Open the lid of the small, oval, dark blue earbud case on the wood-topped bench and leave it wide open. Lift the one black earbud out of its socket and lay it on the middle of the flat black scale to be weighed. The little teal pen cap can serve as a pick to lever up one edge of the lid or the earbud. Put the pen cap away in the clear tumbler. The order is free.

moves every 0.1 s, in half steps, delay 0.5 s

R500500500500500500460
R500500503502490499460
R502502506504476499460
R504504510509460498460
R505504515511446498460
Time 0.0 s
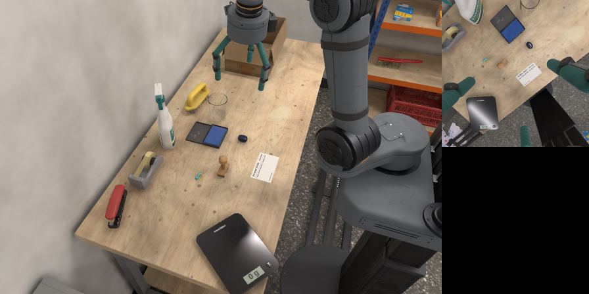C548 R521639447497600507531494595128e559562395

R504502517514438498460
R504504520514434498460
R504504517514432498460
R504504517516432497465
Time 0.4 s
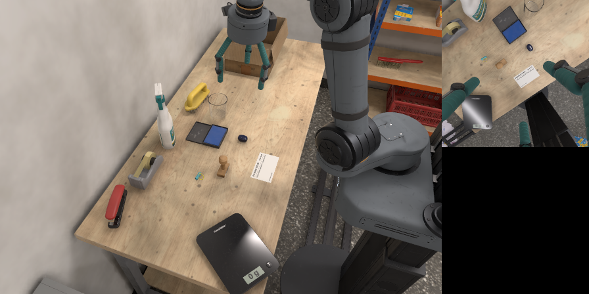C548 R521639448497600509519492598113e559562395

R506504519516434497500
R506504519514434498500
R506504519515432495500
R504504520516432494500
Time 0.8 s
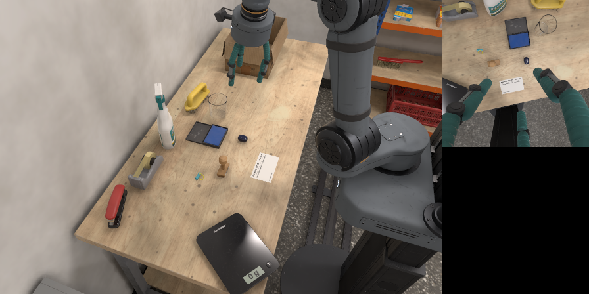C548 R522641452491598517466481592072e562560392

R504506517518434493500
R504506517519434489500
R506506519521434487500
R503506519521436487500
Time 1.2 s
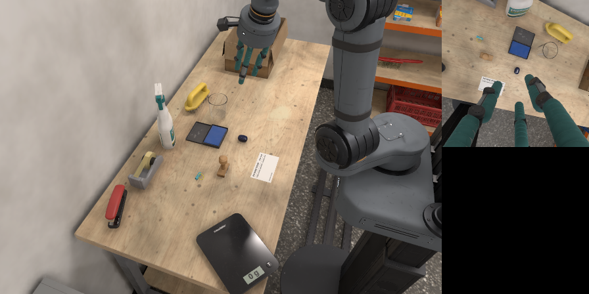C548 R523641456485597521430474567047e565559391

R503506519522436486500
R504506517522436486500
R507506518522436486500
R506506519522436486500
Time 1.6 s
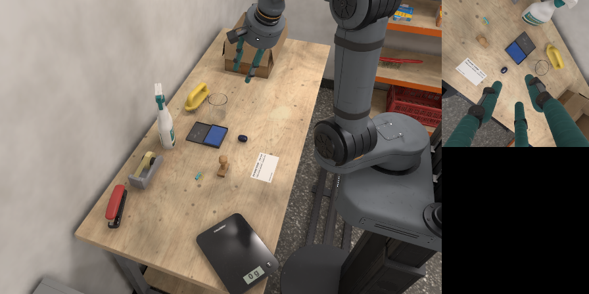C548 R524643460480595524406475521047e566559391

R504508517521436487500
R504508517521436487500
R503508516521436485500
R503510513520436480500
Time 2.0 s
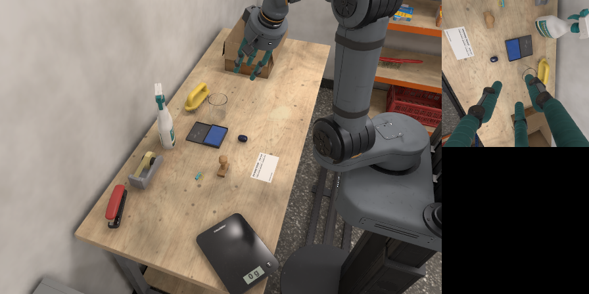C548 R525644463476593529406485471047e567559391

R503510513519436479500e493508517
R505510515519436479500
R504510510519436479500
R503510513519436479500
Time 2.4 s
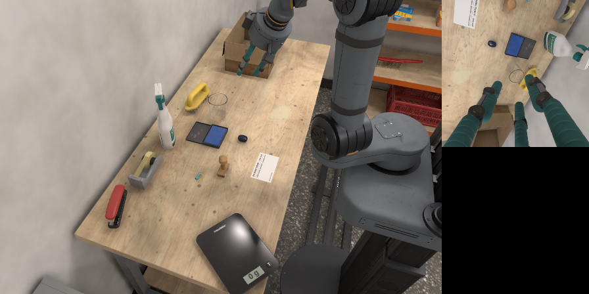C548 R526646467471591530429501429047e568558393

R502512514519436479500
R500512513519436479500
R501510510519438479500
R502510509517444480500
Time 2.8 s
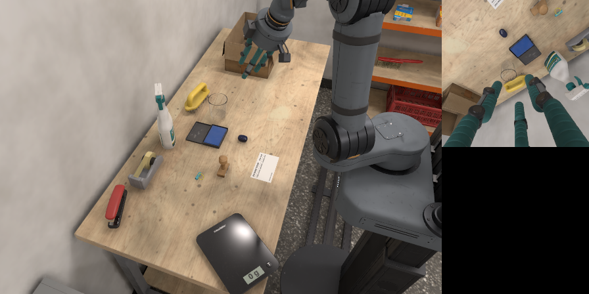C548 R527648470471591529472520406047e567560396

R502510509514452483500
R502508509512462487500
R501504504509476492500
R500500500503490497500
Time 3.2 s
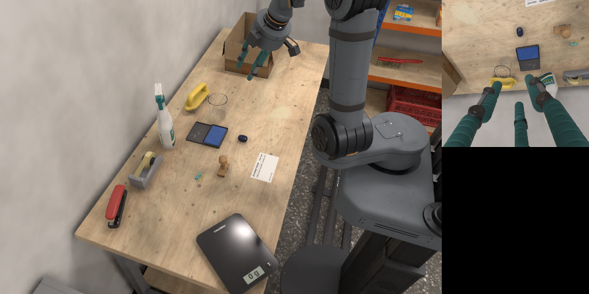C548 R527651473472592527527534410047e565560401

hold
R500500500
hold
R500504500
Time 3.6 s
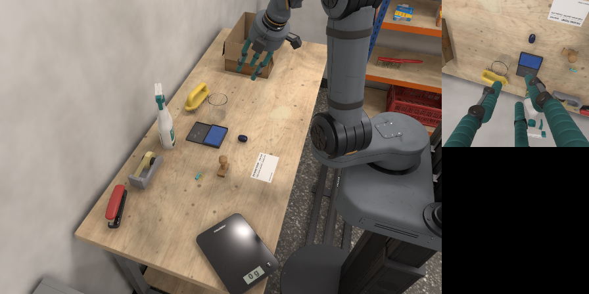C548 R528652474474593527554537425047e565561403

R500510500e500512500
R500520500e500522497
R500528500e500532497
R500536500e500536500
R500546500e500540503
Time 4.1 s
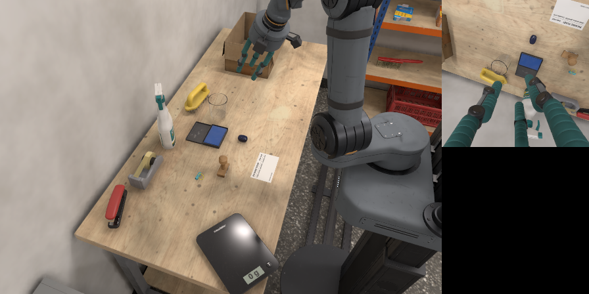C548 R528652474474593527556537426047e565561403

R500550500e500542503
R500550500e498544501
R500540500e498538501
R502530499e500532500
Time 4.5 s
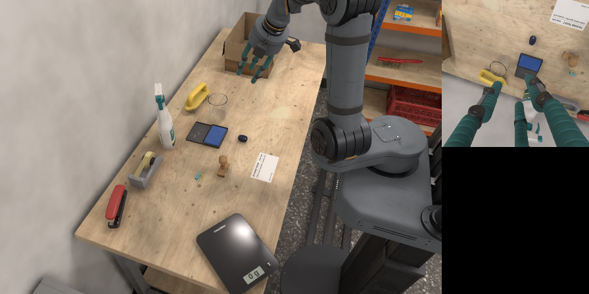C548 R528656474474593527556537426047e564565403

R501530502e500532500
R501532502e500532500
R500530500e500530500
R499530498e500530500
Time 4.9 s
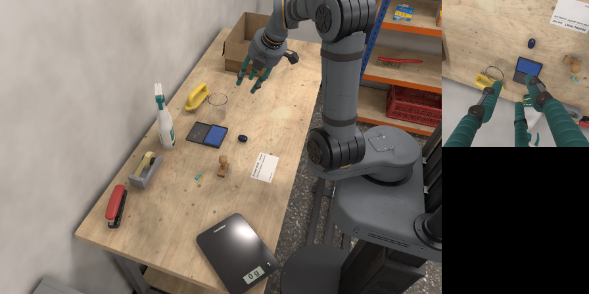C548 R528667474473593527556537426047e564574403

R500532500e500534500
R500536500e500536500
R500534500e500534500
R500530500e500532500
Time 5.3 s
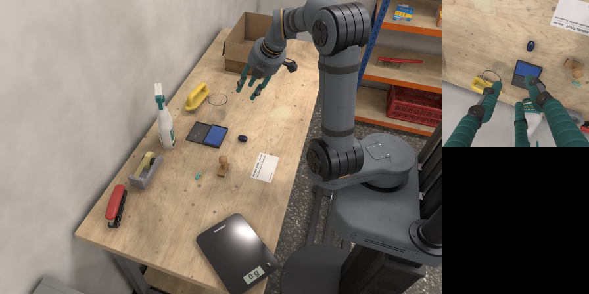C548 R528674475474593527556537426047e564581404

R500534500e500532500
R500534500e500534500
R500534500e500536500
R500534500e500534500
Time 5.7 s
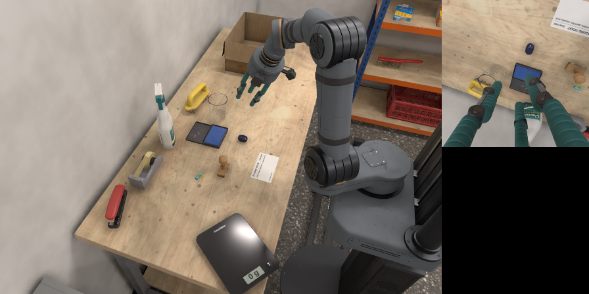C548 R528681474474593527556537426047e564588403

R500532500e500532500
R500532500e500532500
R500532500e500534500
R500536500e500534500
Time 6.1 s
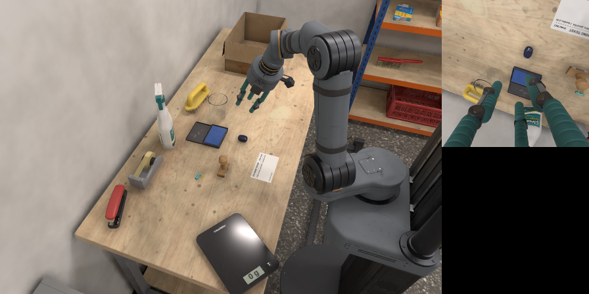C548 R528688474474593527556537426047e564595404

R500534500e500534500
R500534500e500534500
R500532500e502534499
R500538500e502540499
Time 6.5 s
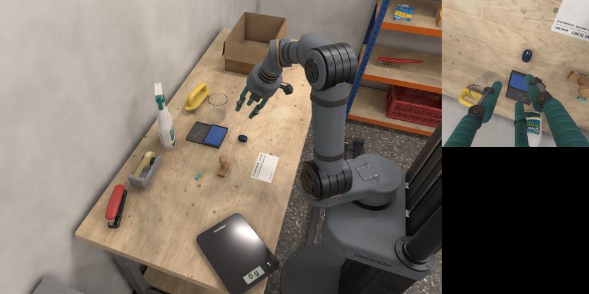C548 R528695474473593527556537426047e564602404

R500540500e500544497
R500534500e500540497
R502524499e502532496
R500514500e502520499
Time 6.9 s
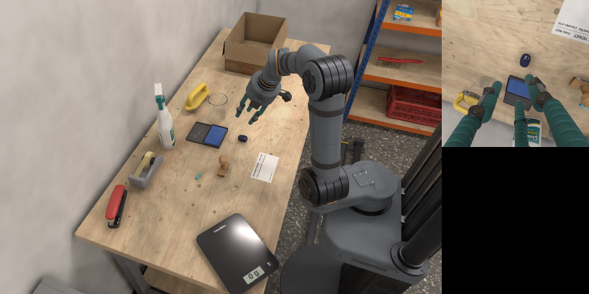C548 R528702474474593527556537426047e564610404

hold
R500502500
hold
hold
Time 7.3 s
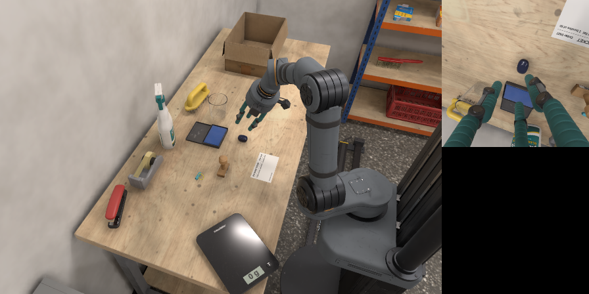C548 R528710474473593527556537426047e564618403

hold
R496514501493498492500
R494528502486498483500
R493542504479496479500
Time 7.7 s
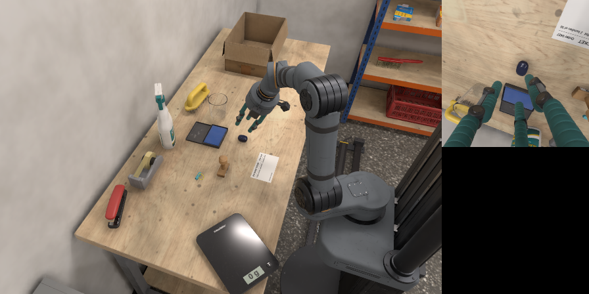C548 R528712474474593527556537426047e565621403

R491548502478496477500
R490548501478496477500
R492544499479496479500
R496538501483496483500
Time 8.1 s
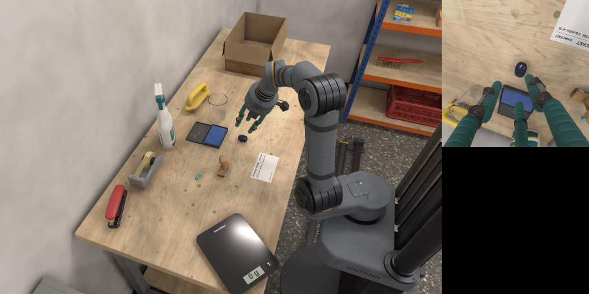C548 R527714474477594523558533425047e564621404

R497532503491498489500
R497530500496500495500
R499528498
R500518500
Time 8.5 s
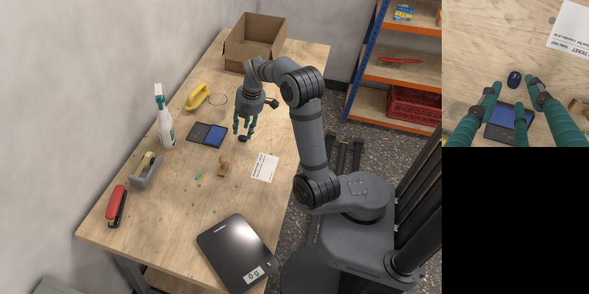C548 R526723475493600507564509423047e556627419

R500506500
hold
hold
R497498503
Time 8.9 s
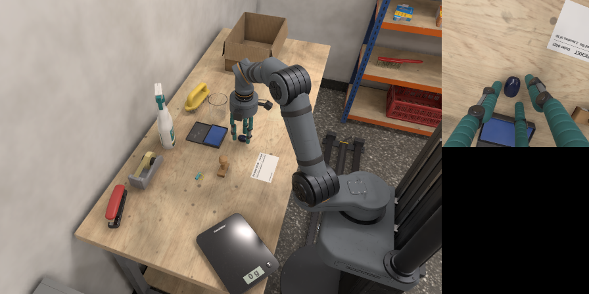C548 R525731475501600500565499424047e550632427

R498496504
hold
hold
hold
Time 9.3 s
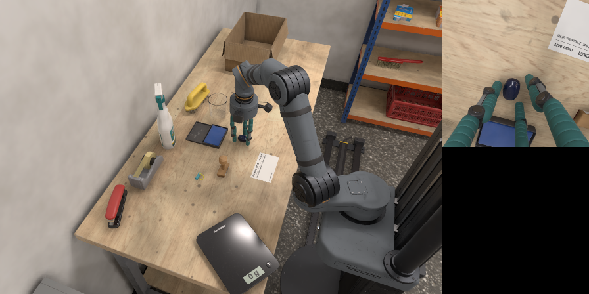C548 R525732475501600500565500424047e550633428

R498500501500500500481
hold
R500500500
hold
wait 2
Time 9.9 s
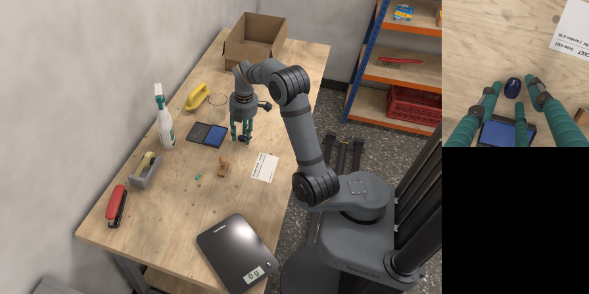C548 R525731475501600500565500424047e550633428

hold
hold
hold
hold
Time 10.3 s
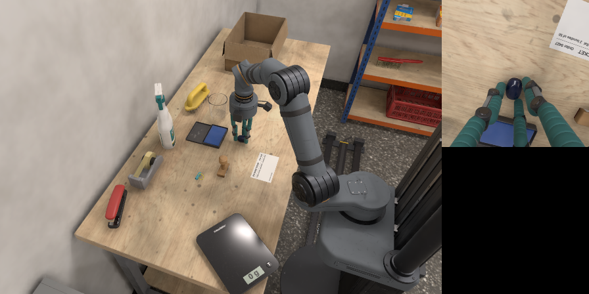C548 R525731475501600500565500424033e550633428

R498482494502508506500
R498464489506518510500
R498446483509524516500
R497438481510526518500
R494436478510528518500
R493440474510530518500
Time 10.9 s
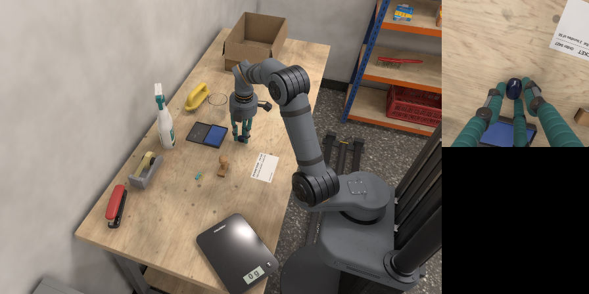C548 R524731475500600500564500423032e550633428

R492448467510530521500
R492456460509528519500
R490466458500530516500
R489476457492532512500
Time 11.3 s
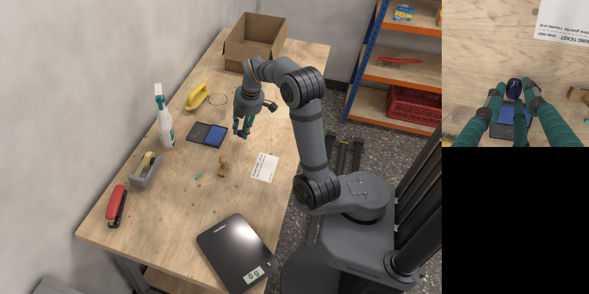C548 R523718471487599510546515412032e557625414

R486484454488532510500
R485490449486530512500
R486494444486530512500
R486496441486532512500
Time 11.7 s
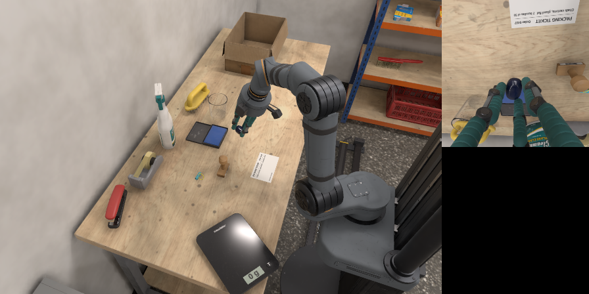C548 R522709464477595519526525407032e562621401

R483500438486532512500
R483500438486532512500
R483500438486532512500
R483500438486532512500
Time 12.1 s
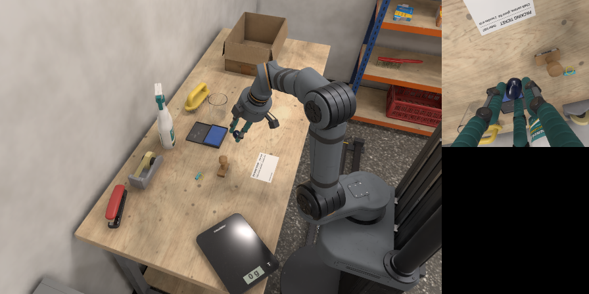C548 R519706454473595517500518402032e565619392

R485500437487532509500
R483500435485532505500
R482500433483532499500
R481500435482532497500
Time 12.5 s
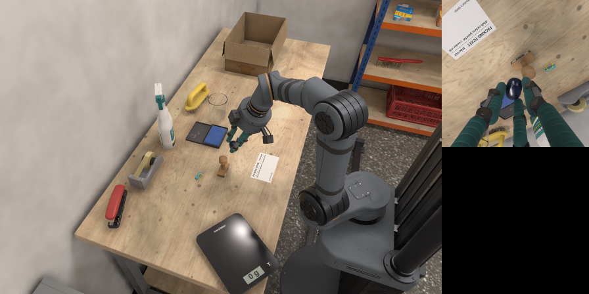C548 R515705439468594515472506404032e570618381

R481500435482532497500
R482500433482532497500
R483500435482532497500
R482502439482532497500
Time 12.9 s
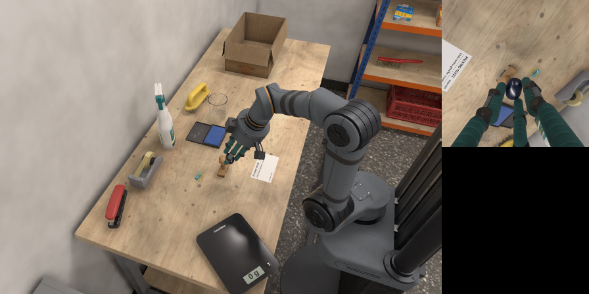C548 R512705425468594514450496414032e573618374

R484506442480532496500
R485508446480532496500
R485514449485532495500
R487520451488530492500
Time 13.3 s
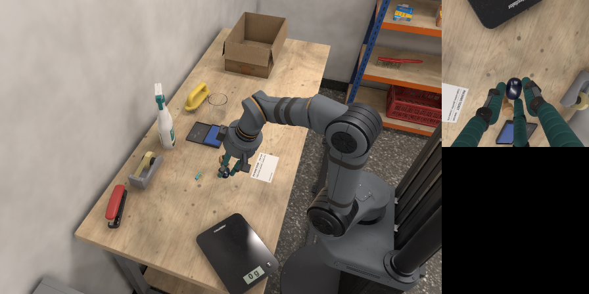C548 R508705413473596510432488427032e573618372

R488536455491530487500
R487548461493530482500
R489554469494528481500
R493554480496526483500
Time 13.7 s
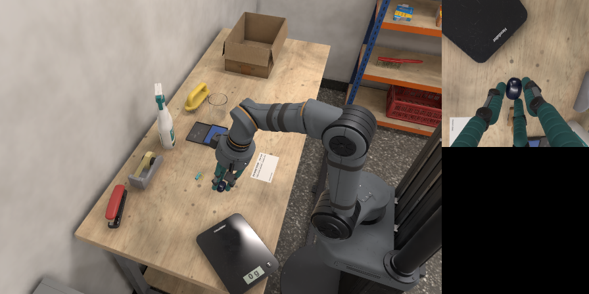C548 R505707401478597503416483448032e571618371

R497544487495520485500
R498532491496514490500
R499516496499508496500
hold
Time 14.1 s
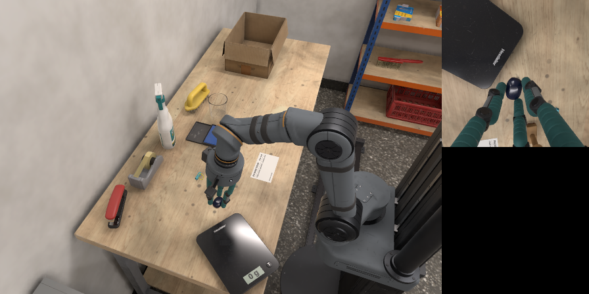C548 R502715392490599501405490469032e563621371

hold
R500500500
R500504500
R501518504
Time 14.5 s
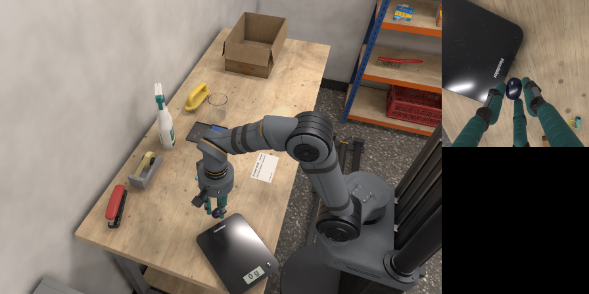C548 R501724389500600499402500483032e552624373

R502532506
R506528500
R508514493
R508502491
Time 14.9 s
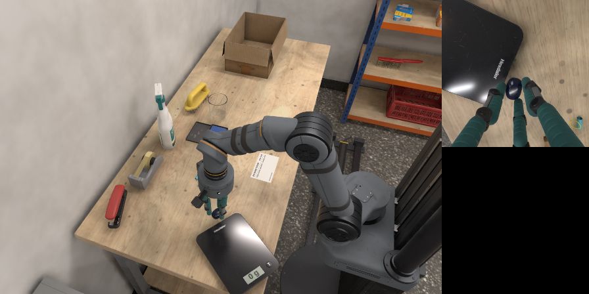C548 R501724389500600499401500483032e552625373

R506498492e506504489
R505498493
R506496492
R505494493
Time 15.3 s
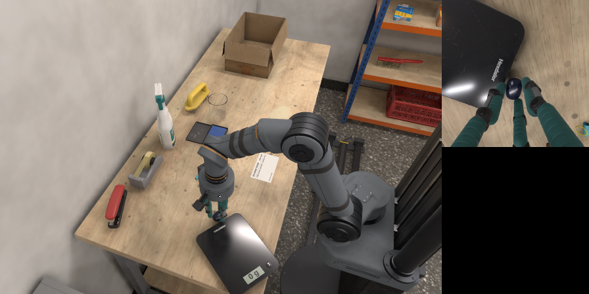C548 R502729389500600499401500483032e550626373

R505492493
R503490495
R503488495
R500482497
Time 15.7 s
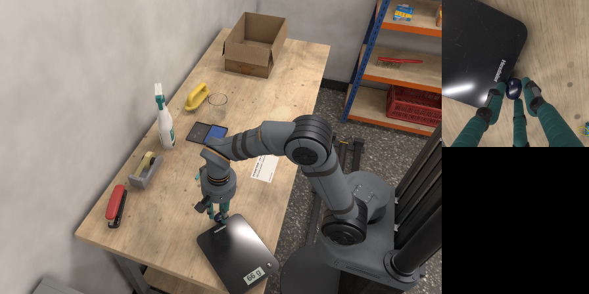C548 R503729388499600500401499483032e552626372

R497476503
R495482504
hold
R500500500
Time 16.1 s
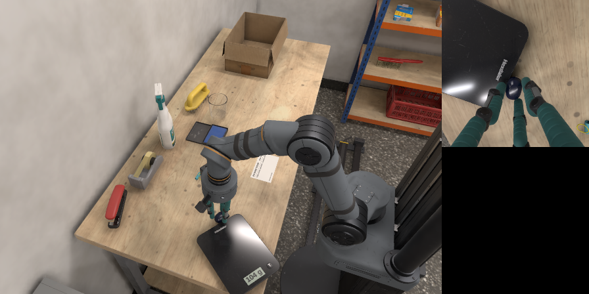C548 R504727388499600500401499483032e553625371

hold
R501496502
R502482506502492506500
R505466509505486515500
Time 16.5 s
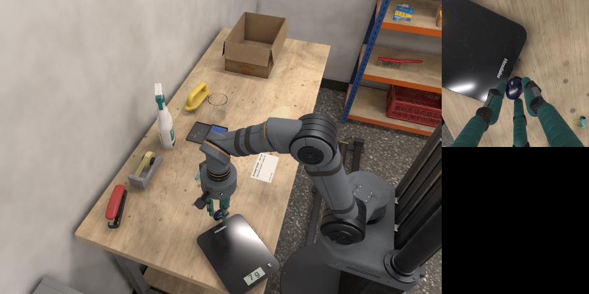C548 R503723388500600499401499483032e554625371

R509448513504480520500
R510440518504476523500
R511442528504474526500
R513448534505474524500
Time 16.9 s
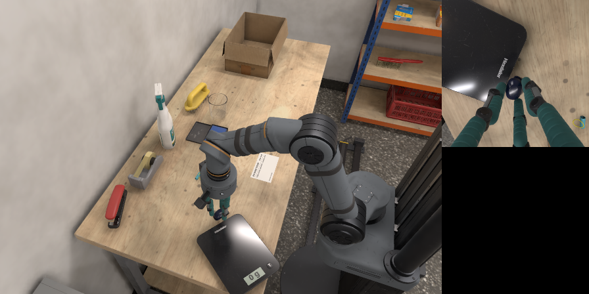C548 R503723388499600499402499482032e554624371

R518458540509474519500
R519470547512472511500
R520480551514470504500
R523486557518468500500
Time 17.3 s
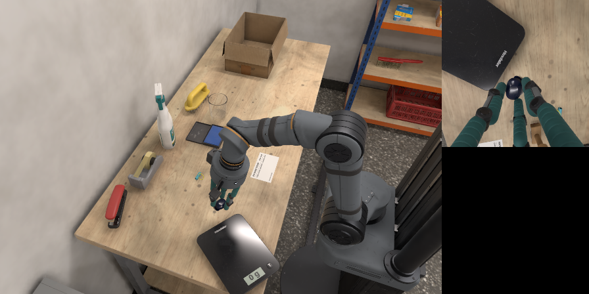C548 R505712391483599501407484466032e566620368

R525492563520468499500
R528496566521468497500
R529500570521468497500
R529500573520468499500
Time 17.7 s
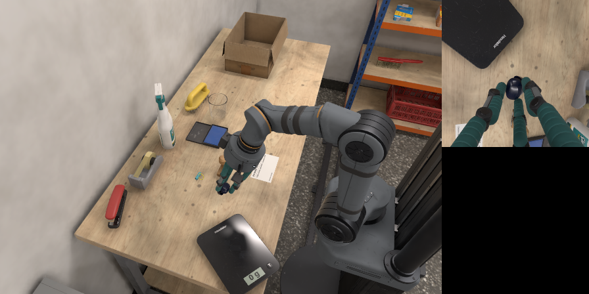C548 R509703400470595502419476447032e578617366

R530500572519470497500
R530500572520470496500
R530500572517468496500
R529500570512466495500
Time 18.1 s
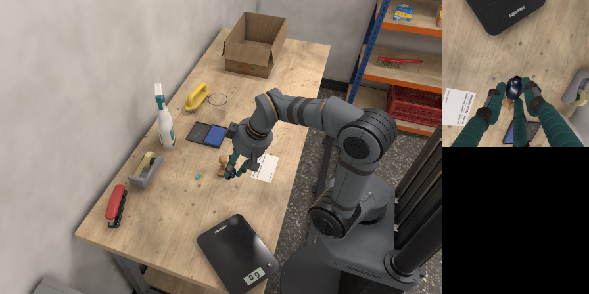C548 R514702414469595509434485426032e578617367

R527500571508464493500
R527500571505464490500
R529500570504464489500
R528500569502466490500
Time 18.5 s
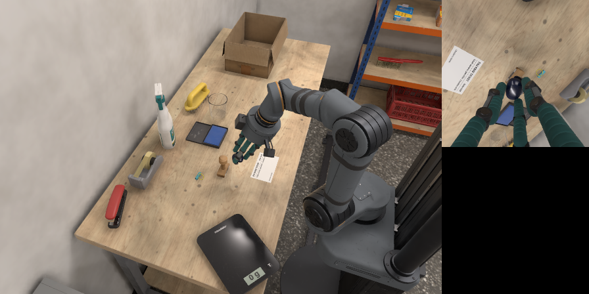C548 R521702429468594514454497411032e577617370

R528502569502464490500
R526504567504464489500
R524506561504464489500e485516568
R522510555502466490500e487518567
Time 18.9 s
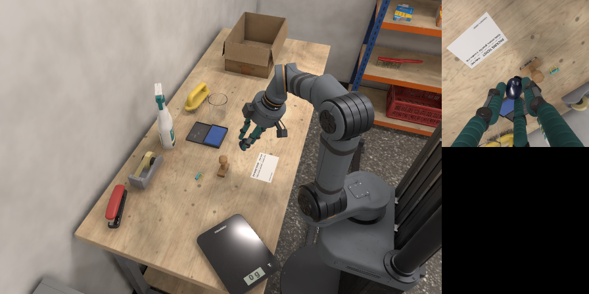C548 R528702446470595509482504402032e570618386

R520518551499466493500e489518570
R519528550495466494500
R517538544488468495500
R516546537483468496500
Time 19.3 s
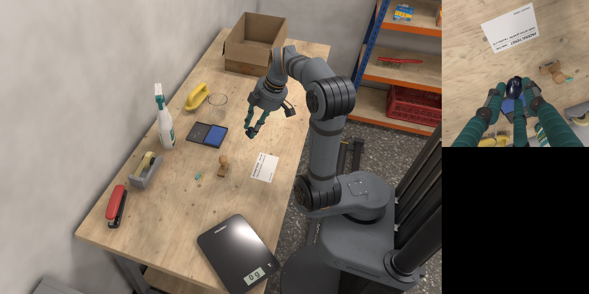C548 R533702460477597503509505401032e566620402

R512556529482470497500
R507560523480470499500
R504558517482472497500
R505554515483476499500
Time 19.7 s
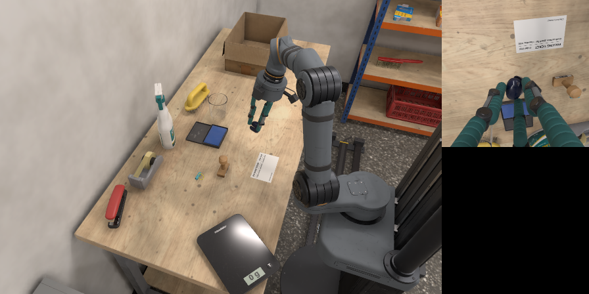C548 R537707469482598494531501405032e564623414

R506546513483486502500
R506538513481494506500
R505526512485498505500
R504518507493500504500
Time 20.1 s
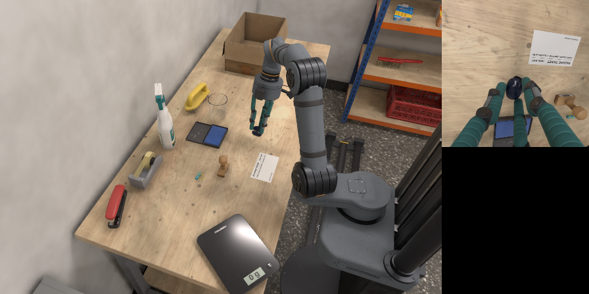C548 R539719475487596476552486416032e562630435

hold
R500506500
hold
hold
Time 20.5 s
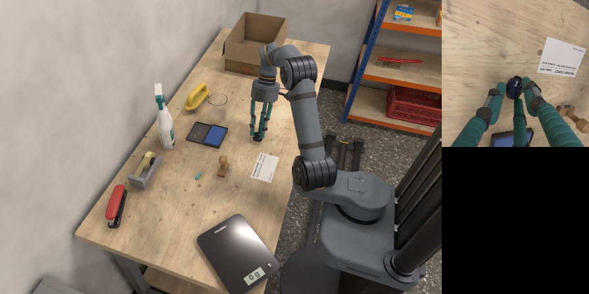C548 R541728478489592462560476424032e560639451

hold
hold
R502502509
R503500516504500499500
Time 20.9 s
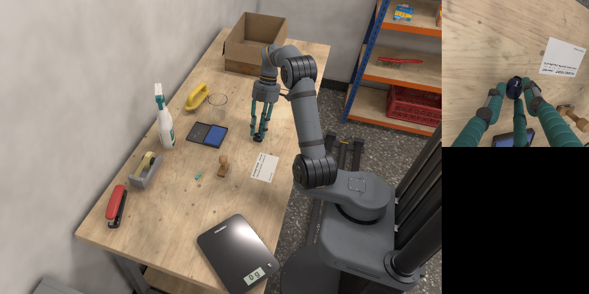C548 R541729478487591460561475425032e561641454

R506500519506500498500
R507500518507500496500
R506502516506500498500
R503502513504500499500
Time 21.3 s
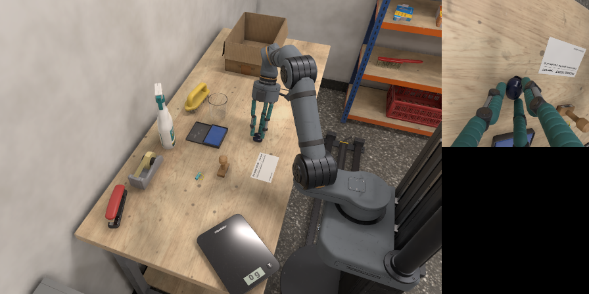C548 R541729478488591459561475425032e561641455

hold
hold
R500500500
hold
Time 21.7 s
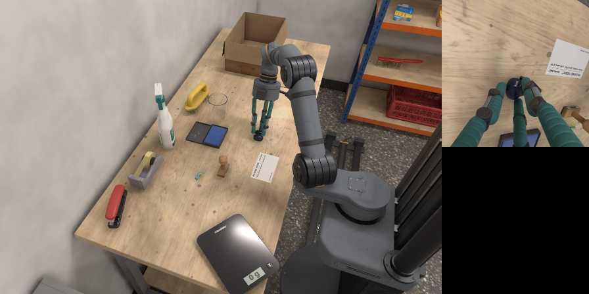C548 R542729483489592463560477424032e561641455

hold
R499496498504500499500
R498492494509500498500
R496484490519500494500
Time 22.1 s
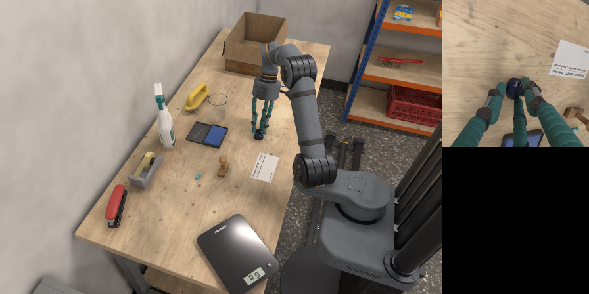C548 R542729483489593464560477423032e561641455

R496480490531500489500
R495478488541500486500
R491478487542500485500
R488484489538500486500e483480404
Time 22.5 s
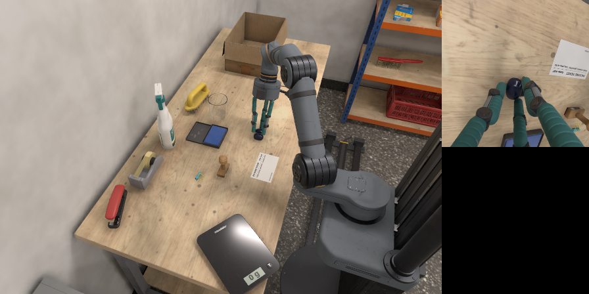C548 R542729484490594466560479423032e561641455

R483492493532500488500
R475498493534500487500
R468500491539500484500
R461502486545500485500
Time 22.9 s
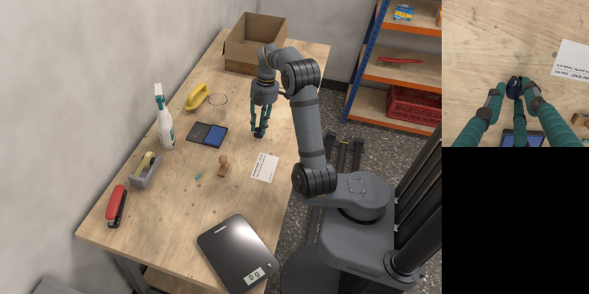C548 R541725481497599489559493419032e559634438

R458502486548500485500
R463502487545500485500
R465502490539500487500
R475504493533500490500
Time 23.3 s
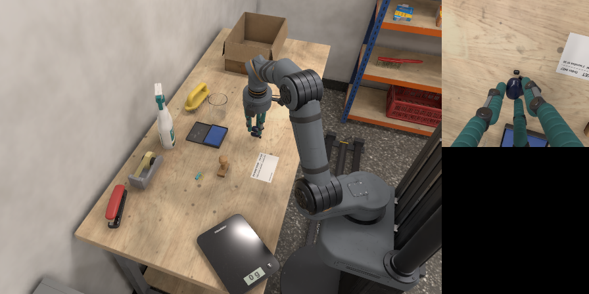C548 R536724479508598519559511420032e554630415

R485504495526500491500
R490508495518500493500
R493512498515500495500
R496516498513500497500
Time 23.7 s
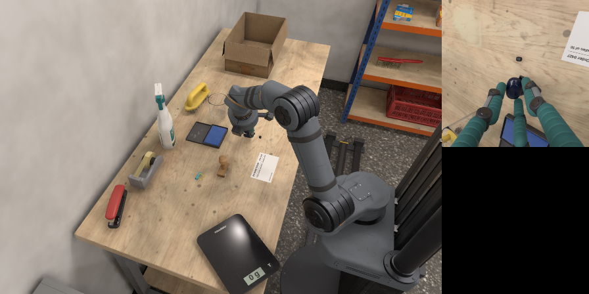C548 R529724477516587547561528426032e550631404

R497516497512500495500
R500510497
R500504500
hold
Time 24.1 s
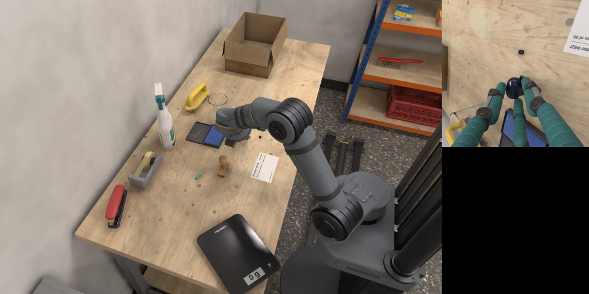C548 R526725476521577561563537432032e546635397

hold
R500500500500500500517
hold
hold
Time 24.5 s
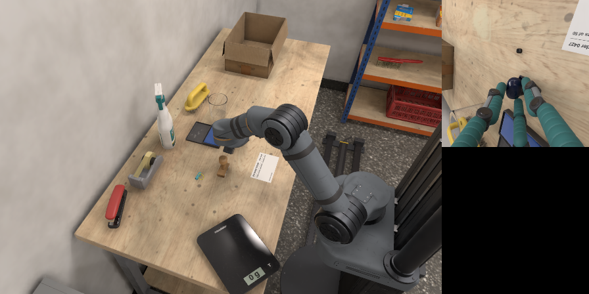C548 R525728475522572566564540435032e544639396

hold
hold
hold
hold
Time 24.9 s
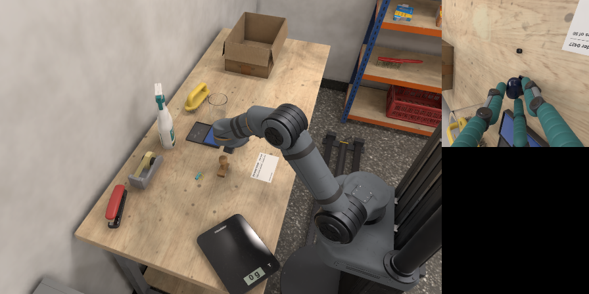C548 R525728476522572566564540435034e544639396

hold
hold
hold
R500498500
R498478494498500501500
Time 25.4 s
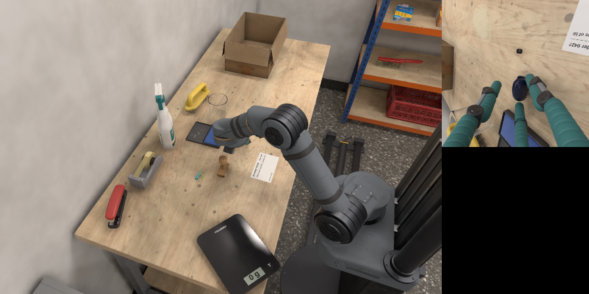C548 R525728476522572566564540435049e544639396

R496460490491498502500
R499466493473494505500
R501484504455492510500
R500496513450490512500
R499500514450490512500
R498500507461492510500
R497500505472494508500
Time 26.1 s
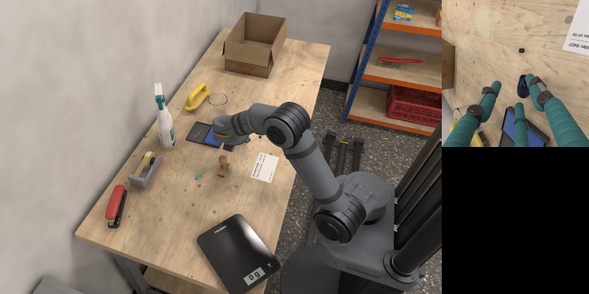C548 R525723474521574564564539434049e545636395

R500500503484496506500
hold
R500500500
hold
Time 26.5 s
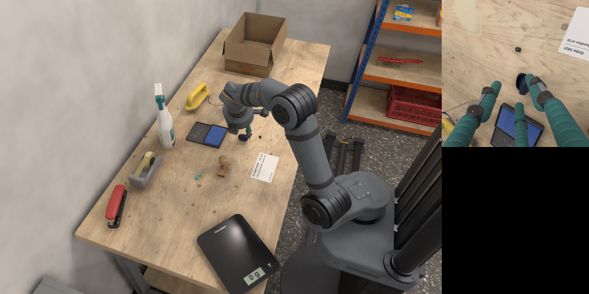C548 R525721475513592537566520428049e549630406

R500502500499500498460
R502504506493496501460e499510514
R503506513485492505460
R505508515481490506500
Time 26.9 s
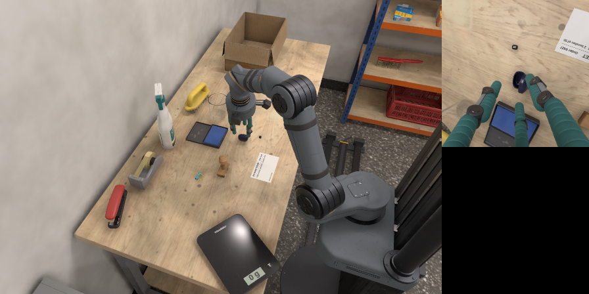C548 R525721476508597525568513428049e550629412

R505510515481490506500
R505512512481490506500
R502516509483492504500
R502528506489496502500
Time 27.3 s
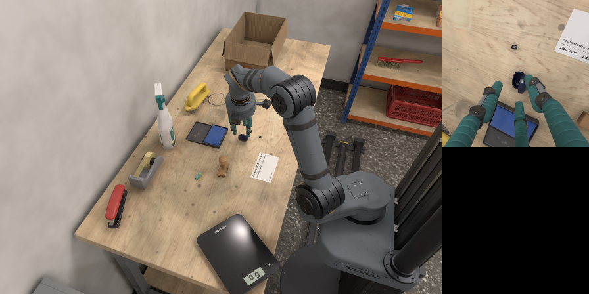C548 R525722476508597523569511428042e550630413

R501538502494498502500
R502534496498500501500
R500524497507500499500
R499512496520500496500
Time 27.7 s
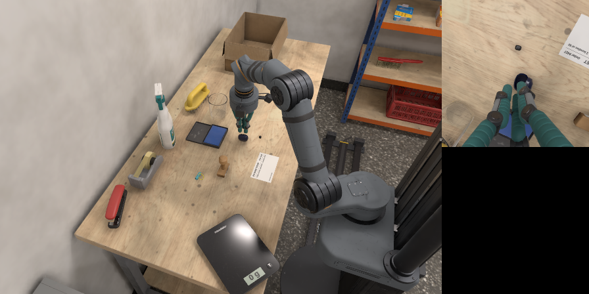C548 R526724479503600509574504432007e550632423

R499504496532500494500
R499502493536500493497
R500502494537500491500
R500502494539502490500
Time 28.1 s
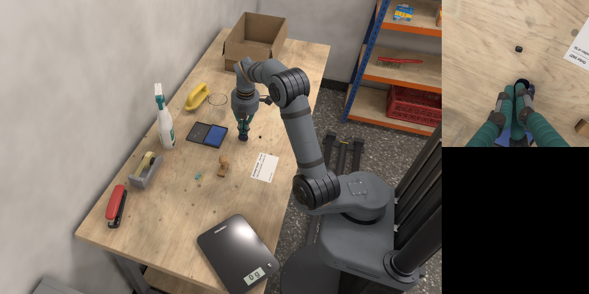C548 R526731480501600504575502434005e550635427

R499500496536502493500
R499498498516500497500
R501492507493500501505
R502490514483500502500
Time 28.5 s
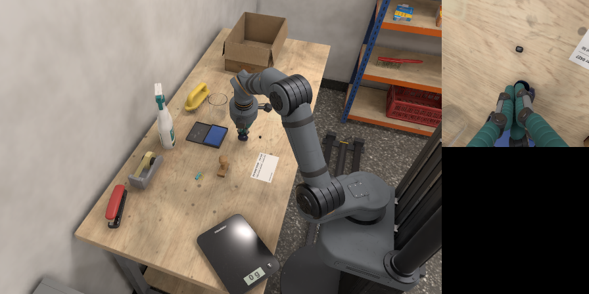C548 R526732479505597523575512435003e549633417

R501494510487500500500
R498496501496500501500
hold
hold
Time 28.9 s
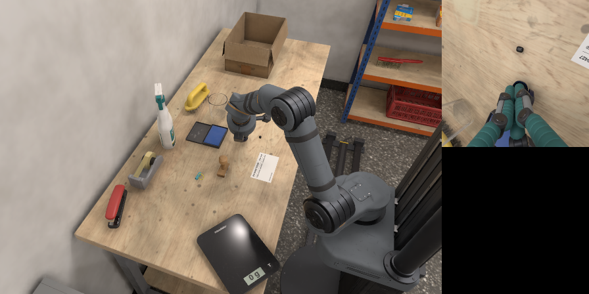C548 R526732478509590544576522439002e549634406

R501500502
R500498503497500500500
R501490507493500501500
R503484513487500503500
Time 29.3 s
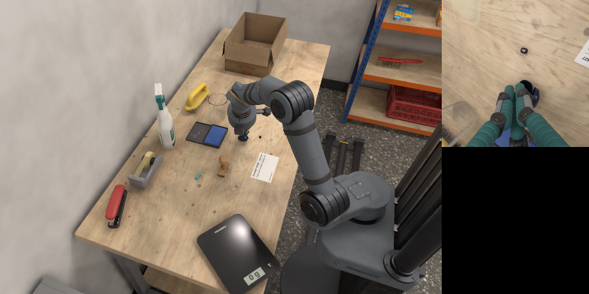C548 R526730480508593536576518437005e549633411

R505484515487500503500
R504488510490500504500
hold
hold
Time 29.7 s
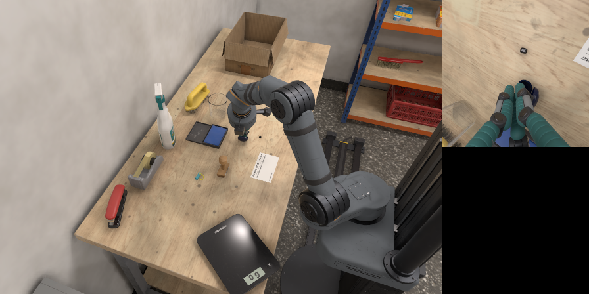C548 R526730480508593535576517437005e549632412

hold
R500500500
R501500502498502501522
R507498499497506508500
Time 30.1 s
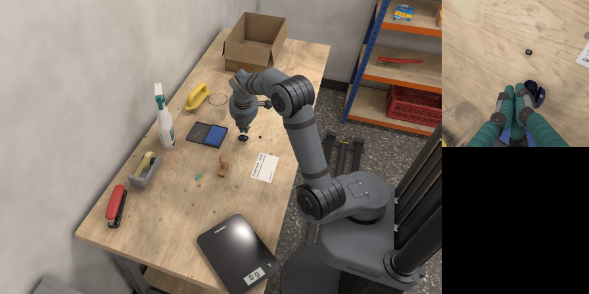C548 R527727482506596528575514435005e550631416

R513496500493512514500
R520494499490518519500
R523492499488522523500
R524492498488524523500
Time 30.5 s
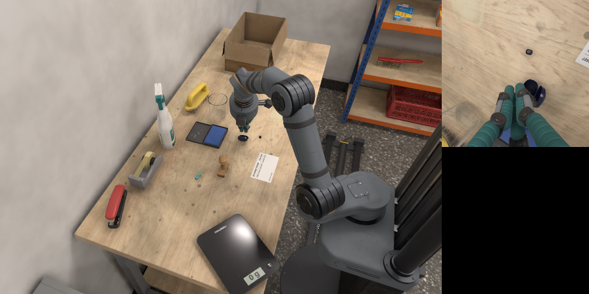C548 R527727482506596527575514435005e550631416

R524492498488524523500
R521494497488522523500
R523494499488522523500
R523496499487522525500
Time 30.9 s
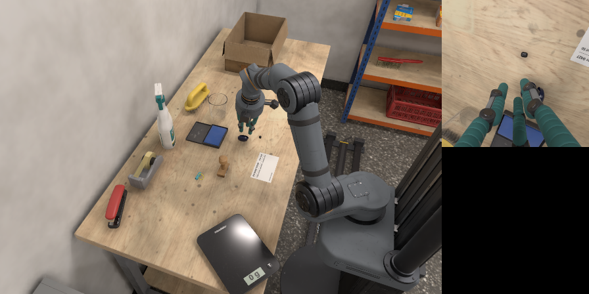C548 R530726482496598521564519425027e556629417

R523496499488522523500
R519500497488522523500
R517502498490522522500
R517512498492518518500
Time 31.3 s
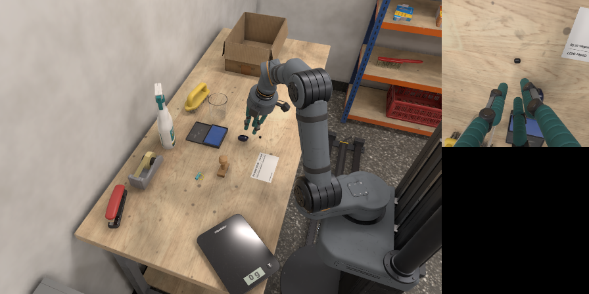C548 R535724481483597515549522415027e561628418

R517522498494512511500
R511532498
R504534499
R499522498
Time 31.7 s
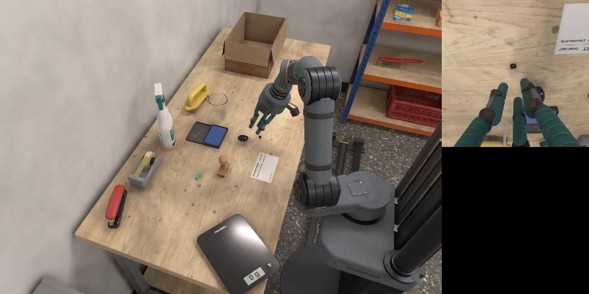C548 R540724481467594511527521406027e568627421

hold
R500500500500500500500
hold
hold
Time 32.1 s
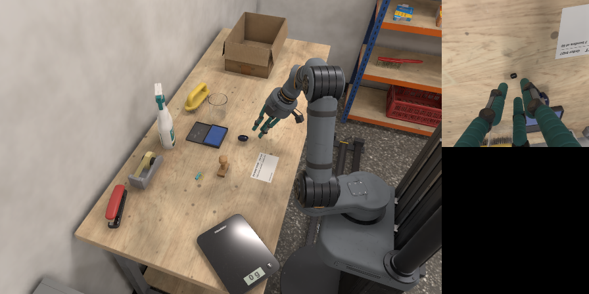C548 R542729480463592510521519404027e570628423

R497506500
R496512498
R496514498
R498512501
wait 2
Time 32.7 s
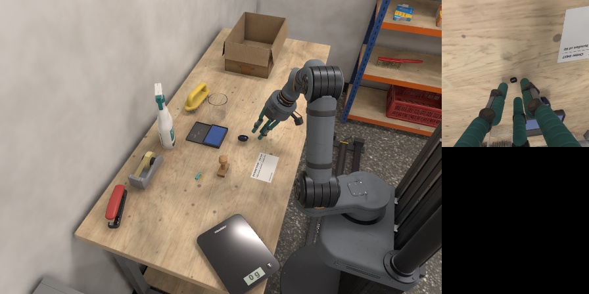C548 R542731480463592510521519404027e570629425

R500502500500500500490
R500502500500500500490
R500502500500500500490
R500502500500500500489
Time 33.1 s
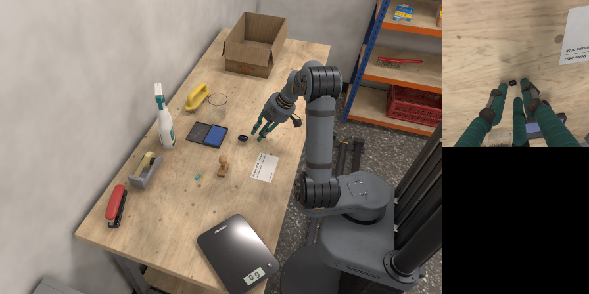C548 R541733480463592510521519404027e570630425

hold
hold
R500500500500500500493
hold
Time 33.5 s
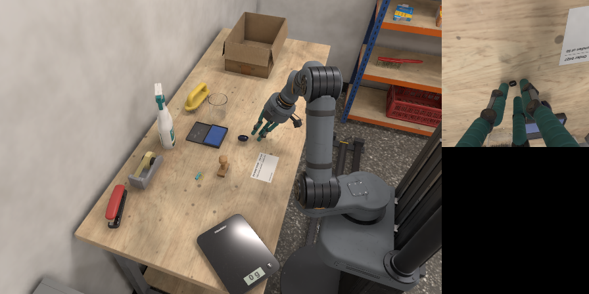C548 R541734480462592510521519404021e570630426

hold
hold
R498472491509498495500
R496444480516496491500
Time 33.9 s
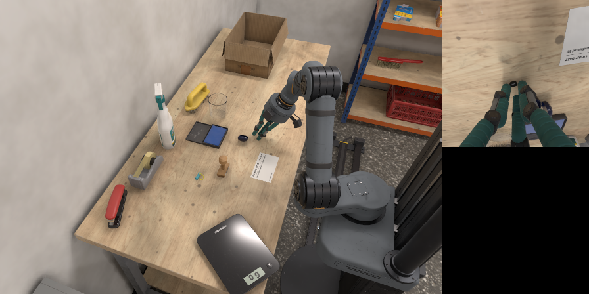C548 R541734480462592510521519404015e570630426

R489430454519494486500
R485436434518492487500
R479456415512486490500
R477478401503478495504
R475492395500476497500
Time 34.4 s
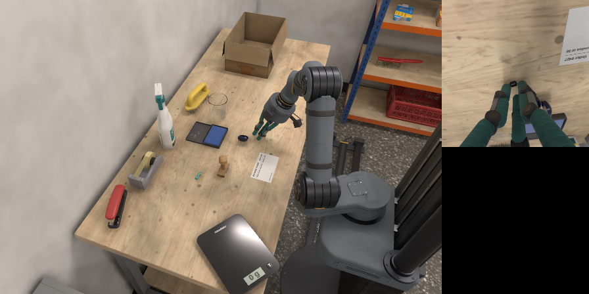C548 R541732480463592512522521405015e570629423

R474498393499478498500
R475500392499478498500
R474502390497478500500
R474502393497480500500
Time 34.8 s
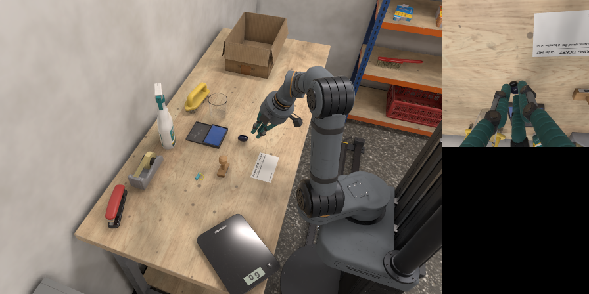C548 R538719467470593522530532410015e569621400

R474500393497478497500
R475500392497478497500
R475502392494478500500
R475502392494478502500
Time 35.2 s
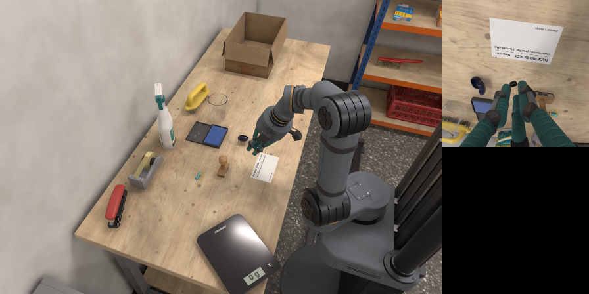C548 R532718441467593518547532418015e573618379

R475500392494478502500
R475498392493478501500
R474500390493476501500
R472500392493476501500
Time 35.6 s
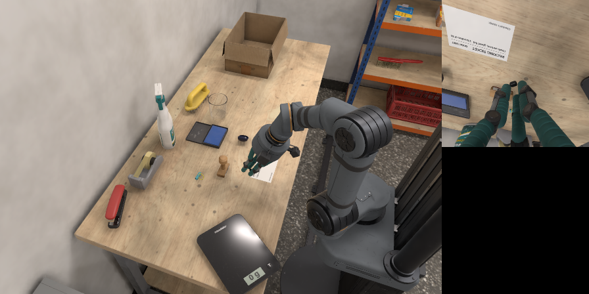C548 R527718421467593513558531425015e578618369

R474500393493476501500
R474504393491474502500
R475514398489474502500e489502494
R480530419484476500500
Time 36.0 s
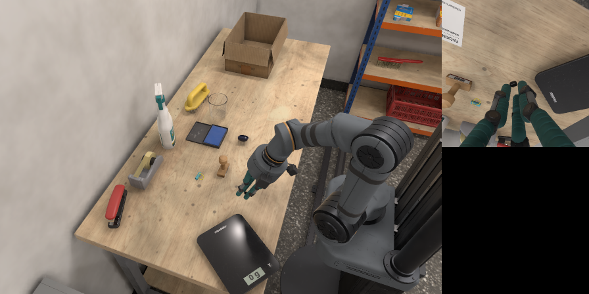C548 R522718398465594504569529434015e585618361

R488542447483480499500
R490540477486486499500
R495530494492492499500
R499520498
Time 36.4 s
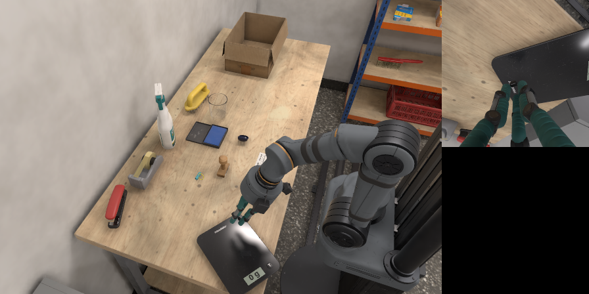C548 R516719372465593492581526448015e586618358

R500516500
R501512502500500500500
hold
hold
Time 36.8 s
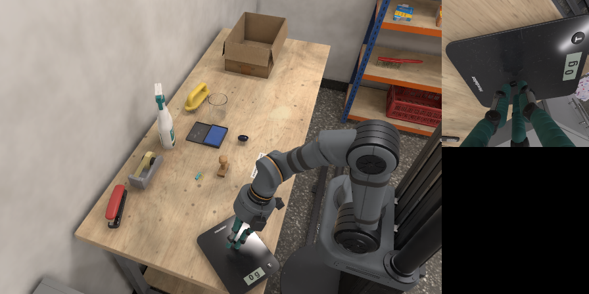C548 R513726362468592479588520456015e579619361

hold
R500502500499500498510
hold
hold
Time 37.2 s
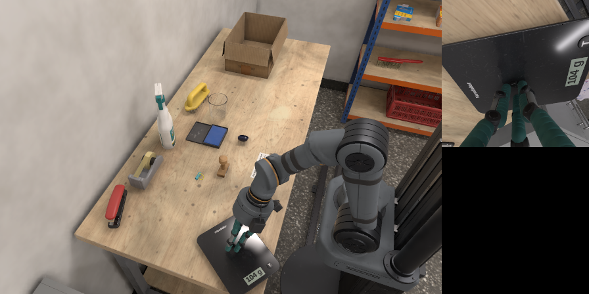C548 R513729362468592477588520457015e576620362

hold
hold
hold
R498498501503500500500
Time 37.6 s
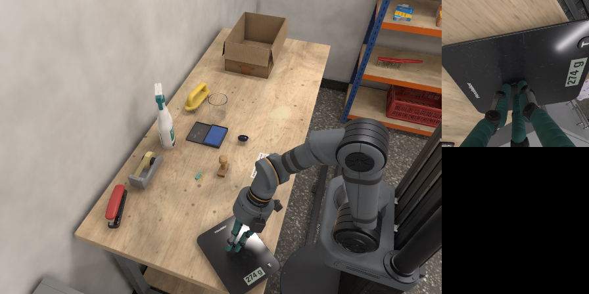C548 R514729362469592477588519457018e575620363

R497474503504500502500
R495446512508502503500
R484444543515502505500
R470458576521500506500
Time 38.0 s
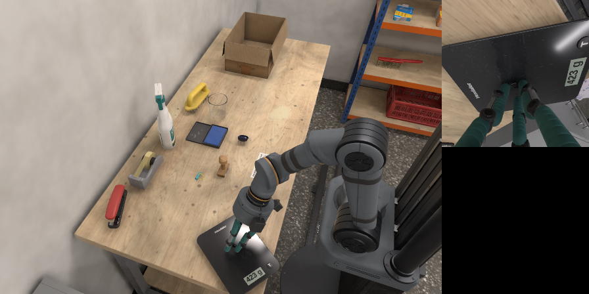C548 R513729362469592477588519457024e575620363

R462478596521500506500
R460492603520500504500
R461498605520498504500
R461500605518498506500
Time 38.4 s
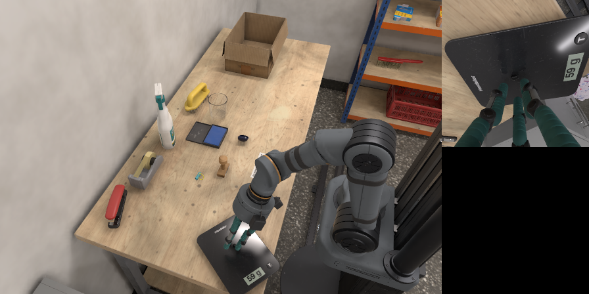C548 R513724363467592480588522457026e580619360

R461500602508496503500
R464500600500492500500
R463500601493488498500
R463500601486486496500
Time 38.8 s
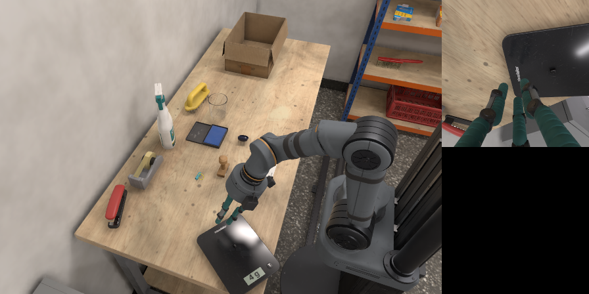C548 R505718384463593495587532462026e575619365

R464502600483484496500
R465508597483482496500e431542615
R467518590480482496500
R470528576480484496500
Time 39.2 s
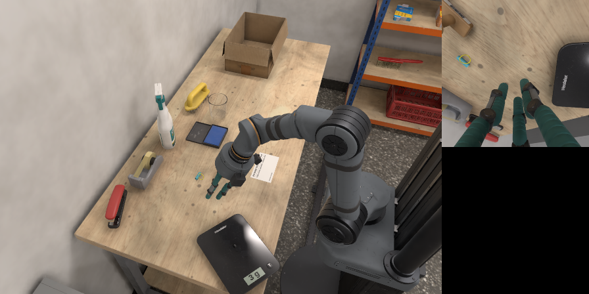C548 R498718404463593498588535467026e567620374

R479538552483488499500
R490540525486492499500
R497524505
R500508500498500501500
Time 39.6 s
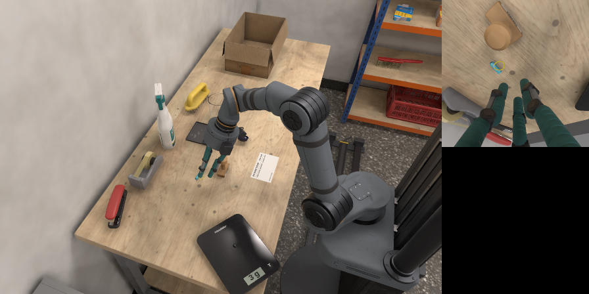C548 R490718425468593483593527474026e551627398

hold
R500500500
R497504500
R497518497
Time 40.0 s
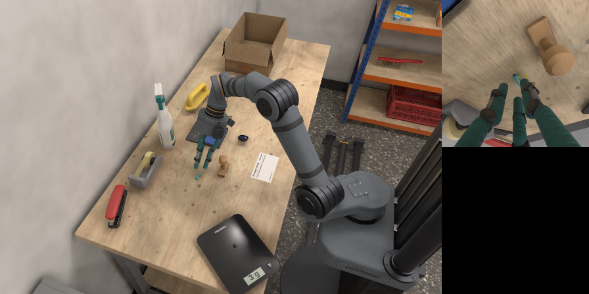C548 R486726437474591468596521481026e540637418

R498532494
R494530490500498500500
R493520485
R491510481
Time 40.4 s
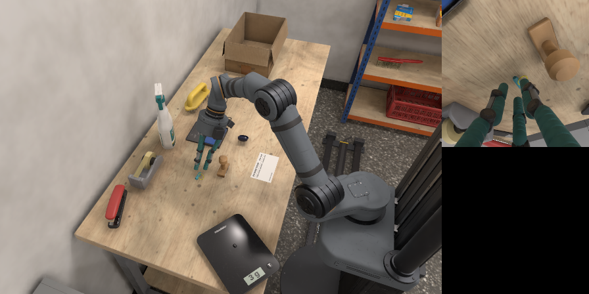C548 R486727437473590467596521481026e540638419

R493502480
R491502481
R493504482
hold
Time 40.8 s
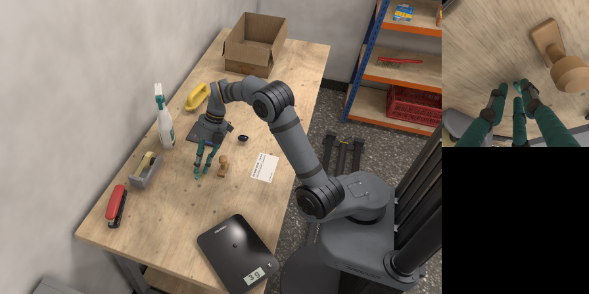C548 R485732436473590467596521481025e539639420

hold
R499502498
hold
R499502498500500500484
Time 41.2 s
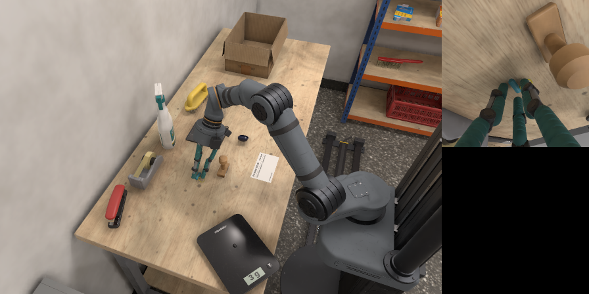C548 R483733432473590467596521481026e538640417

hold
hold
hold
hold
hold
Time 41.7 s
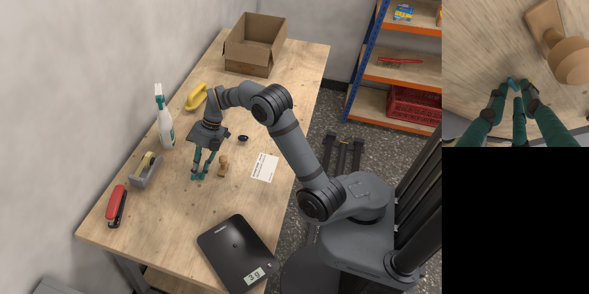C548 R483733431474591467596521481025e537640416

R500500500500500500495
hold
hold
hold
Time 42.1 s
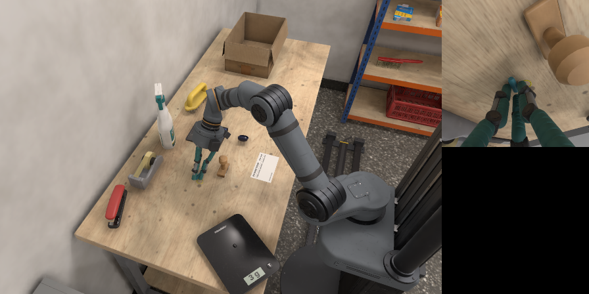C548 R483734430474591467596521481014e537640416

hold
R501476502501504502500
R501454504504510502500
R502442509510520502500
R503444513514528504500
R506442516517532504500
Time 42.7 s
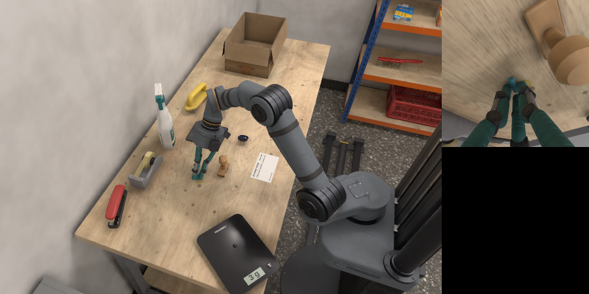C548 R483734430474591467596521481013e537640416

R506442516517532504500
R504446517517532504500
R506450522517532504500
R506456529517534504500
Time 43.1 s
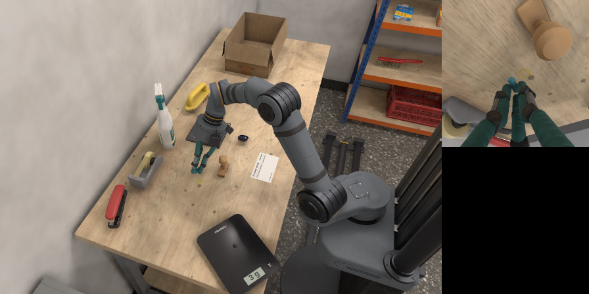C548 R483723432467592477592525470013e544633409

R508462533515534503500
R508470540508534503500
R511476549500536503500
R514482556494536505500
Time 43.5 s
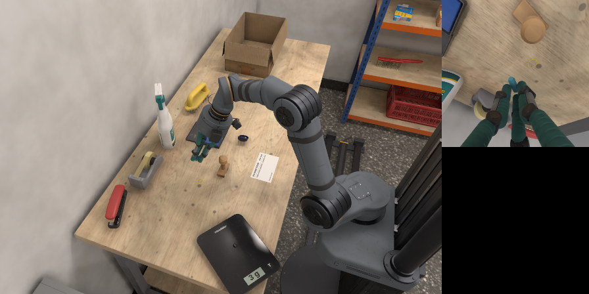C548 R484712436461592495583532454013e550627400

R515488561494536505500
R515494566494536505500
R514498568494536505500
R515502572494536505500
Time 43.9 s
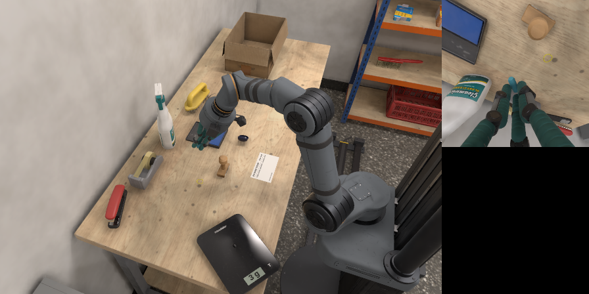C548 R486704445460591514566538435013e555624393

R516500573494536505500
R517500575493536504500
R518500579491536502500e485522550
R518500582490534501500
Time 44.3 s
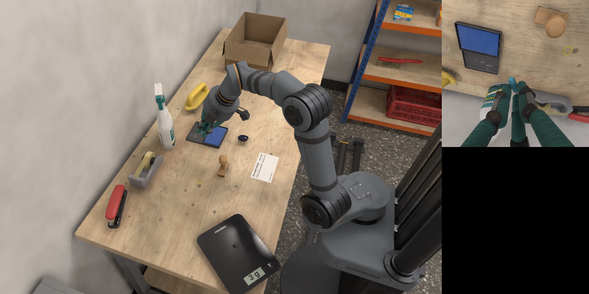C548 R489702457461590519547537420013e555625397

R518500585489534499500
R519500586489534499500
R519502586489534499500
R517502581487534500500
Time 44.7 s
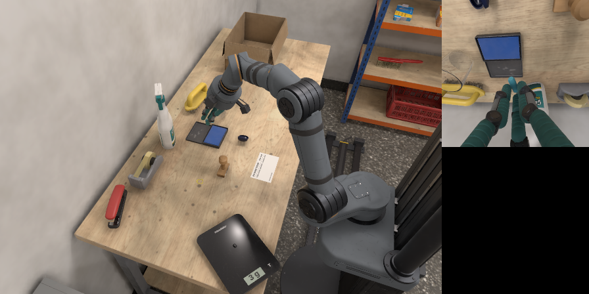C548 R493702473465590524522533408013e553627406

R516502573487534500500
R515502566489530499500
R513504558490526498500
R508512543492518497500
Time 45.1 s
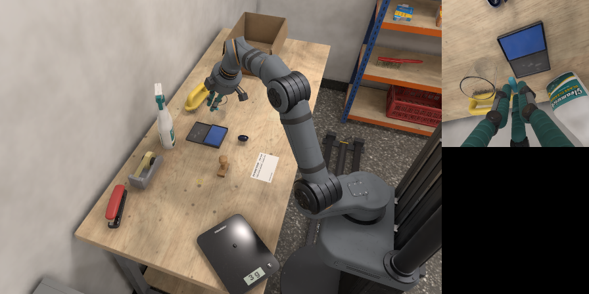C548 R497702491472593524498525403013e548632421

R505518530495512497500
R503512516
R501504504500502500500
hold
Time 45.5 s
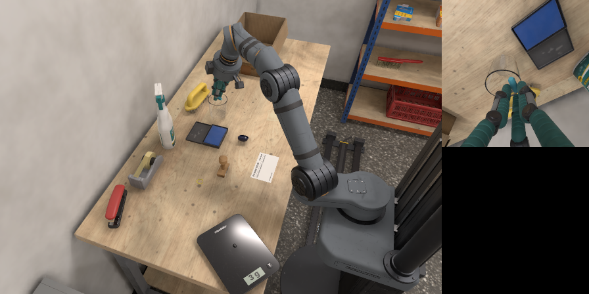C548 R501703507479595521475516405013e545638438

hold
R495522504492500494500
R494544505485500486500
R494558511484500485500
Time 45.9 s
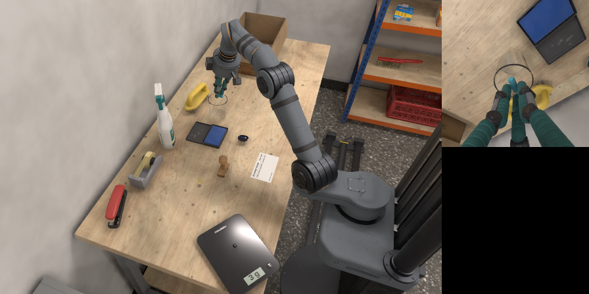C548 R502705512483597519468513406013e544643447

R494558508485500489500
R495552504
R495550504
R497542503500500500500
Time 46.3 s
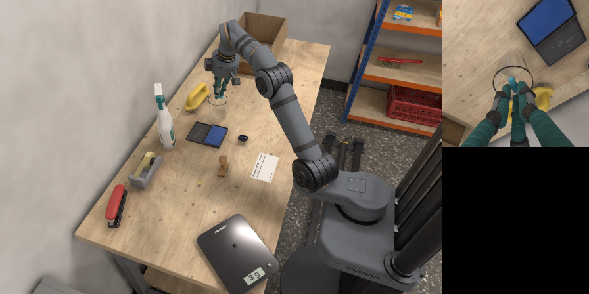C548 R501708512486598516468511406013e543644450

R497532503
R498524504e495516497
R500518503
R498510501
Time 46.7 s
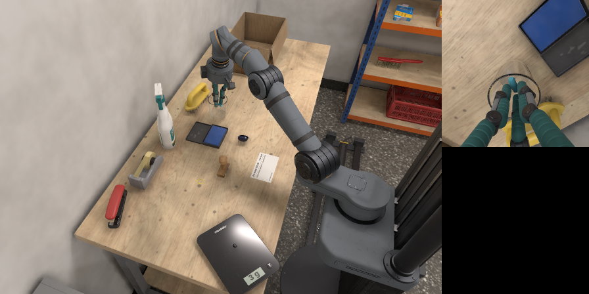C548 R500720514493599508468505405013e539654460

R500504500
hold
hold
R500500500500500500510
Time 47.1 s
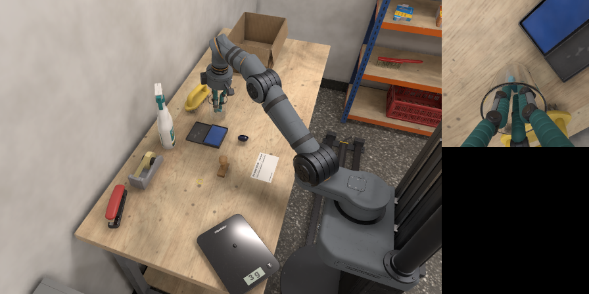C548 R500727514493599507468505405013e538658460

R500500500500500500505
hold
hold
hold
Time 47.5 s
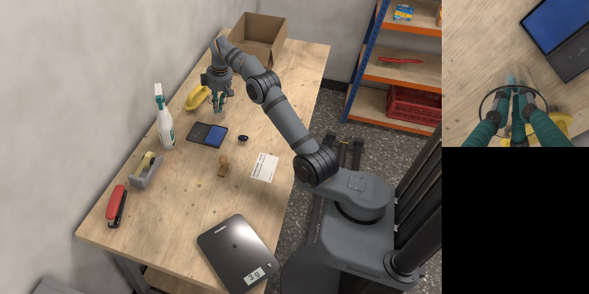C548 R500728514493599508468505405013e537658460

hold
R500496500
R502474499
R503452497
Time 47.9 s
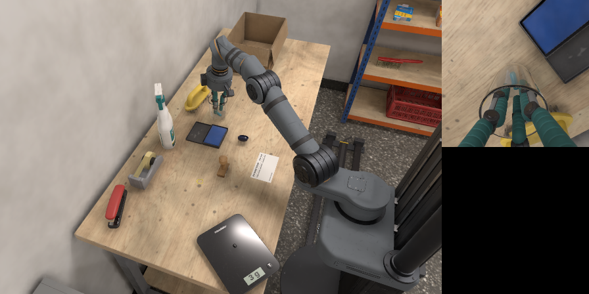C548 R500728514493599508468505405018e537658460

R506438495501500502500
R505432493504500505500
R505428493511500509500
R505428493515500514500
R503452495511500509500
R502484499
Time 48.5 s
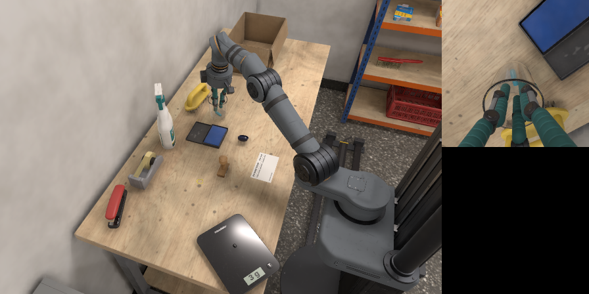C548 R500722514493599508468505405019e538656460

hold
hold
R513482484503500503540
R525462471508500506540
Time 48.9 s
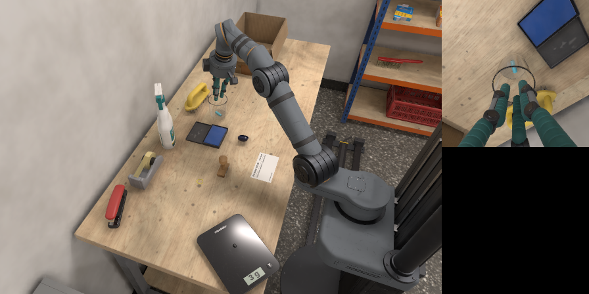C548 R501707513486598515468510406019e542646453

R537446457511500509540e534450417
R543440452511500509540
R543440452509500508540
R540444455509500508500
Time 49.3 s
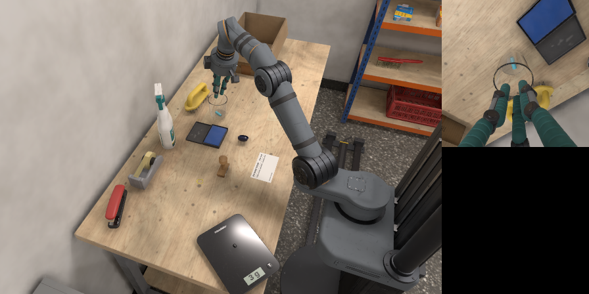C548 R501705513485598517468511406019e543645452

R532456464507500505500
R523470475504500502500
R511486488
R503496497500500500500
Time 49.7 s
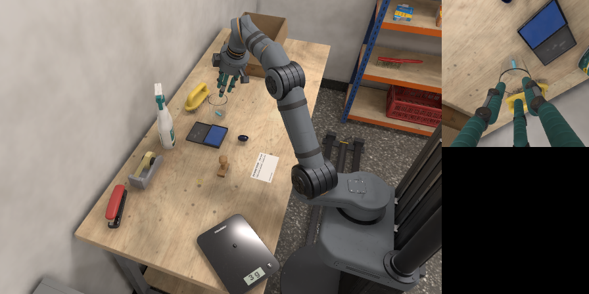C548 R509694504478594524467516407043e552632431

hold
R500502500
hold
hold
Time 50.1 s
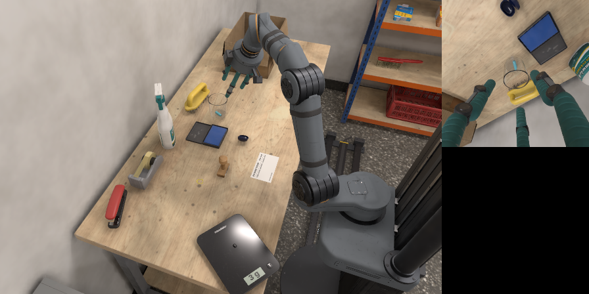C548 R515685497474592529466519408070e557627422

hold
hold
hold
hold
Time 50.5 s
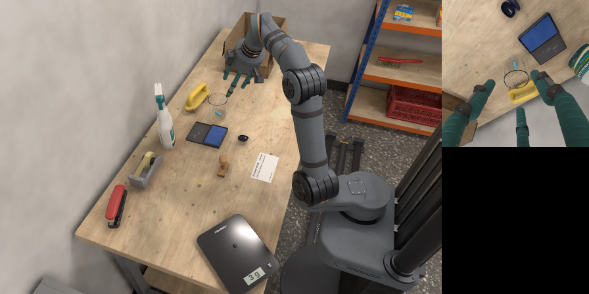C548 R516685496474592529466519408070e557627421

hold
hold
hold
hold
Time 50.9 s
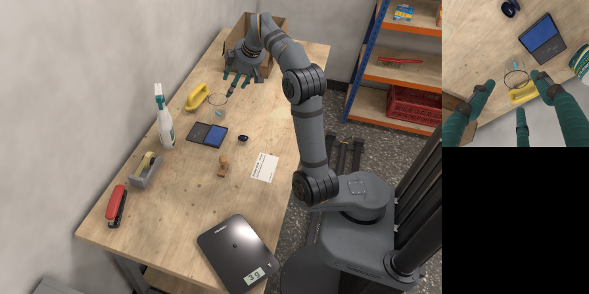C548 R516685496474592529466519408070e557627421

done
